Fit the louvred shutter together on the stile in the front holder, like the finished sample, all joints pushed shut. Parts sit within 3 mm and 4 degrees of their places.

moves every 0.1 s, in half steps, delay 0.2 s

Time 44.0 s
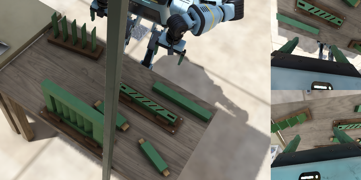C558 R490786522500600501590500457110e432744570 L567783474500600500409500542110e635734511

hold
B502502496
B506507486
B512514474
B519521462
B524526451
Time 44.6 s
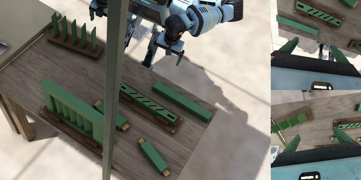C558 R488786522500600500588500453110e432744572 L563783470500600500411500546110e632734504

B527529444
B529531441
B529531441
B527530443
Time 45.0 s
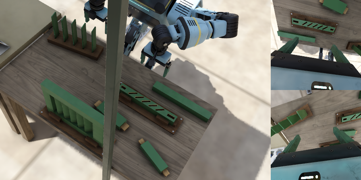C558 R479786516500600500579500439110e432744575 L545783453500600500420500560110e619734476

B524527449
B520522458
B515516468
B509510481
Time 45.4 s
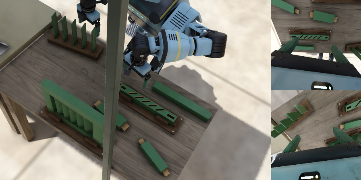C558 R471786513500600501569500427110e433744579 L525783440501600500430500572110e602733452

hold
hold
hold
hold
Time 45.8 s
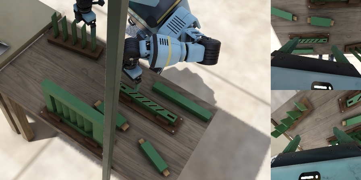C558 R469786513500600501566500425110e434744580 L521783438501600500433500574110e598734447

hold
hold
hold
L511516486497492498475
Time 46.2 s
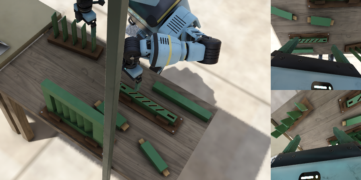C558 R469786513500600501566500425110e434744580 L521783438500600500433500574110e598734447

L521536468494484495500
L529550454489476494500
L532556447485470494500
L535558446483470492500
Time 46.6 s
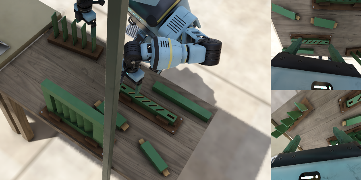C558 R469786513500600501566500425110e434744580 L525790432504600496425506566085e600736446

L534556448483470492500
L533554450484468495500
L533552450482468497500
L533550452481470496500
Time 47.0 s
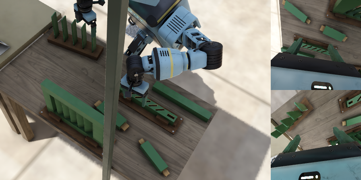C558 R469786513500600500566500425110e434744580 L532802421511598485412517545085e602739444

L532548454481470496500
L531546456481470498500
L529546454480470500500
L531546456478470499500
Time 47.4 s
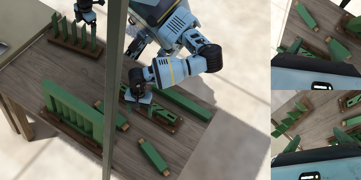C558 R469786513500600500566500425110e434744580 L539813410518595474405523520085e603742443

L531546456478470499500e496520489
L529544454480470500500
L531544456479470502500
L530542457477472500500
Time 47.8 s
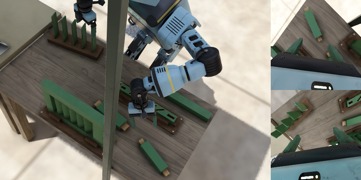C558 R469786513500600500566500425110e434744580 L546823400525590465403525494085e601746441

L528542459478474503500
L528542459478474503500
L528542459476472502500
L528542459475474504500
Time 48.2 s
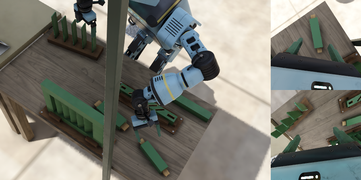C558 R469786513500600500566500425110e434744580 L552833390532584456407520469085e599749439

L527540460476474505500
L526538462475476506500
L524536465476478505500
L520530473479482504500
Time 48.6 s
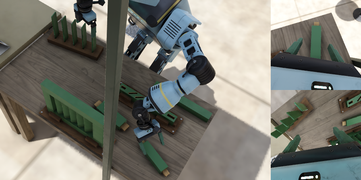C558 R469786513500600500566500425110e434744580 L558842382539576448415509448085e594755436

L514520481485488504500
L507510490
L501502496497498500500
hold
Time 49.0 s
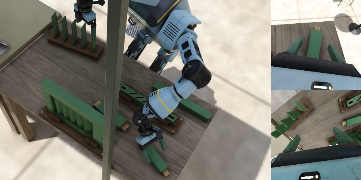C558 R469786513500600501566500425110e434744580 L561847377542571444420501440085e592758435

hold
L502518501
L503534502
L502542501
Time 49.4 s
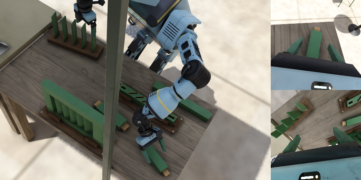C558 R469786513500600500566500425110e434744580 L561848377543571444420500439085e591759435

L500540500
L500536500
L500532500
L500518500
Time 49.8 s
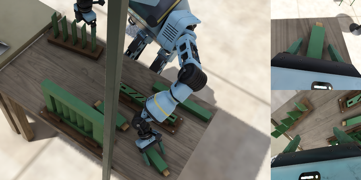C558 R469786513500600501566500425110e434744580 L562857377543571444421500439085e588764433

hold
hold
L500500500
L500498500
L500480500
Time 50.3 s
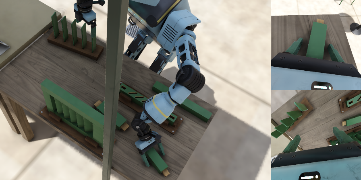C558 R469786513500600500566500425110e434744580 L562859377543571444420500439085e587765433

L500458500
L500446500
L500448503
L502464501498500499500
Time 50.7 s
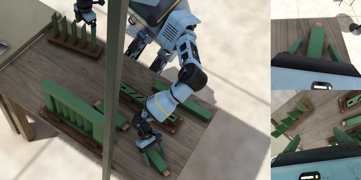C558 R469786513500600501566500425110e434744580 L562851377542571444420500440085e590761434

L500482500497502500500
L500494497
hold
hold
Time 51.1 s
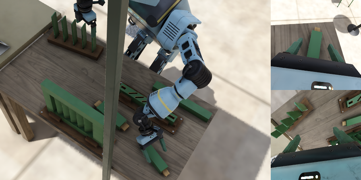C558 R469786513500600501566500425110e434744580 L562846377542571443420499440085e593758435

hold
L502518501500498500500
L502536501501498498500
L502544501
L500542500
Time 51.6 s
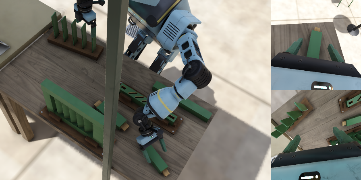C558 R469786513500600500566500425110e434744580 L562849377542571443420499440085e591760434

L500538500
L500532500
L499518502
L500506500
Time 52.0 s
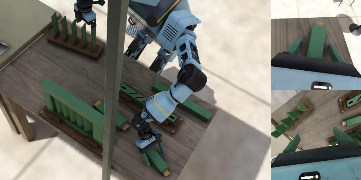C558 R469786513500600501566500425110e434744580 L562858377543571444420500440085e587765433

hold
L500500500
L500500500500500500460
L500500500500500500460
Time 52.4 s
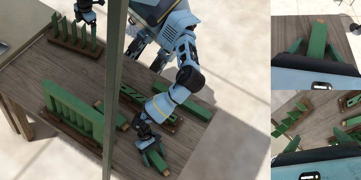C558 R469786513500600500566500425110e434744580 L562859377543571444420500440085e587765433

L500500500500500500460
L500500500500500500460
L500500500500500500460
L500500500500500500490
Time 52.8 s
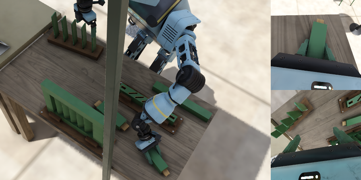C558 R469786513500600501566500425110e434744580 L562859377543571444420500440045e587765433

L500496500500500500490
L500478500500500500490
L499462502
L496464509506500499500
L494474518510502497500
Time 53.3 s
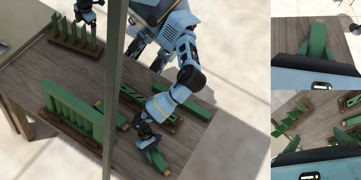C558 R469786513500600501566500425110e434744580 L562855377542571443420500440045e589763434

L486480532516504495500
L478482549523508492500
L474478558529510492500
L474478565533512492500
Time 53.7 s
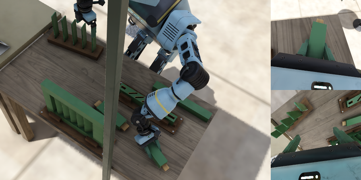C558 R469786513500600501566500425110e434744580 L559850384543576451418510443045e590759435

L472478567535512494500
L472478567535512494500
L472476567534514495500
L472476564534514495500
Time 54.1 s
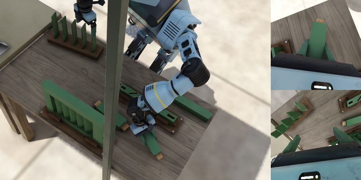C558 R469786513500600501566500425110e434744580 L553845399544584467414527456045e590755436

L472474564534514495500
L472474564534516498500
L473472562533516500500
L476472562533516500500
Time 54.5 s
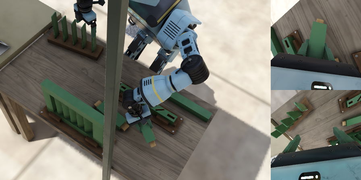C558 R469786513500600501566500425110e434744580 L547840413543589484411539475045e589752437

L473470562534516501500
L473470562534516501500
L474470561534514501500
L474472561533514502500
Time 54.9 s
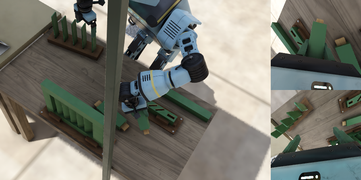C558 R469786513500600501566500425110e434744580 L542833427542591501409542497045e588750437

L473474560533516502500
L474474561533516502500
L473474560534514505500
L474476561532514507500
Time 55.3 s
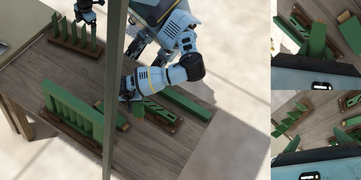C558 R469786513500600501566500425110e434744580 L536827441542589519410539518045e585749438

L473478560532514507500
L472480561532514507500
L472480561534514508500
L473482560533514510500e485520494
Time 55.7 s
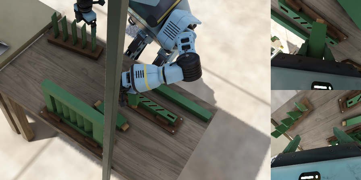C558 R469786513500600501566500425110e434744580 L530822454541584536411528536045e581750438

L471484558533512512500
L471486558533510512500
L474490551527508510500e485526494
L480494540521506508500e489534492
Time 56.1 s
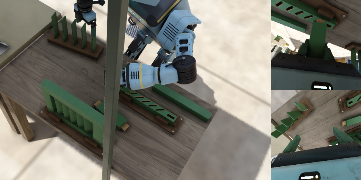C558 R469786513500600501566500425110e434744580 L524819467539576552414509550045e577754436

L488504526514504505500e495526494
L495514514508502503500
hold
L500504500
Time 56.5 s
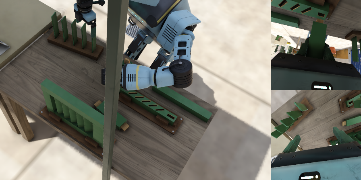C558 R469786513500600501566500425110e434744580 L521820474537571559415500553045e575760435

hold
hold
L500498503500502497500
L500502503501502496500
L500518503
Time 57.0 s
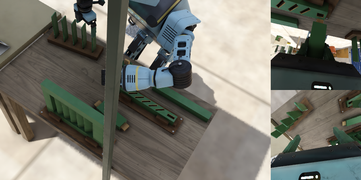C558 R469786513500600501566500425110e434744580 L521820474538571559416500554045e575760435

L502532501
L500530500500502500500
L500520500
L500516500
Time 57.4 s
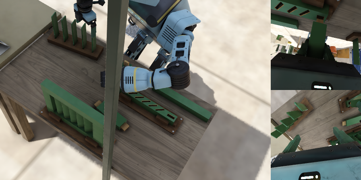C558 R469786513500600501566500425110e434744580 L521826474539570559416501555045e573762435

L500516500
L500516500
L500516500
L500516500
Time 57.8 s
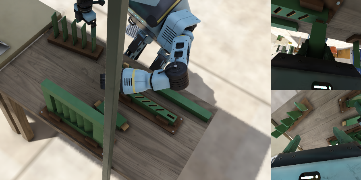C558 R469786513500600501566500425110e434744580 L521829474540570559416501555045e572764435

L500516500
L500516500
L500514500
L500508500
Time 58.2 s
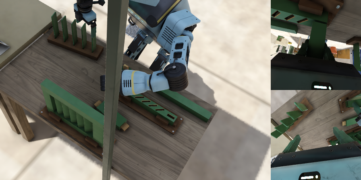C558 R469786513500600501566500425110e434744580 L521833474540570559416501555045e572765435

hold
hold
hold
L500500500
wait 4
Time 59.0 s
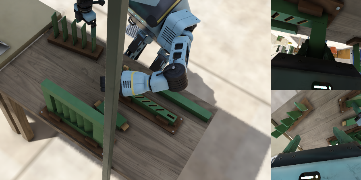C558 R469786513500600501566500425110e434744580 L521833474539570559416501555045e571766435

hold
hold
hold
L500500500500500500526
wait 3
L498496496
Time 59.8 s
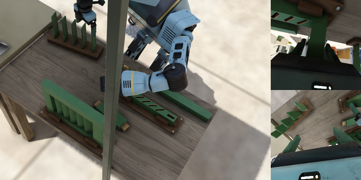C558 R469786513500600501566500425110e434744580 L521834474539570559416501555071e571766435

L489484484
L482472474
L482470471
L485478474498498499500
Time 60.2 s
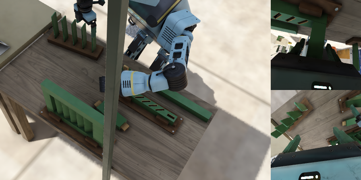C558 R469786513500600501566500425110e434744580 L519830471539570559416501555071e570764435

L486492475496492499500
L486506472492486501500
L484516465489478502500e512516494
L483520460487472500527e519524492
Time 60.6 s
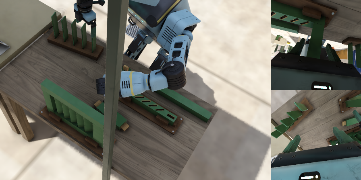C558 R469786513500600501566500425110e434744580 L516828465536572559413502550071e570763435

L484520461486470499500e519512494
L484518465484468501500e515502496
L484514471486466502500
L491514476487466500500
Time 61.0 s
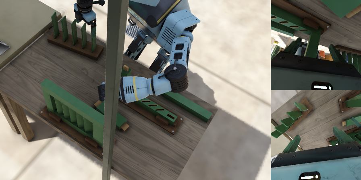C558 R469786513500600500566500425110e434744580 L512832457522578558404506529098e573766434

L492508481489466502500
L492506487492466501500
L494504488492466501500
L496504489492466501500
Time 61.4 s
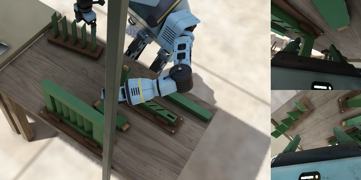C558 R469786513500600500566500425110e434745580 L510834453507583555400507502098e579765434

L496504492493466502500
L496504492493466502500
L497506490494466501500
L496508489496466502500
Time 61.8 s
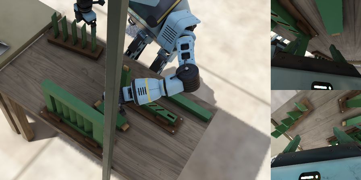C558 R469786513500600500566500425110e434745580 L509835451493586550403506476098e586764433

L496512485498466503500
L494514478498464503500
L492522474498464503500
L490526470499466504500e521516498
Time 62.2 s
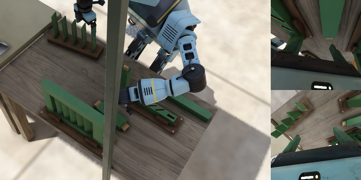C558 R469786513500600501566500425110e434745580 L508838447478587544413503451098e592764434

L489532462501468506500
L488532459501468506500
L491528468502474504500
L492520477500482503500
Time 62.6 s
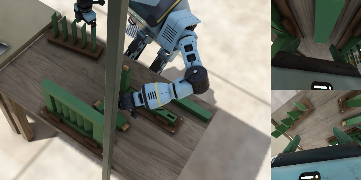C558 R469786513500600501566500425110e434744580 L505844439465586537428501430098e595767433

L497510488
L498502496500498500500
hold
hold
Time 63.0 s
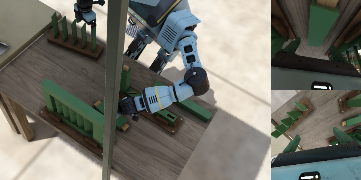C558 R469786513500600501566500425110e434744580 L504847436461586534434500425098e595768433

L502518501
L503536502502500501500
L503544502
L502542501
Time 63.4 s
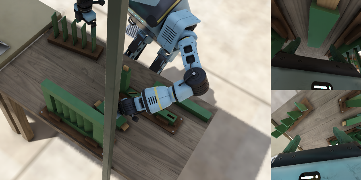C558 R469786513500600500566500425110e434744580 L504851437461585535434501425098e594770433

L500540500
L500534500
L500518500
L500506500
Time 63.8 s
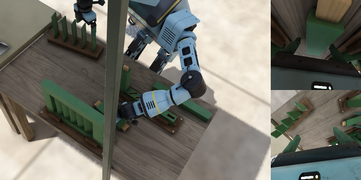C558 R469786513500600501566500425110e434744580 L505860437461585535434501425098e592774432

hold
hold
L500500500500500500460
L500500500500500500460
L500500500500500500460
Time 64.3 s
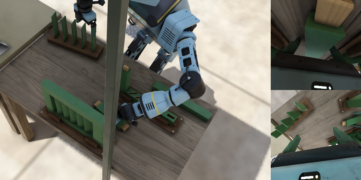C558 R469786513500600501566500425110e434744580 L505860437461585535434501425097e592774432

L500500500500500500460
L500500500500500500460
L500500500501500498460
L500496500500500500490
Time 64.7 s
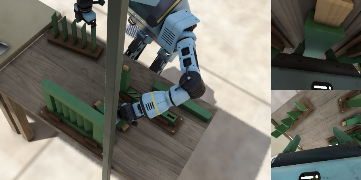C558 R469786513500600501566500425110e434744580 L504860437461585535434501425058e592774432

L500482500500500500490
L500464500500500500490
L500460500
L499464502497502500500
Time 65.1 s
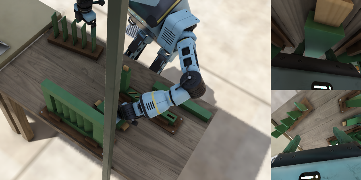C558 R469786513500600501566500425110e434744580 L505857437461585535434501425058e593773432

L498462506493508502500
L496452512488514503500
L496440519484516505500
L495436524484518505500
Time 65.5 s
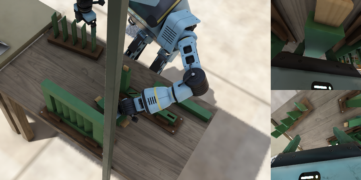C558 R469786513500600501566500425110e434744580 L504848438462586533430496429058e595768433

L496444522486516505500
L497460518490512503500e509486504
L497478510
hold
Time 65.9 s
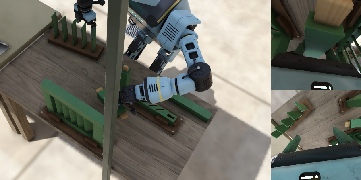C558 R469786513500600501566500425110e434745580 L503836443462588528423486438058e597762435

L500498500
hold
hold
B498503502
B495507505
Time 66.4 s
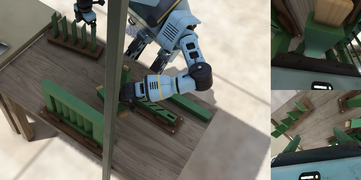C558 R469786513500600501566500425110e434745580 L503835443462588528422486438058e597762435

B492512508
B488517511
B485521513
B482525516
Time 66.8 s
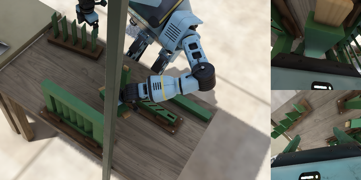C558 R474786510500600500568500426110e439745576 L510835441462588527424486437058e606762434

B480528519
B478531521
B476533522
B475535523
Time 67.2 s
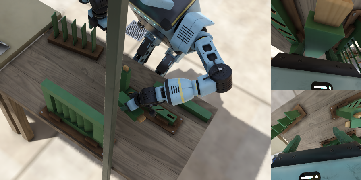C558 R491786503500600501571500430110e454745566 L531835436460588525427486433058e629762434

B474536523
B474536523
B475535523
B476534523
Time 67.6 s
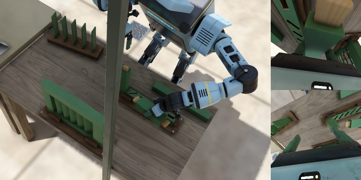C558 R515786494500600501576500435110e474745555 L560835430459588522432486428058e658762435

B477532522
B479529520
B481526517
B483523515
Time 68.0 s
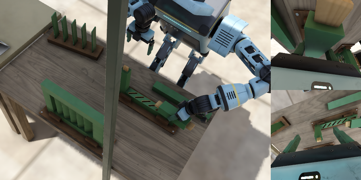C558 R539786488500600501580500441110e493745545 L587835427457588519437486424058e684762439

B486519513
B490515510
B494510506
B497505503
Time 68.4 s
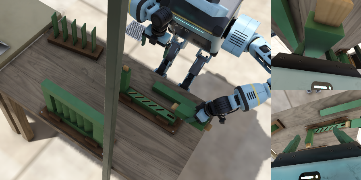C558 R555786485500600501583500444110e504745540 L606835426456588517441486421058e700762442

hold
hold
hold
hold
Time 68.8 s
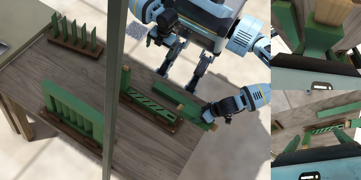C558 R557786484500600501583500445110e506745540 L609835426456588517441486420058e702762442

R498500501500502500460 L498498501
R483504514500510500460 L482488506493504501500
R463508527498518501460 L464476513484510502500
R446510538496526501460 L454472519477516503500
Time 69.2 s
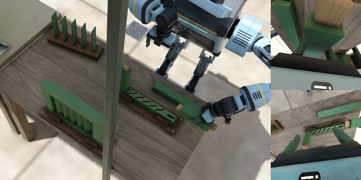C558 R557786484500600501583500444102e505745541 L608835426456588517441486421058e701761442

R437510542496532501460 L452472517472518504500
R438510541497536500469e461508566 L457474513470518503500
R444510539497536500500e468506563 L465480510470518503500
R447510536496536501500e473508559 L471484508471520502500
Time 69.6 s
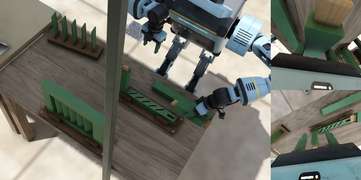C558 R544788493499600498569499427044e496747554 L598829429456589505433470432058e694753442

R452508533496536501500e476510554 L474486505470520501500
R457506529497536500500e483508546 L477488506470520501500
R460506524497536500500e486506544 L478488504470520501500
R463506521497536500500 L481488502469518499500e483490501
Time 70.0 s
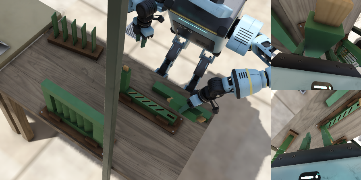C558 R533790501498600495546497411035e490749566 L592826431454588491424456452058e688748442

R468506520494536499500 L483488501469518499500e488502497
R469504519494536499500 L484490502470518498500e488502497
R472504519496536498500 L487492503471518495500e486504496
R472504517496536498500 L487490500469518493500e488508494
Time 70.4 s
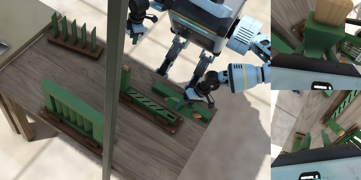C558 R526792505497600493520493402035e488751576 L588824431452585478419448475058e685746442

R476504514496536498500 L487492500468518495500e486504496
R478504514496536498500 L490492500468518495500e486506496
R478502514496536498500 L491490502469518493500e488512494
R477504513496536498500 L492492499471516492500e487518493
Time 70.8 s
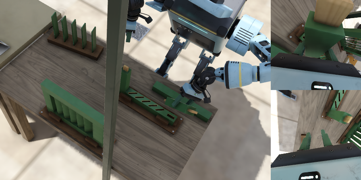C558 R520792509496599490492490401035e487752582 L585822431451580465415448499058e682748441

R477504513495536497500 L493492498470516491500e488520491
R479502512495536497500 L493490498469514489500e490518490
R479502512495536497500 L494490499469514489500e484518492
R479504512495536497500 L494492499469514489500e485520491
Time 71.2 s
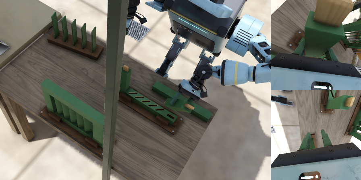C558 R515793512495599488465487407035e486754588 L583821431451574453413456522058e679752439

R480504510495534497500e495518519 L496492498470514488500e485516494
R480502510495534497500e494526518 L497494500470512485500e481518492
R480504513495536497500 L497494500469512486500e479522493
R480504513495536497500 L496492498469512486500e482520494
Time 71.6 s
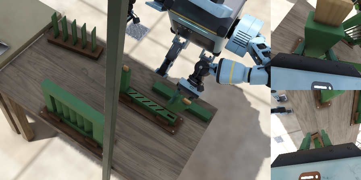C558 R510794514494599485441485421035e485758592 L582819431452566442413471540058e676755438

R480504513493536495500 L498494497470510485500e482518494
R479504512493536495500 L497496500476508486500e482522494
R479504512493536495500 L498498501480506488500e485524494
R479504512493534495500 L500508500487504493500
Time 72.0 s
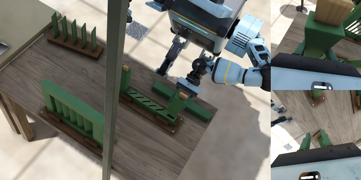C558 R506795517493598483421484441035e485761598 L581818431453556432415491551058e672760436

R478504514493534495500 L500514500493502498500
R477506516495536494500 L500510500
R476508514495536494500
R472508517493534495500
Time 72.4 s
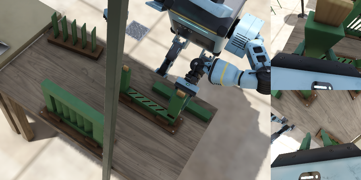C558 R501796520492598480407485465035e485763603 L581820431454553428416500554058e670763435

R472508519492534493500
R469510522492536493500
R464512523492536493500
R460516527494534492500
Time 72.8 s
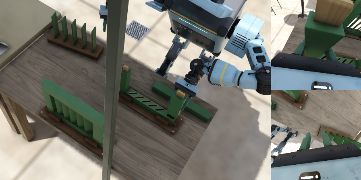C558 R495798524491597478401489492035e486768610 L581820431454553428416500554058e670763435

R456518532494534492500
R450522537494534492500 L500498500499500498500
R447524539493532495500
R452522535493526495500
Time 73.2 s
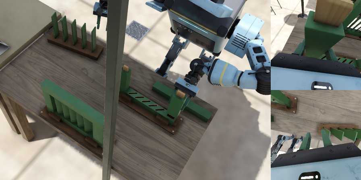C558 R486802531490596475402495519035e489773619 L581820431454553429416500554058e670763436

R463518527496518495500
R480510516499510498500
hold
hold
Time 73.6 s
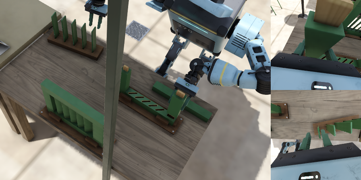C558 R476806538489596474407500536035e492777625 L581820431454553428416501554058e670763436

hold
L500500503501502502500
L497502505502502503500
L498512504
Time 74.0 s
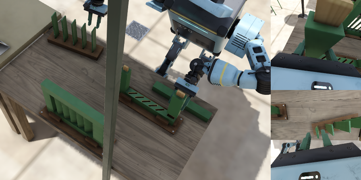C558 R476806538489596474407499537035e492778625 L581820431454553428416500554058e670763436

L500522503
L500522500
L500518500
L500516500
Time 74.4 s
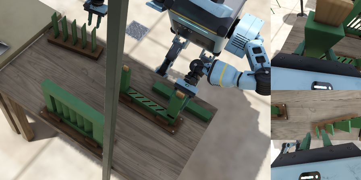C558 R476806538489596474407499537035e492778625 L581823431453553429416499555058e669765435

L501516502
L501516502
L500516500
L500516500
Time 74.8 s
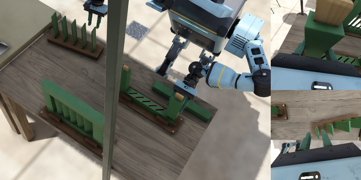C558 R476806538489596474407499537035e492777625 L581827431453553429416499555058e668767435

L500516500
L500516500
L500514500
L501508502
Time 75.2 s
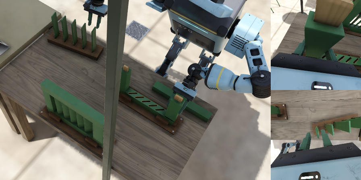C558 R476806538489596474407499537035e492777625 L581831431453553429416499555058e668770434

hold
hold
L500500500500500500500
hold
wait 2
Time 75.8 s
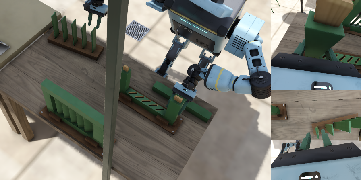C558 R476806538489596474407499537035e492778625 L581832431453552429416499555058e667770434

L500500500500500500526
hold
hold
hold
hold
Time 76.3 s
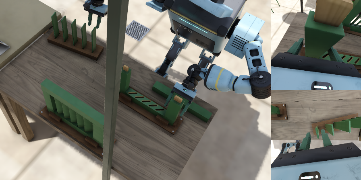C558 R476806538489596474407499537035e492777625 L581831431453552429416499555084e667770434

R498516501 L508492514
R498534501 L519482531
R500544503500500497500 L523478536
R500544503 L522480531
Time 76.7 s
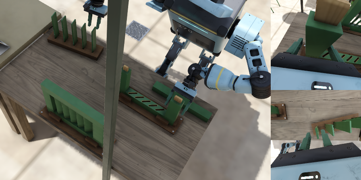C558 R476810538489596474407499537035e492778626 L583830434453553429416499555084e668769434

R500544500500500500500 L524496524506498498500
R500542497 L529516518510494497500
R499538498 L542538508516490495500
R500536500 L556556500521486491500
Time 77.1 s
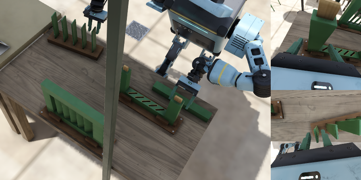C558 R476820539489596474407500537035e493780628 L588829440455556430415498553084e670768435

R501522502 L564552485519486492500
L566536474516486495500
R500500500 L565516459513486497500
L562498446507486499500
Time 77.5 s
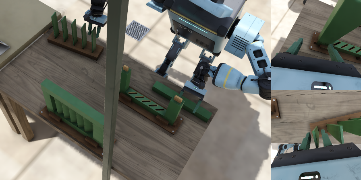C558 R476825539489596474407500537035e493781629 L602839437465567435410495543084e681772435

L549482433504482505500
L533470428503478508500
L518466435502478506500
L508472448502482503500
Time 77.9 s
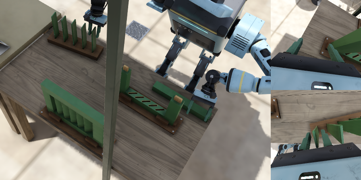C558 R476825539489596474407500537035e493781629 L612836423472569434405491530084e697770439

L502484470501490502500
L500492490
hold
L500500500
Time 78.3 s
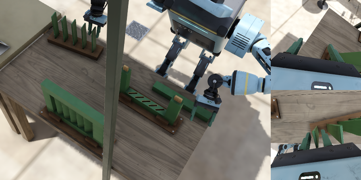C558 R476825539489596474407500537035e493781629 L613832416477570432403489522084e698768439

R500500500500500500465
hold
hold
hold
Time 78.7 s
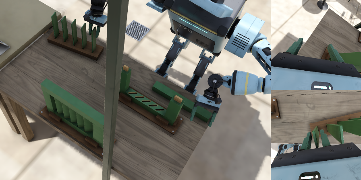C558 R476825539489596474407500537015e493781629 L613832416477570432403489522084e698768439

hold
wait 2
R500480500
R500456500
R503452498500498500500
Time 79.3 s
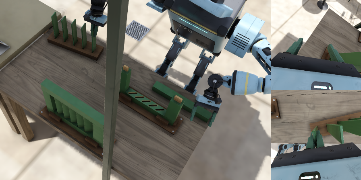C558 R476824539489596474407500537006e493780628 L613832416477570432403489522084e698768439

R506462495501496502500
R514474486503490500500
R527482473506482501500
R540484461506472501500
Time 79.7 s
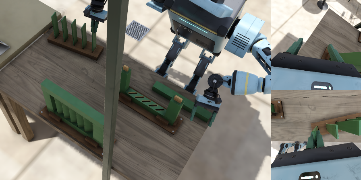C558 R477815538489596474406499535006e492779626 L613832416477570432403489522084e698768439

R550482453507466502500
R556482451508464501500e480470442
R556482448507464499500e482466438 Le502506499
R555482447506464501500
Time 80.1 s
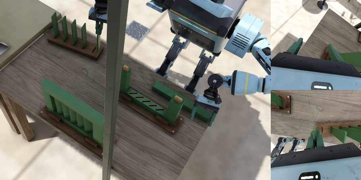C558 R486811529494597477401497513006e487774615 L613832416477570432403489522084e698768439

R556484448506462501500
R556484448504462499500
R556484448504462499500
R556486448504462499500
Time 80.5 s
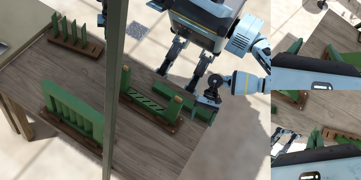C558 R498807517500598481401497485006e484767600 L613832416477570432403489522084e698769439

R558486447503464498500e502472428
R558486444503464498500e505474425
R558486444502462499500e509476424
R560490443500462497500
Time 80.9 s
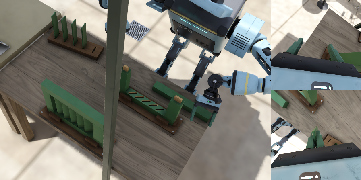C558 R511804505506599485410499457006e484762583 L613832416477570432403489522084e698769439

R560492443502464496500
R561494442502462496500
R564494439500462497500
R565500437499464496500e530494418
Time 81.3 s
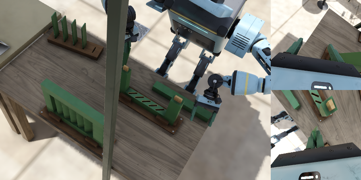C558 R524802492512599489426502433006e487759565 L613832416477570432403489522084e698769439

R567502433499464496500e535494419
R567506433499462496500e540502418
R567510430496462495500e546508416
R564510427496464495500
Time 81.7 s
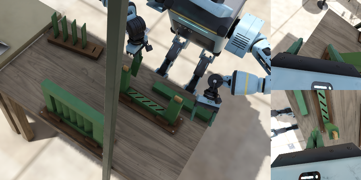C558 R538802478517598494448504415006e495758547 L613832416477570432403489522084e698769439

R564510427498464494500
R564512427498464494500
R563514428495464494500
R560512427495464494500
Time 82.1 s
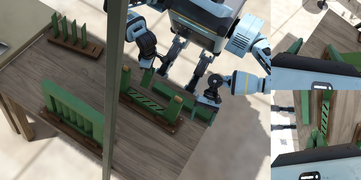C558 R553804462523597499474505403006e508761528 L613832416477570432403489522084e698769439

R557512430495466494500
R548510442495472494500
R535508457496478495500
R519504475496488498500
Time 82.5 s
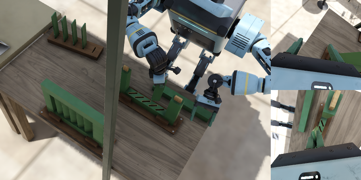C558 R566807446528596503501503400006e525766515 L613832416477570432403489522084e698769439

hold
R500498500500500500500
hold
R500500500
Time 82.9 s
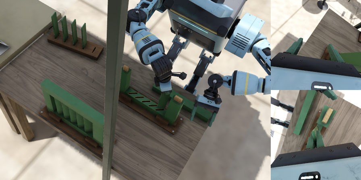C558 R569808442529596503509501400006e529766512 L613832416477570432403489522084e698769439

hold
R498500497
R496500495
R498508497498500501500
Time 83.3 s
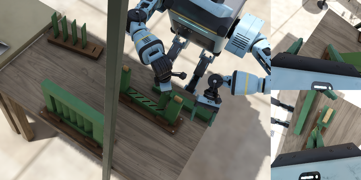C558 R569808442529596504509501400006e529766512 L613832416477570432403489522084e698769439

R499518498
R500520500
R498518501
R498516501
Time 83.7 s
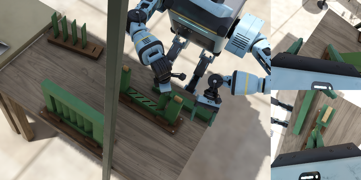C558 R569810441529596503509501400006e529768512 L613832416477570432403489522084e698769439

R500516500
R499516498
R499516498
R499514498
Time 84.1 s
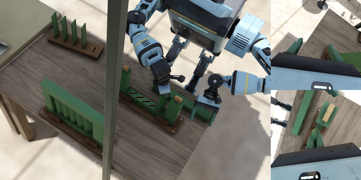C558 R569814441529596503509501400006e528770512 L613832416477570432403489522084e698769439

R500514500
R500510500
hold
hold
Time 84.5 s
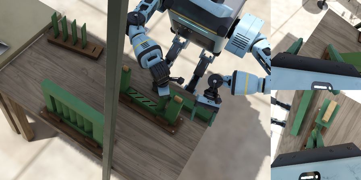C558 R569817441529596503509501400006e528771512 L613832416477570432403489522084e698769439

R500502500
hold
R499502498
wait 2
R500502500500500500512
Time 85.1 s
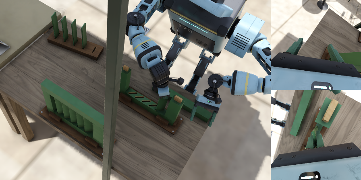C558 R569817441529596503509501400006e528771512 L613832416477570432403489522084e698769439

hold
hold
hold
R500496500
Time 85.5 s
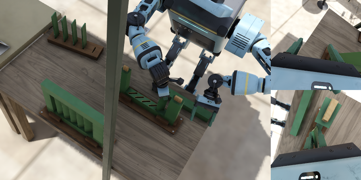C558 R569818441529596504509501400018e528772512 L613832416477570432403489522084e698769439

R494476499
R486456498
R482444499
R482442499
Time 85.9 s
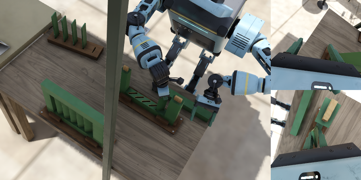C558 R568814441529596503509501400018e528769512 L613832416477570432403489522084e698769439

R483454501501502502500
R481470508501504502500
R467478523501512504500e464480523
R450480537501522504500e440478540
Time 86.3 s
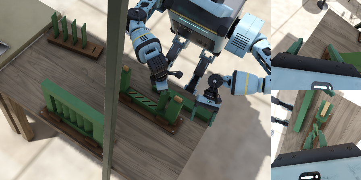C558 R564803441529596503508501400018e528764513 L613832416477570432403489522084e698769439

R433480550504528505500e428478554
R422480559504534505500e421484565
R420482563504536505500e423488571
R419482566504536505500e432486572
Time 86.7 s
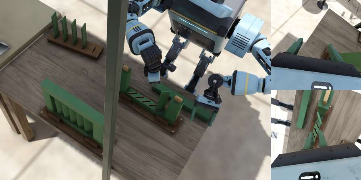C558 R552799450525597500490503401018e513759525 L613832416477570432403489522084e698769439

R419486566504536505500e437490578
R421488567502536506517e444490577
R422490569502534506500e449494581
R420492570502534503500e454496584
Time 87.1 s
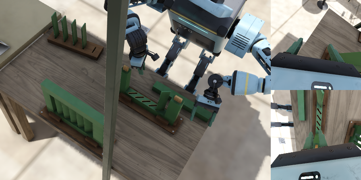C558 R534795465521598495463503407018e498757542 L613832416477570432403489522084e698769439

R422494572502536503500
R424496572501536504500
R424498575500536503500
R424502575500536503500
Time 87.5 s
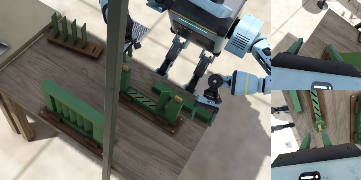C558 R517794481516598491439502421035e489757561 L613832416477570432403489522084e699769439

R427502575500536503500
R430504576500536503500e487510587
R431506574498536501500
R433508573498536501500
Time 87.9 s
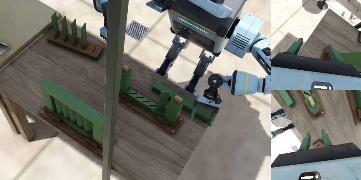C558 R500794498510599486419500441035e484760581 L613832416477570432403489522084e699769439

R434510572498536501500
R438508569498536501500
R442508569497536500500
R447508565496536501500
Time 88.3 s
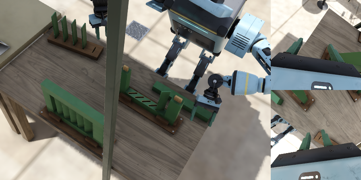C558 R486796514505598482406499466035e484766599 L613832416477570432403489522084e698769439

R450508560496536501500
R452508555496536501500
R457510552496536501500
R460512549494536499500
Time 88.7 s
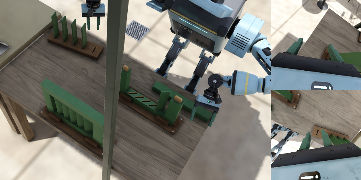C558 R474797528499598478400498493035e487771613 L613832416477570432403489522084e698769439

R462516545494536499500
R467522542494534499500
R473532534494530499500
R480542526494524499500
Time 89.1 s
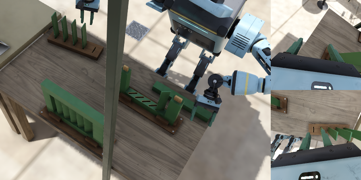C558 R466801539493597476402498520035e490776622 L613832416477570432403489522084e698769439

R487554515497516500500
R493562508499508498500
R497560502499504498500
R498554501
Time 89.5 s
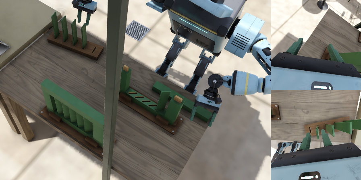C558 R462811544490596474407500536035e493779628 L613832416477570432403489522084e698769439

R500550500
R502544499
R502526499
hold
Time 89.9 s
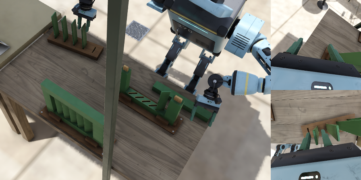C558 R462823544490596474407500537035e494781630 L613832416477570432403489522084e698769439

hold
R500498500498500501465
hold
R498500501500500500500
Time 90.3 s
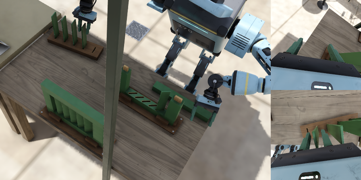C558 R462825544489596474407500537030e494781630 L613832416477570432403489522084e698769439

hold
hold
hold
R500496500
R500476500
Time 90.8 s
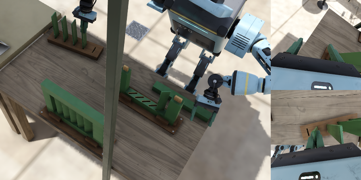C558 R462825544489596473407500537006e495781631 L613832416477570432403489522084e698769439

R500456500
R503456500
R506464495501496502500
R520476484503490500500
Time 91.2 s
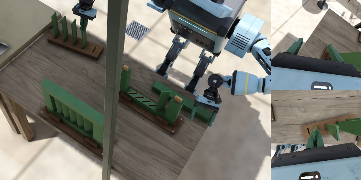C558 R462818544489596473407500537006e494780630 L613832416477570432403489522084e698769439

R536484472506484501500
R549486459507476502500
R562484449507468502500
R569484446508466501500
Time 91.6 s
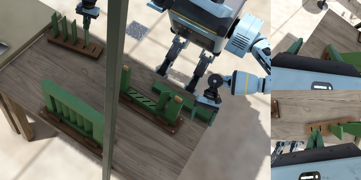C558 R469813538491597475403498525006e491778625 L613832416477570432403489522084e698769439

R571484444507464499500
R568484444506464501500e481478441
R570486443506466501500e482474438
R571484444504466499500
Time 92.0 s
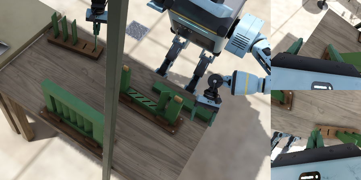C558 R484810526497598479400496498006e486774612 L613832416477570432403489522084e698769439

R571486444504464499500
R570486443504464499500
R570486443504464499500
R570486443503464498500e499476422
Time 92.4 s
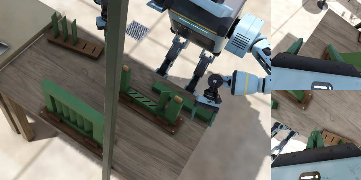C558 R499806513502598483404497471006e483770596 L613832416477570432403489522084e698769439

R570486443502466499500e505472419
R570486443502466499500
R572488443503464498500
R573490440502464496500
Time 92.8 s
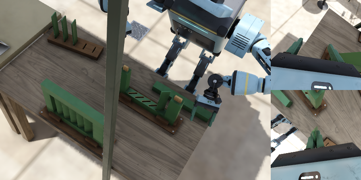C558 R515803500507599486415499447006e484764578 L613832416477570432403489522084e698769439

R571492439500464497500
R566496438500464497500e527490418
R563500438500466497500e531490422
R557506437499466496500
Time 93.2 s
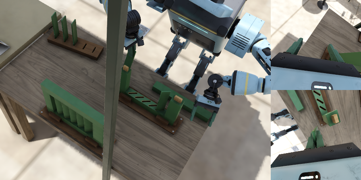C558 R530802487513599491433502425006e489762559 L613832416477570432403489522084e698769439

R551510439499464496500
R547510440499464496500
R544510443498466494500
R542512444498466494500
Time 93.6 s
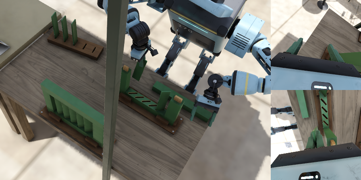C558 R542803473518598495456504410006e496763542 L613832416477570432403489522084e698769439

R541512442498466494500
R541512442496466495500
R540512444495466494500
R538512445495466494500
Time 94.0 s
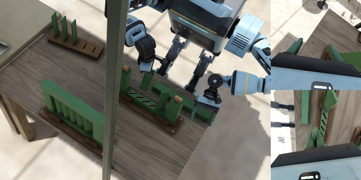C558 R551806460523597500481504402006e506766529 L613832416477570432403489522084e698769439

R535512447495468494500
R528510458496476495500
R521506471498482497500
R512502486
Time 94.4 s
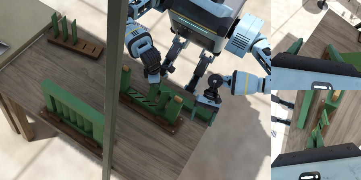C558 R559809449528596503505502400006e517769519 L613832416477570432403489522084e698769439

R503500495499498498500
R500500500
hold
R500502500
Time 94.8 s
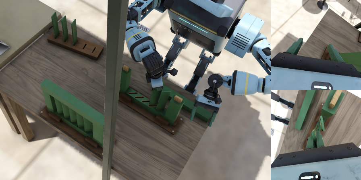C558 R560809447529596504509501400006e520770517 L613832416477570432403489522084e698769439

R500510500
R500518500499500498500
R500520500
R498518501
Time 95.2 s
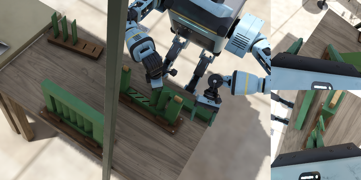C558 R560811447529596503509501400006e519771517 L613832416477570432403489522084e698769439

R500516500
R499514498
R500514500
R500516500
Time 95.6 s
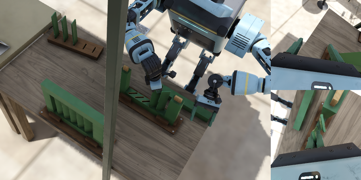C558 R560815447530595503509501400006e518773517 L613832416477570432403489522084e698769439

R500516500
R499514498
R499508498
R500506500
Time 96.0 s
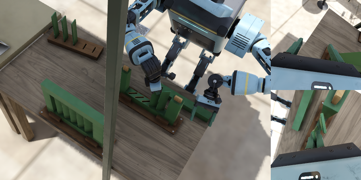C558 R560818447530595503509501400006e518775517 L613832416477570432403489522084e698769439

hold
hold
R500500500
hold
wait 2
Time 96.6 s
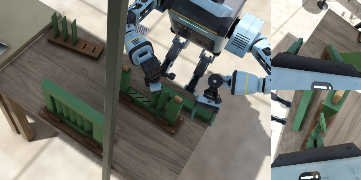C558 R560818447530595503509500400006e518775518 L613832416477570432403489522084e698769439

R500500500500500500512
hold
hold
hold
hold
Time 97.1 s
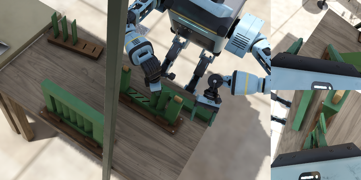C558 R560818447530595503509500400018e518775518 L613832416477570432403489522084e698769439

R494484499
R486462498
R482446499
R482444499
R483452501
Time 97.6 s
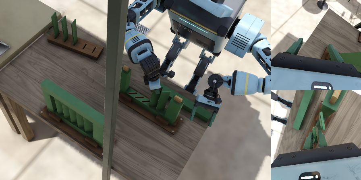C558 R558811447530595503509500400018e518771518 L613832416477570432403489522084e698769439

R481466505501504502500
R468476518502512503500
R455480533501520504500
R439478545501528504500
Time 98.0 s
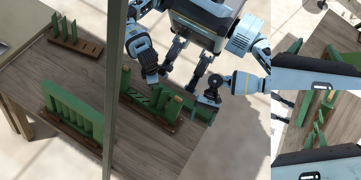C558 R553802449529596503505501400018e516767520 L613832416477570432403489522084e698769439

R426478555502532506500
R422482559504536505500
R420484560504536505500
R421486562502536506500e447486578
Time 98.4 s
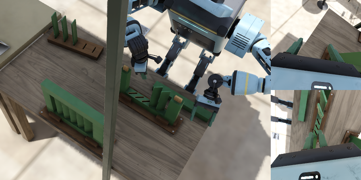C558 R538798460525597497481502402018e503765533 L613832416477570432403489522084e698769439

R421488562501536504517
R423492563502536503500
R423496563502536503500
R423500563500536503500
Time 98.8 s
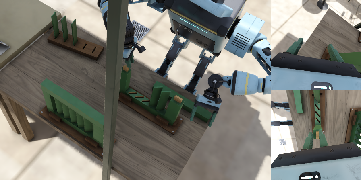C558 R520795474520598492454502411035e492763550 L613832416477570432403489522084e698769439

R422502566500536503500
R423504568500536503500
R423508568500536503500
R423510568500536500500e486508582
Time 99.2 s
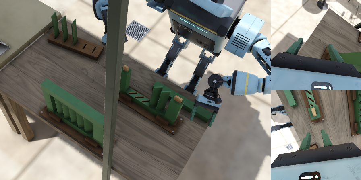C558 R503796489514598486431500427035e485765569 L613832416477570432403489522084e698769439

R423512568500536500500e491508579
R423510568498536501500e495512578
R426514568498536501500
R429514568498536501500
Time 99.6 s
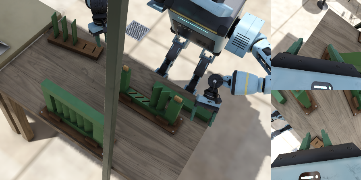C558 R486798504509598482414499449035e483768587 L613832416477570432403489522084e698768439

R428512570497536500500
R429514568497536500500
R431514567497536500500
R435514566497536500500
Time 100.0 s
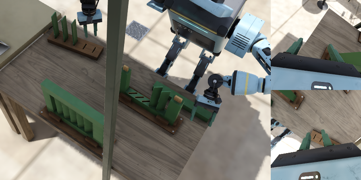C558 R471801520504598478403498475035e484772603 L613832416477570432403489522084e698769439

R437512565496536501500
R441510564494536499500
R448508564496536498500
R456506560497536500500
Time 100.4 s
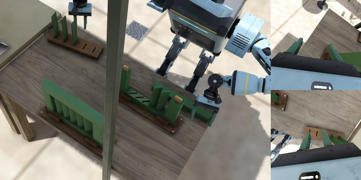C558 R457804535498597475400498502035e487775615 L613832416477570432403489522084e698769439

R462506555497536500500
R473512544497530500500
R483522534497524500500
R492536522497516500500
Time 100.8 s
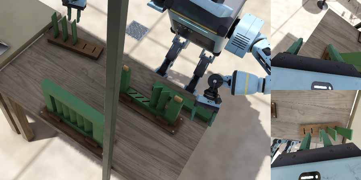C558 R449806547492596474404499528035e491777624 L613832416477570432403489522084e698769439

R497550512498510501500
R501556504500504500500
R500554500
R500550500
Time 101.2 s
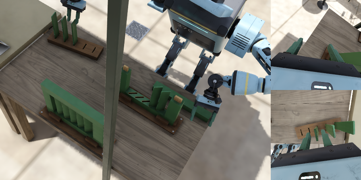C558 R448816550489596474407500537035e493779628 L613832416477570432403489522084e698769439

R500546500
R500528500
R500512500
hold
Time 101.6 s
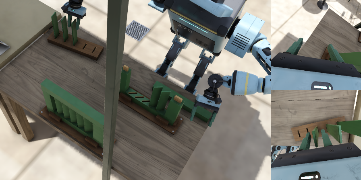C558 R448825550489596474407500536035e494779630 L613832416477570432403489522084e698769439

hold
R500498500500500500465
hold
hold
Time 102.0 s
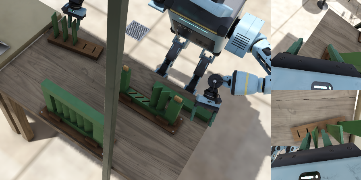C558 R448825550489596474407500536029e494779630 L613832416477570432403489522084e698769439

hold
hold
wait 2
R500480500
R500456500
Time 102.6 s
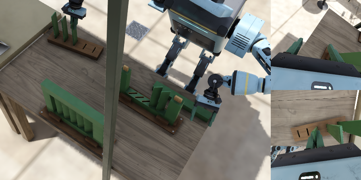C558 R448825550490596474407500536006e494779630 L613832416477570432403489522084e698769439

R502452499
R506462495501498502500
R520472487503490500500
R537480476506482501500
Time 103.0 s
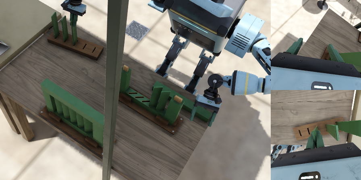C558 R448817550489596474407500536006e493779628 L613832416477570432403489522084e698769439

R554482462507472502500
R567482452507466502500
R574482449507464499500
R574484449507464499500
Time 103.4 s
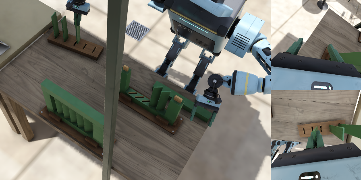C558 R457812543492597476402497520006e491778624 L613832416477570432403489522084e698769439

R574484449507464499500
R576484448507462499500
R576484448504462499500e482486445 Le501500502
R576486448504462499500e487482444
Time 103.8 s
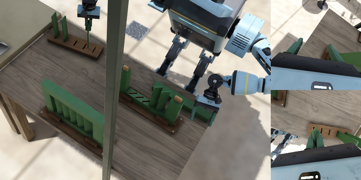C558 R474808532499598480400497492006e486777613 L613832416477570432403489522084e698769439

R575486446504462499500
R576488445505464496500
R576490445503464498500
R578492447503462498500
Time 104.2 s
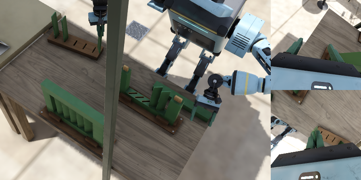C558 R490805520504599484407498464006e483774599 L613832416477570432403489522084e698769439

R578494444502462496500
R577496442502462496500e500490419
R577498442500462497500e505490419
R577498439499464496500e510492416
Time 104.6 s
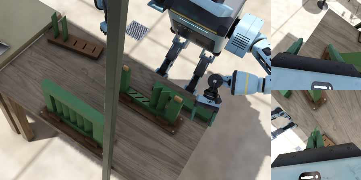C558 R507804507511599489421502439006e482772582 L613832416477570432403489522084e698768439

R576502438499464496500e514494418
R573504438499462496500
R570506437499462496500
R568508434498464494500
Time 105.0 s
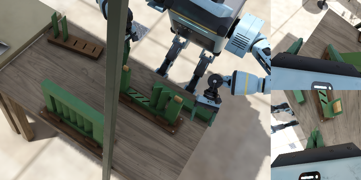C558 R524804493516598493442504419006e486770563 L613832416477570432403489522084e698769439

R561508429496464495500
R556508428496464495500
R550508428497462492500
R545510424497462492500
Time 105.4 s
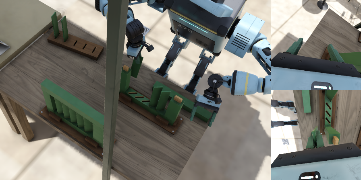C558 R538805478522598497467504406006e494772544 L613832416477570432403489522084e698769439

R538510422495464494500e554498432
R533510423493466495500e556498438
R526508436493472495500
R519508452496480495500
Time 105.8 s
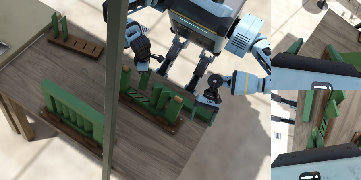C558 R548807461527596502495503400006e506772528 L613832416477570432403489522084e698769439

R508504471499488498500
hold
hold
hold
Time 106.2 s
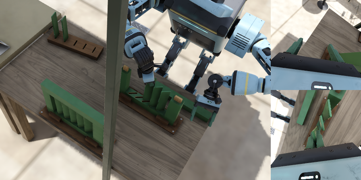C558 R551809452529595504509501400006e512773522 L613832416477570432403489522084e698769439

R500510503499502498500
R500522503
R497522502
R500516500498500501500
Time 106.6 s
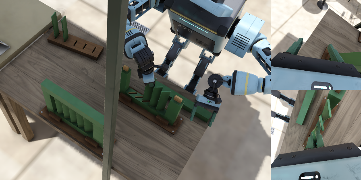C558 R551811453530595503508501400006e511775523 L613832416477570432403489522084e698769439

R502516499
R500516500
R500516500
R499516498
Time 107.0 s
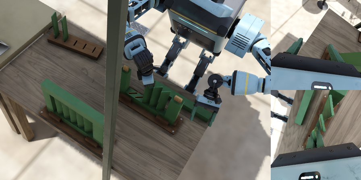C558 R551814453530596503508500400006e511776523 L613832416477570432403489522084e698769439

R499514498
R499514498
hold
R499506498
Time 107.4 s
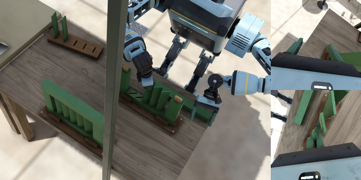C558 R551818453530595503508500400006e510778523 L613832416477570432403489522084e698769439

hold
hold
R499500498500500500500
hold
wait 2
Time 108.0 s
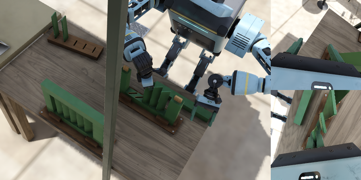C558 R551818453530595503508501400006e511778523 L613832416477570432403489522084e698769439

R500500500498500501512
hold
R500500500500500500500
hold
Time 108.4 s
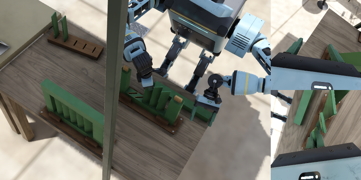C558 R551818453530595503508500400018e510778523 L613832416477570432403489522084e698769439

R497492500
R490474500
R484456500
R482444499
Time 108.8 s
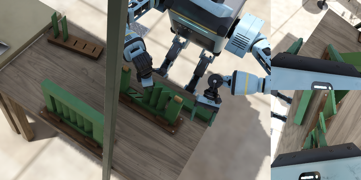C558 R551817453530595503508501400018e510777523 L613832416477570432403489522084e698769439

R483444501
R482454504500502503500
R476466511500508503500
R460470526500516503500
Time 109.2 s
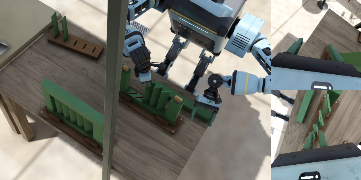C558 R547805453530595503508500400018e511771524 L613832416477570432403489522084e698769439

R442474540501524504500
R431478552502530506500
R425480556502534506500
R422484559502536506500
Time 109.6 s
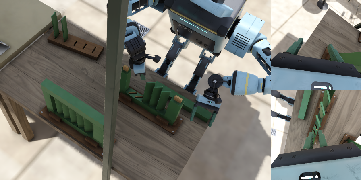C558 R537799460526596499494501400018e502768533 L613832416477570432403489522084e698769439

R422486559502536506500
R422488559501536504500
R422490559500536503500e462496578
R422492559500536503500e468494579
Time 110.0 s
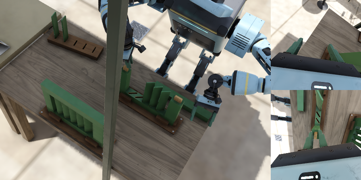C558 R520795473521598493467501406018e491768549 L613832416477570432403489522084e698769439

R423494558500536503517
R422498559500536503500
R420498557498536504500
R420500557498536501500
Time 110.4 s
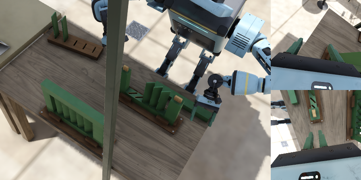C558 R503794486516598487442499419031e485768566 L613832416477570432403489522084e698769439

R418502557498536501500
R416504558498536501500
R416506558497536500500
R415510557496536501500e499504564
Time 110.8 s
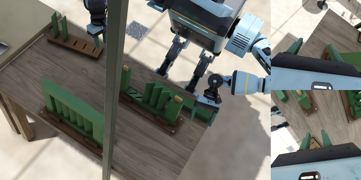C558 R485794499510598482422497438035e483770582 L613832416477570432403489522084e698769439

R413512558496536501500
R414514560496536498500
R416516561496536498500
R419518561497536500500
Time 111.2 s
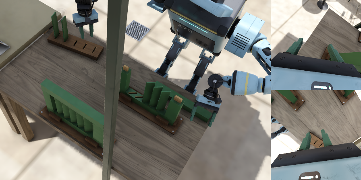C558 R466796512505597477408495462035e483772595 L613832416477570432403489522084e698769439

R423518563497538500500
R429516566496538498500
R438514569498536497500
R447512572498536497500
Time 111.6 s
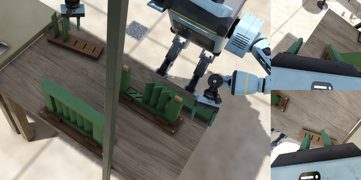C558 R448800526499597474401496490035e484775605 L613832416477570432403489522084e698769439

R457510575496536498500
R467512577498536497500
R476518573499532498500
R481530560499526498500
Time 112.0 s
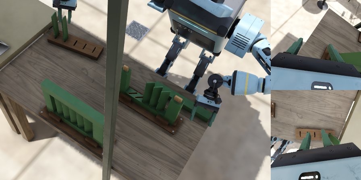C558 R438803543494596473402498517035e487776616 L613832416477570432403489522084e698769439

R489542544499520498500
R495556527499512498500
R498562514500506500500
R499558506
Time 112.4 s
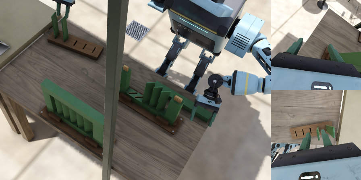C558 R434810555490596473406500535035e491778624 L613832416477570432403489522084e698769439

R500552500
R502548499499500498500
R502538499
R500520500
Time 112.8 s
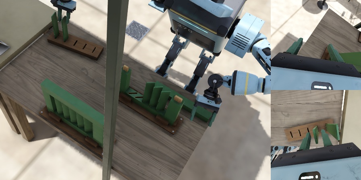C558 R434823556489596474407500537035e492779627 L613832416477570432403489522084e698769439

hold
hold
R500500500500500500465
hold
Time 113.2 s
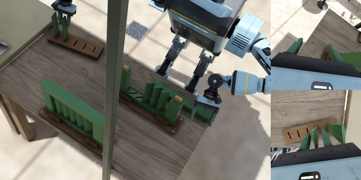C558 R434827556490596473407500537035e492779627 L613832416477570432403489522084e698769439

hold
hold
hold
hold
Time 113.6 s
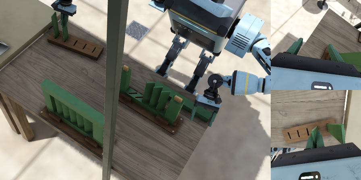C558 R434827556490596473407500537006e492779627 L613832416477570432403489522084e698769439

R500490500
R500468500
R502454499
R504456499
R511466494503496500500
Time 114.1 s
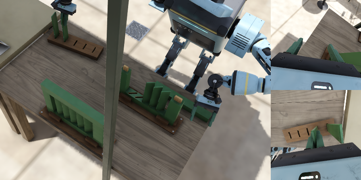C558 R434822556490596473407500537006e492779626 L613832416477570432403489522084e698769439

R527478486504488502500
R546486477504480502500
R564484468506472501500
R577482462508468501500
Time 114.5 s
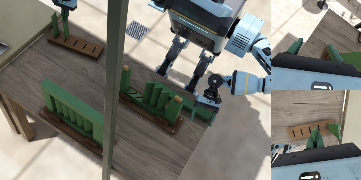C558 R439816554491596474405499531006e492778626 L613832416477570432403489522084e698769439

R582482459508466501500
R583482457507466499500
R583482457507464499500
R585482456506464501500
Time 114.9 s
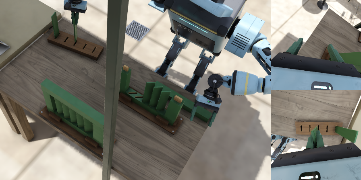C558 R455812545495597478400497507006e490778623 L613832416477570432403489522084e698769439

R586484458504464499500
R586484458506464498500
R586484458506466498500
R586484458504466499500
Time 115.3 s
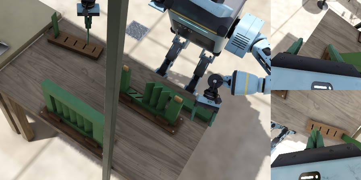C558 R474808535501598482402497479006e487778616 L613832416477570432403489522084e698769439

R588484456503464498500
R588484456503464498500
R588486456503464498500
R589488455502464496500
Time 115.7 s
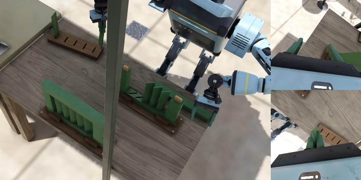C558 R493804526506599486411499454006e483778603 L613832416477570432403489522084e698769439

R590490452502466496500
R587492449502466496500
R583494447499464496500
R578496444499464496500
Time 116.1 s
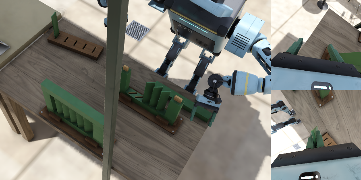C558 R513802515512599490427502432006e482777584 L613832416477570432403489522084e698769439

R573500440499464496500
R563504435499466496500e516438436
R554508430498466494500e520434441
R545508424498464494500e524472430
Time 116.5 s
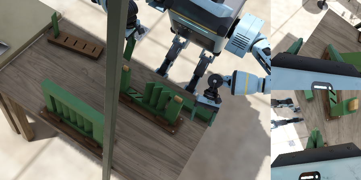C558 R530801502517598495449504414006e485773565 L613832416477570432403489522084e698768439

R534514420498464494500e529504421
R526516416495466494500
R519520414495466494500
R515520412495466494500
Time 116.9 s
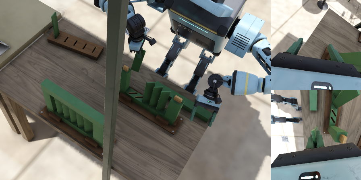C558 R539804485523597499474505404006e491771549 L613832416477570432403489522084e698769439

R510522413495468494500
R507520421495470494500
R502516438496476495500
R499512457498486497500
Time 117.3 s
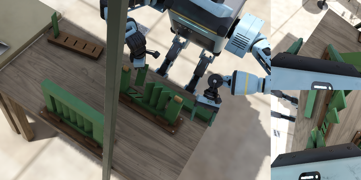C558 R542808466528596503499503400006e501774533 L613832416477570432403489522084e698769439

R500506480497494500500
hold
hold
hold
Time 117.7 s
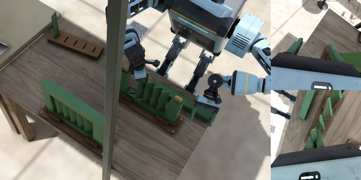C558 R542810459529596504509501400006e505775529 L613832416477570432403489522084e698769439

R497510500
R497522500499500498500
R498522501
R498518501
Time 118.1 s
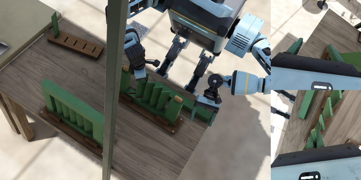C558 R542812459529596503509501400006e504776529 L613832416477570432403489522084e698769439

R500514500
R500514500
R500516500
R499518498
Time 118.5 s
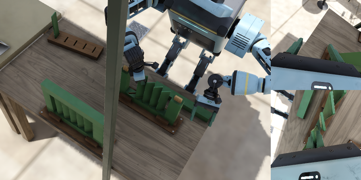C558 R542816459530595503509500400006e504778530 L613832416477570432403489522084e698769439

R499516498
R500514500
R500508500
hold
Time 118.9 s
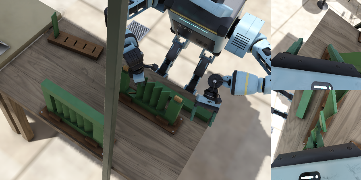C558 R542819459530595503509501400006e504780530 L613832416477570432403489522084e698769439

hold
R500500500
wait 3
R499500498500500500512
hold
R500500500
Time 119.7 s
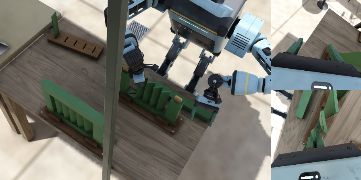C558 R542819459530595503509500400006e504780530 L613832416477570432403489522084e698769439

hold
R497492500
R489474499
R483454498
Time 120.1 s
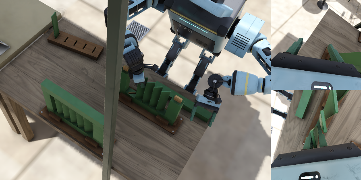C558 R542819459530595503509501400018e504779530 L613832416477570432403489522084e698769439

R482444499
R482442499501502502500
R478450502501504502500
R470456511501508502500
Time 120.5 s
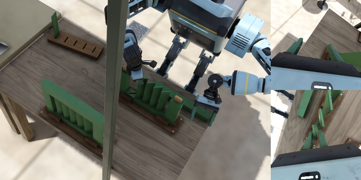C558 R538809459530595503509500400018e504773530 L613832416477570432403489522084e698769439

R451458525500518503500
R437458539499526506500
R426464548501532507500
R423468551499536506500
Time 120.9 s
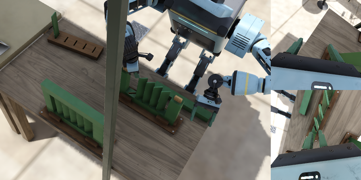C558 R530799462528596500498501400018e499769536 L613832416477570432403489522084e698769439

R422476553501536504500
R424482555501536504500
R424484555498536504500e467494572
R422488556498536504517e471490573
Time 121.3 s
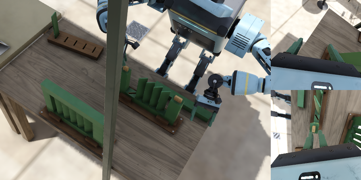C558 R513793474523597494472500404018e491767551 L613832416477570432403489522084e698769439

R423494558500536503500
R422496559500536503500
R420500560498536501500
R421504562498536501500
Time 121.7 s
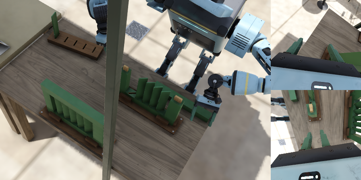C558 R496790487518598487446498416035e485767567 L613832416477570432403489522084e698769439

R423508563498536501500
R421510565498536501500
R421512565500536500500
R421514567499536498500
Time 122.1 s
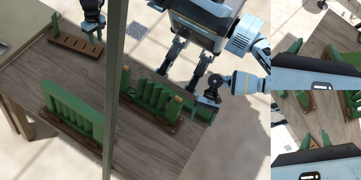C558 R479792501512597481425496434035e483769583 L613832416477570432403489522084e698769439

R422518569497536500500
R420518570497536500500e505506562
R422518569497536500500
R425516569497536500500
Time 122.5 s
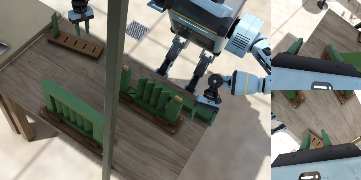C558 R461795516507597477410496457035e483772596 L613832416477570432403489522084e698769439

R428518570499536498500
R429516571498536497500
R430512570498536497500
R433508570499538498500
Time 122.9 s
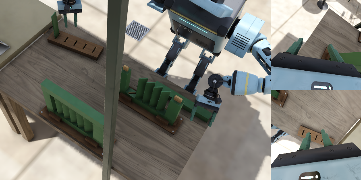C558 R445799532501597474401497483035e484774606 L613832416477570432403489522084e698769439

R438508569499538498500
R442508569499536498500
R445512566499534498500
R452522558499532498500
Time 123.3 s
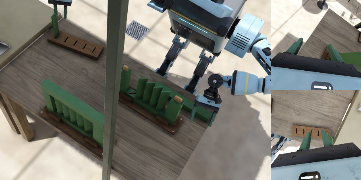C558 R431801548496596473401499512035e486775612 L613832416477570432403489522084e698769439

R461534548499526498500
R473546534500518500500
R486558521500512500500
R495562509
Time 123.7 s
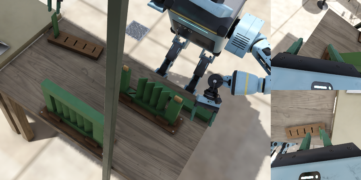C558 R421807560491596474406500533035e487777616 L613832416477570432403489522084e698769439

R500560503
R500554500
R500548497
R500538500
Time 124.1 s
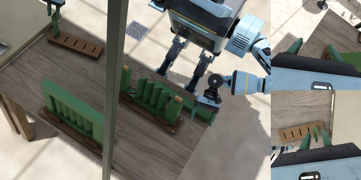C558 R420820562490596474407500536035e489779619 L613832416477570432403489522084e698769439

R501520502
hold
R500500500
hold
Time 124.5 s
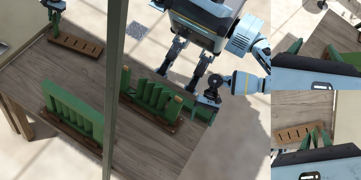C558 R420827562490596474407500536035e489780620 L613832416477570432403489522084e698769439

R500500500500500500465
hold
hold
hold
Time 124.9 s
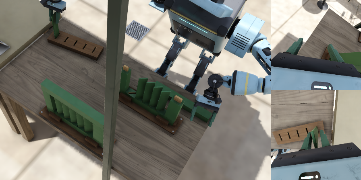C558 R420826562490596474407500536013e489780620 L613832416477570432403489522084e698769439

hold
hold
R499490498 L500500503502498503500
R500466500 L497504510508496507500
R500452500 L496506518515492509500
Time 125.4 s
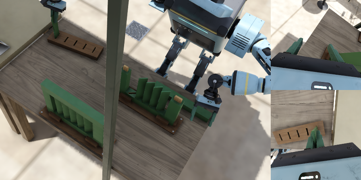C558 R420826562490596474407500536006e489780620 L613832416477570432403489522084e699769439

R504456499 L496508524521488514500
R515466493500494500500 L494508525525486516500
R536476482502486499500 L496508524527484515500
R561480470504478499500 L496508521527482515500
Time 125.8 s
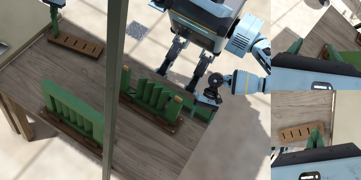C558 R421817561490596474407500536006e489779619 L612833420475576440403478513084e699769440

R582480461504470499500 L498508520527482515500
R594480454504464499500 L498506517528482513500
R599480451506462498500 L497506515527482512500
R599482451505462496500 L495508517527482512500
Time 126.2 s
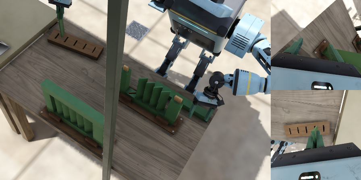C558 R435813554495597475402499518006e490778622 L612835425474584453406467494084e701770440

R600482449502462496500 L496508518527482512500
R600484449503462498500 L498506517527480509500
R599484448503462498500 L498506517527480509500
R598486446502462496500 L496508518528480506500
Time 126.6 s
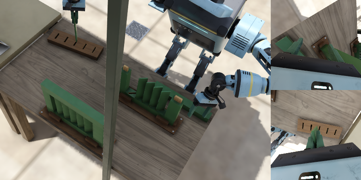C558 R457808543503597478401500489006e489778620 L611836429472590467411463473084e702770440

R598488446500462497500 L496508518528480506500e502512499
R598490446500462497500 L496508521528480506500
R598490446500462497500 L497508522527478505500
R596492445499462496500 L495508527528478503500
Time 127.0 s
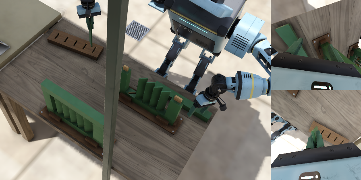C558 R478805531510598481408502461006e486778611 L610838433471594483419467452084e702772440

R595494443499462496500 L494510528528480503500
R594496442498462497500e489464437 L493512533527480502500
R593498440498462497500e492456435 L492516542528478501500
R590498440498464497500e497476421 L491520550528478501500e488500494
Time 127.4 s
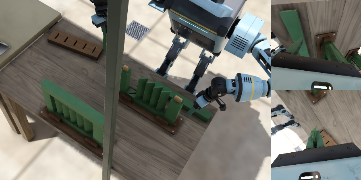C558 R499804518518597485423504436006e483776597 L609840439471596498429477433084e701773440

R589504438498464497500e500494409 L489524560527480499500e482496494
R586502435496462498500e506494407 L487522561524482499500e478490492
R582504433496462498500e512496402 L489522554519486498500e479494493
R578506431496462498500e519498401 L492516539513492500500e485498494
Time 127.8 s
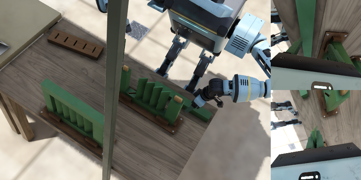C558 R519804504523597489444504417006e483772577 L607844451471595513441493420084e698772438

R568508428496464498500e526502401 L498508520507496499500e492500496
R558510424496464498500e531502404 L499500506e500502500
R541512422497462500500e536500410
R518512420497464500500
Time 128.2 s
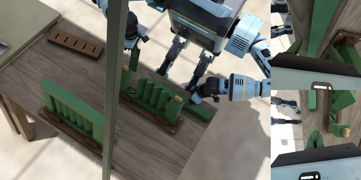C558 R535806489527596494470502404006e488772556 L606847458471594519446500416084e695772438

R493512419497466500500
R475514426498468501500
R469512441497474500500
R472508461497484500500
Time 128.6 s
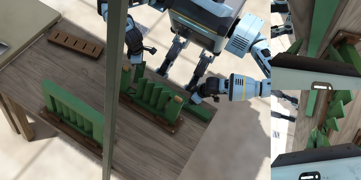C558 R537808471528596501498501400006e497773539 L606847458471594519446500416084e695772438

R484502482
R496500495500498500500
hold
hold
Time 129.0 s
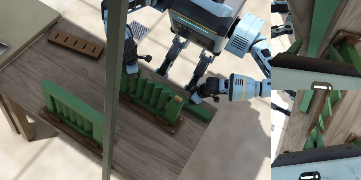C558 R533810464528596503508501400006e499774535 L606847458471594519446500416084e695772438

R500500503
R501500504
R502512503500498500500
R500522500
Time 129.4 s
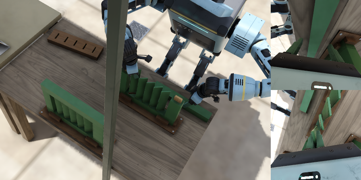C558 R533810464529596503509501400006e499774536 L606847458471594519446500416084e695772438

R499524498
R500518500
R500516500
R500514500
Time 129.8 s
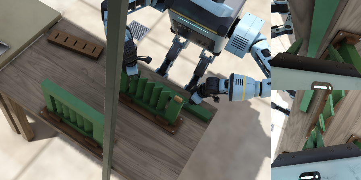C558 R533814464529596503510501400006e499776536 L606847458471594519446500416084e695772438

R500516500
R499518498
R499516498500500500500
R500516500
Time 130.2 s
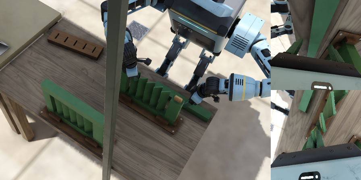C558 R533817465529596503509501400006e499778536 L606847458471594519446500416084e695772438

hold
hold
hold
R500500500
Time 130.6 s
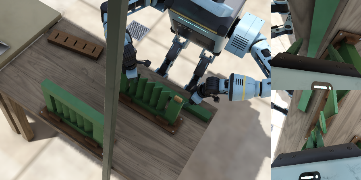C558 R533819465529596503509501400006e498779536 L606847458471594519446500416084e695772438

hold
hold
hold
R500500500500500500512
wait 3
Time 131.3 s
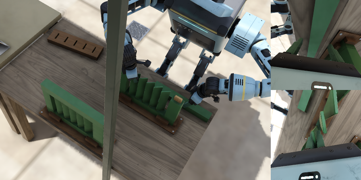C558 R533819465529596504509501400018e498779536 L606847458471594519446500416084e695772438

R497492500 L500508500
R490472497 L503524500
R483454498 L504540502502500499500e489502496
R482444499 L504546502e483502495
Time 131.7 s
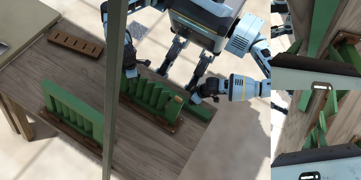C558 R532817464529596504509501400018e499777536 L606849458471594519446500416084e695773438

R484446500 L500542500e483506495
R492458499500502500500 L501538502e492514496
R503468500503506498500 L502530499
R515474503506514495500 L500516500
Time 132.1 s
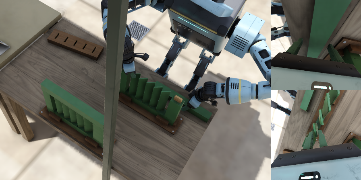C558 R529805464529596503509501400018e499772536 L606859458471594520445501416084e692774437

R525472503508520491500 L500504500
R534468504511526489500
R538466506516530488500
R538468506516530488500
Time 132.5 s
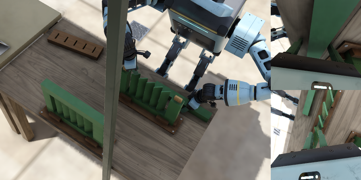C558 R534799465535593504494507400018e500769535 L606861458471594520446501416084e691775436

R534472504516530488500
R531474504519530488500
R528478503519530488500
R522484503519528488500
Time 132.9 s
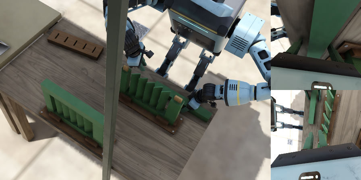C558 R542793466545589507473521406018e502768533 L606861458471594520446501416084e692775436

R517490502520528487500
R514494502521528488500
R510496503521528488500
R507498502521526488500
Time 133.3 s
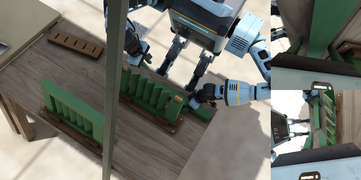C558 R546790466554583509456538419018e502768533 L606861458471594520446501416084e692775436

R506498501521526488500
R508498501523526490500
R508496501524526489500
R510494500524526489500
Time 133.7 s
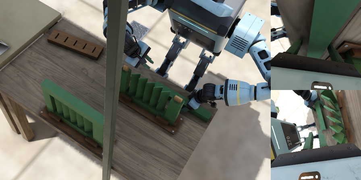C558 R548789467563577510445554437018e501770533 L606861458471594520446501416084e692775436

R510494500525524490500
R511492501525522490500
R510492503523520490500
R506494501518516494500
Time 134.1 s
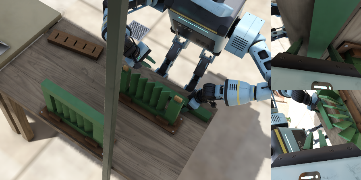C558 R550788467571569512440569459018e501771533 L606861458471594520446501416084e692775436

R504496499512510496500
hold
hold
hold
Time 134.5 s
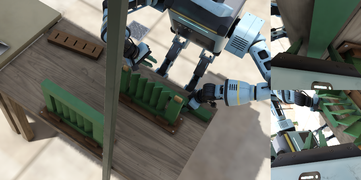C558 R551787467575565512440574471018e501771534 L606861458471594520446501416084e692775436

L500500500500500500460
L500500500500500500460
L500500500500500500460
L500500500500500500460
L500500500500500500460
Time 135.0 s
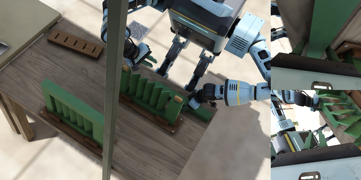C558 R551787467575565512440574471018e501771534 L606861458471594520446501416051e692775436

L500500500500500500490
R508498497499498498540 L500492500500500500490
R529490488495492494540e517492479 L500472500500500500490
R552482479491486492540 L497456500498500501500
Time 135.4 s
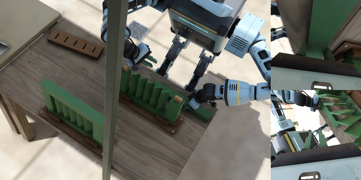C558 R552787466575565512440575470019e501771533 L606860458471594520446501416045e692775437

R573480473487480487538 L494452499495502504500
R576486474486480486500 L490448497493506508500
R564496478490484487500 L482432496487510513500
R543500487493490491500 L473414495481512518500
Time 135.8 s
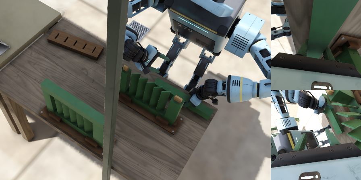C558 R566783461578560517452576457071e510771524 L605850458469594517444497417045e694770438

R522502496 L471402495476514521500e520470512
L467396493473516521500
R500500500 L464394490472516519500
L465392487472514519500
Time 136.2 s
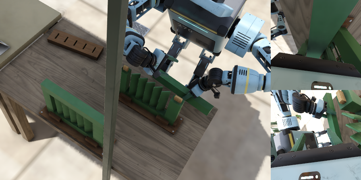C558 R572783459580557519457576452071e513773521 L599830456457590505438474426045e697763440

L467394488472514519500e506464513
L467394488471514518500e501468512
L470396488470512516500e499468511
L474406490473510514500
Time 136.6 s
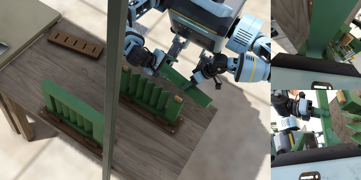C558 R572783459580557519457576452071e513773521 L592807453445583491435451442045e698754443

L481426492479508512500
L488450494486506508500
L495476497
L499492498498500501500
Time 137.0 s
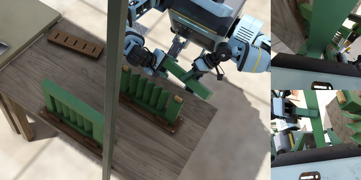C558 R571783459580557519457576452071e513773521 L587791452438576481437437456045e698748445

hold
hold
R511508504498498501500
R522516508498496501500
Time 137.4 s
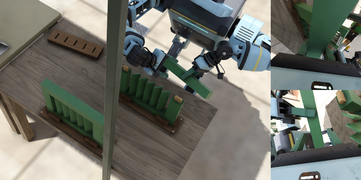C558 R571783459580557519457576452071e513773521 L587790451437575481437436456045e698747445

R530522509 L501500502501500502500
R533524510500500500484
R533524510
R527522509 L500498500
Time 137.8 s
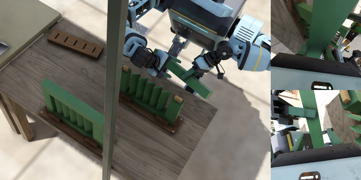C558 R578788461579558520457576451069e513775521 L587790452437575481437436456045e698748445

R517512505
hold
hold
R500500500500500500460
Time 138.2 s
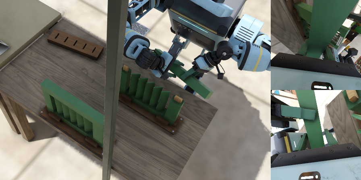C558 R581791462579558520457576451055e513777521 L587790451437575481437436456045e698748445

R500500500500500500460
R500500500500500500460
R500500500500500500460
hold
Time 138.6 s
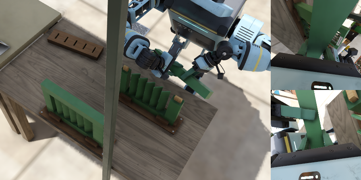C558 R581791462579558520457576451040e513777521 L587790451437575481437436456045e698748445

hold
hold
hold
L500500500500500500526
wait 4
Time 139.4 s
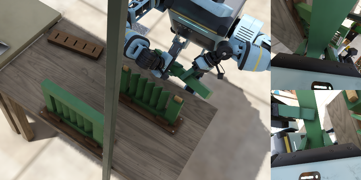C558 R581791462579558520457576451040e513777521 L587790451437575481437436456069e698748445

hold
L508490504
L522474508
R494498499497498502500 L534458511
R482498494489498509500 L540452512
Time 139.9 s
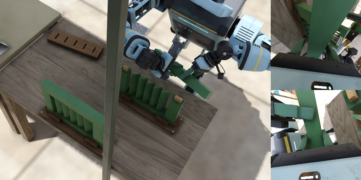C558 R581791462579558520457576451040e513777521 L588788452437575481437436456071e700747446

R470498488481498515500 L545442513502500503500
R460498485476496521500 L550430512505500506500e553512522
R456496486474494525500 L554422511507500509500e554518524
R459492489474494525500 L554420511510498513500e551518526
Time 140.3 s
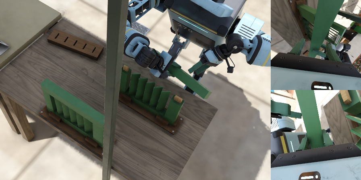C558 R577791460574566515452567443040e512773522 L598776454436574482438436455071e710748451

R460492491476494524500 L549428510509498511500e540516522
R458492492475492527500 L537444509506500508500
R454496493475492527500 L524466504504500505500
R451500493477490529500 L508486501
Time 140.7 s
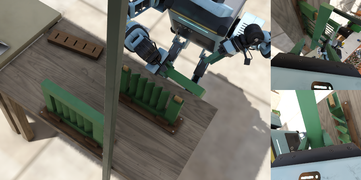C558 R567790458558581504444544430040e510766525 L609760457430570485444433451071e720751456

R449504490478490527500
R449506490478490527500e488474520
R451506490480492526500e486480521
R458504492484492522500
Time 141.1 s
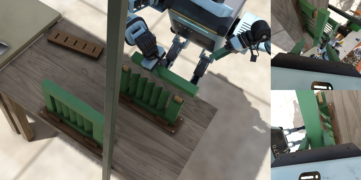C558 R556790456540592493443519420040e507761529 L611757457429569486445433450071e720751456

R468510495490494516500
R483516498495498509500
R494514499498500504500
R499506498
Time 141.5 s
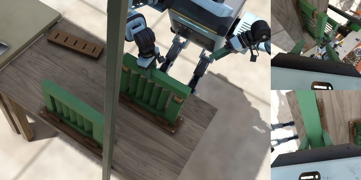C558 R548793454526596485446501416040e505760531 L611757457429569486445433450071e720751456

hold
hold
R498498501
R497500500
R497512500
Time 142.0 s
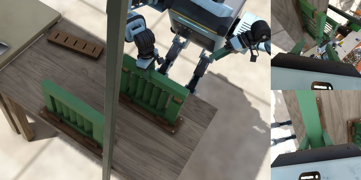C558 R548794454524596485446501416040e505760531 L611757457429569486445433450071e720751456

R500524500
R500524500
R500516500499500498500
R500514500
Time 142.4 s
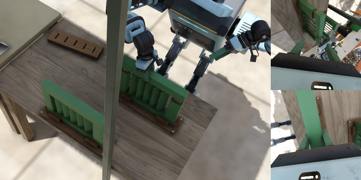C558 R547798454525596485446501416040e505763532 L611757457429569486445433450071e720751456

R500514500
R500512500
R500512500
R500512500
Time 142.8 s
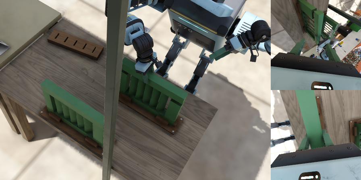C558 R547801454525596485446501416040e504764532 L611757457429569486445433450071e720751456

R500512500
R500514500
R500514500
R500512500
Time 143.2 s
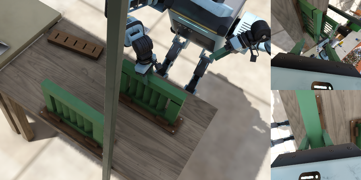C558 R547804454525596485446501416040e503766532 L611757457429569486445433450071e720751456

R500512500
hold
hold
hold
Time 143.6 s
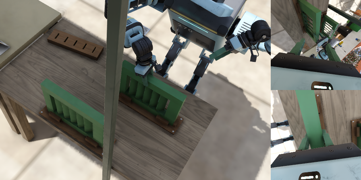C558 R547806454525596484445501416040e503767532 L611757457429569486445433450071e720751456

R499500498500500500500
hold
hold
hold
R500498500
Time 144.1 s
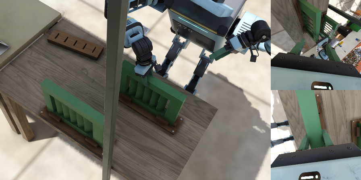C558 R547806454525596485445501416040e503767532 L611757457429569486445433450071e720751456

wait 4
R500500500500500500526
hold
hold
hold
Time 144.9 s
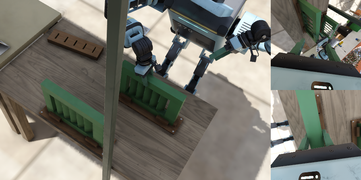C558 R547806454525596484445501416055e503767532 L611757457429569486445433450071e720751456

R497492502
R492476506
R487456510
R485442510
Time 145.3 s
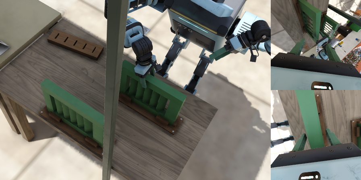C558 R547805454525596485445501416066e503766533 L611757457429569486445433450071e720751456

R491430507501500502524
R498418504
R506420501
R504436499
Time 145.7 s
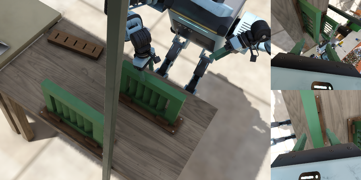C558 R544791456525596485445501416075e504758533 L611757457429569486445433450071e720751456

R504460499
R502482499
R500496500
hold
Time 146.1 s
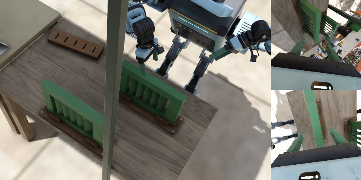C558 R545779456525596485445501416090e507753532 L611757457429569486445433450071e720751456

hold
hold
hold
hold
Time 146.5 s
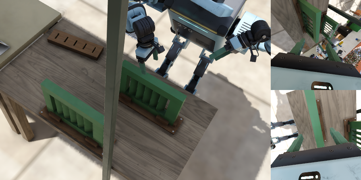C558 R545779456525596485445501416090e507754532 L611757457429569486445433450071e720751456

hold
hold
hold
hold
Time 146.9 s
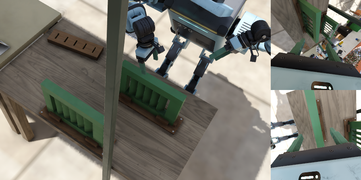C558 R545779456525596485445501416090e507754532 L611757457429569486445433450071e720751456

done
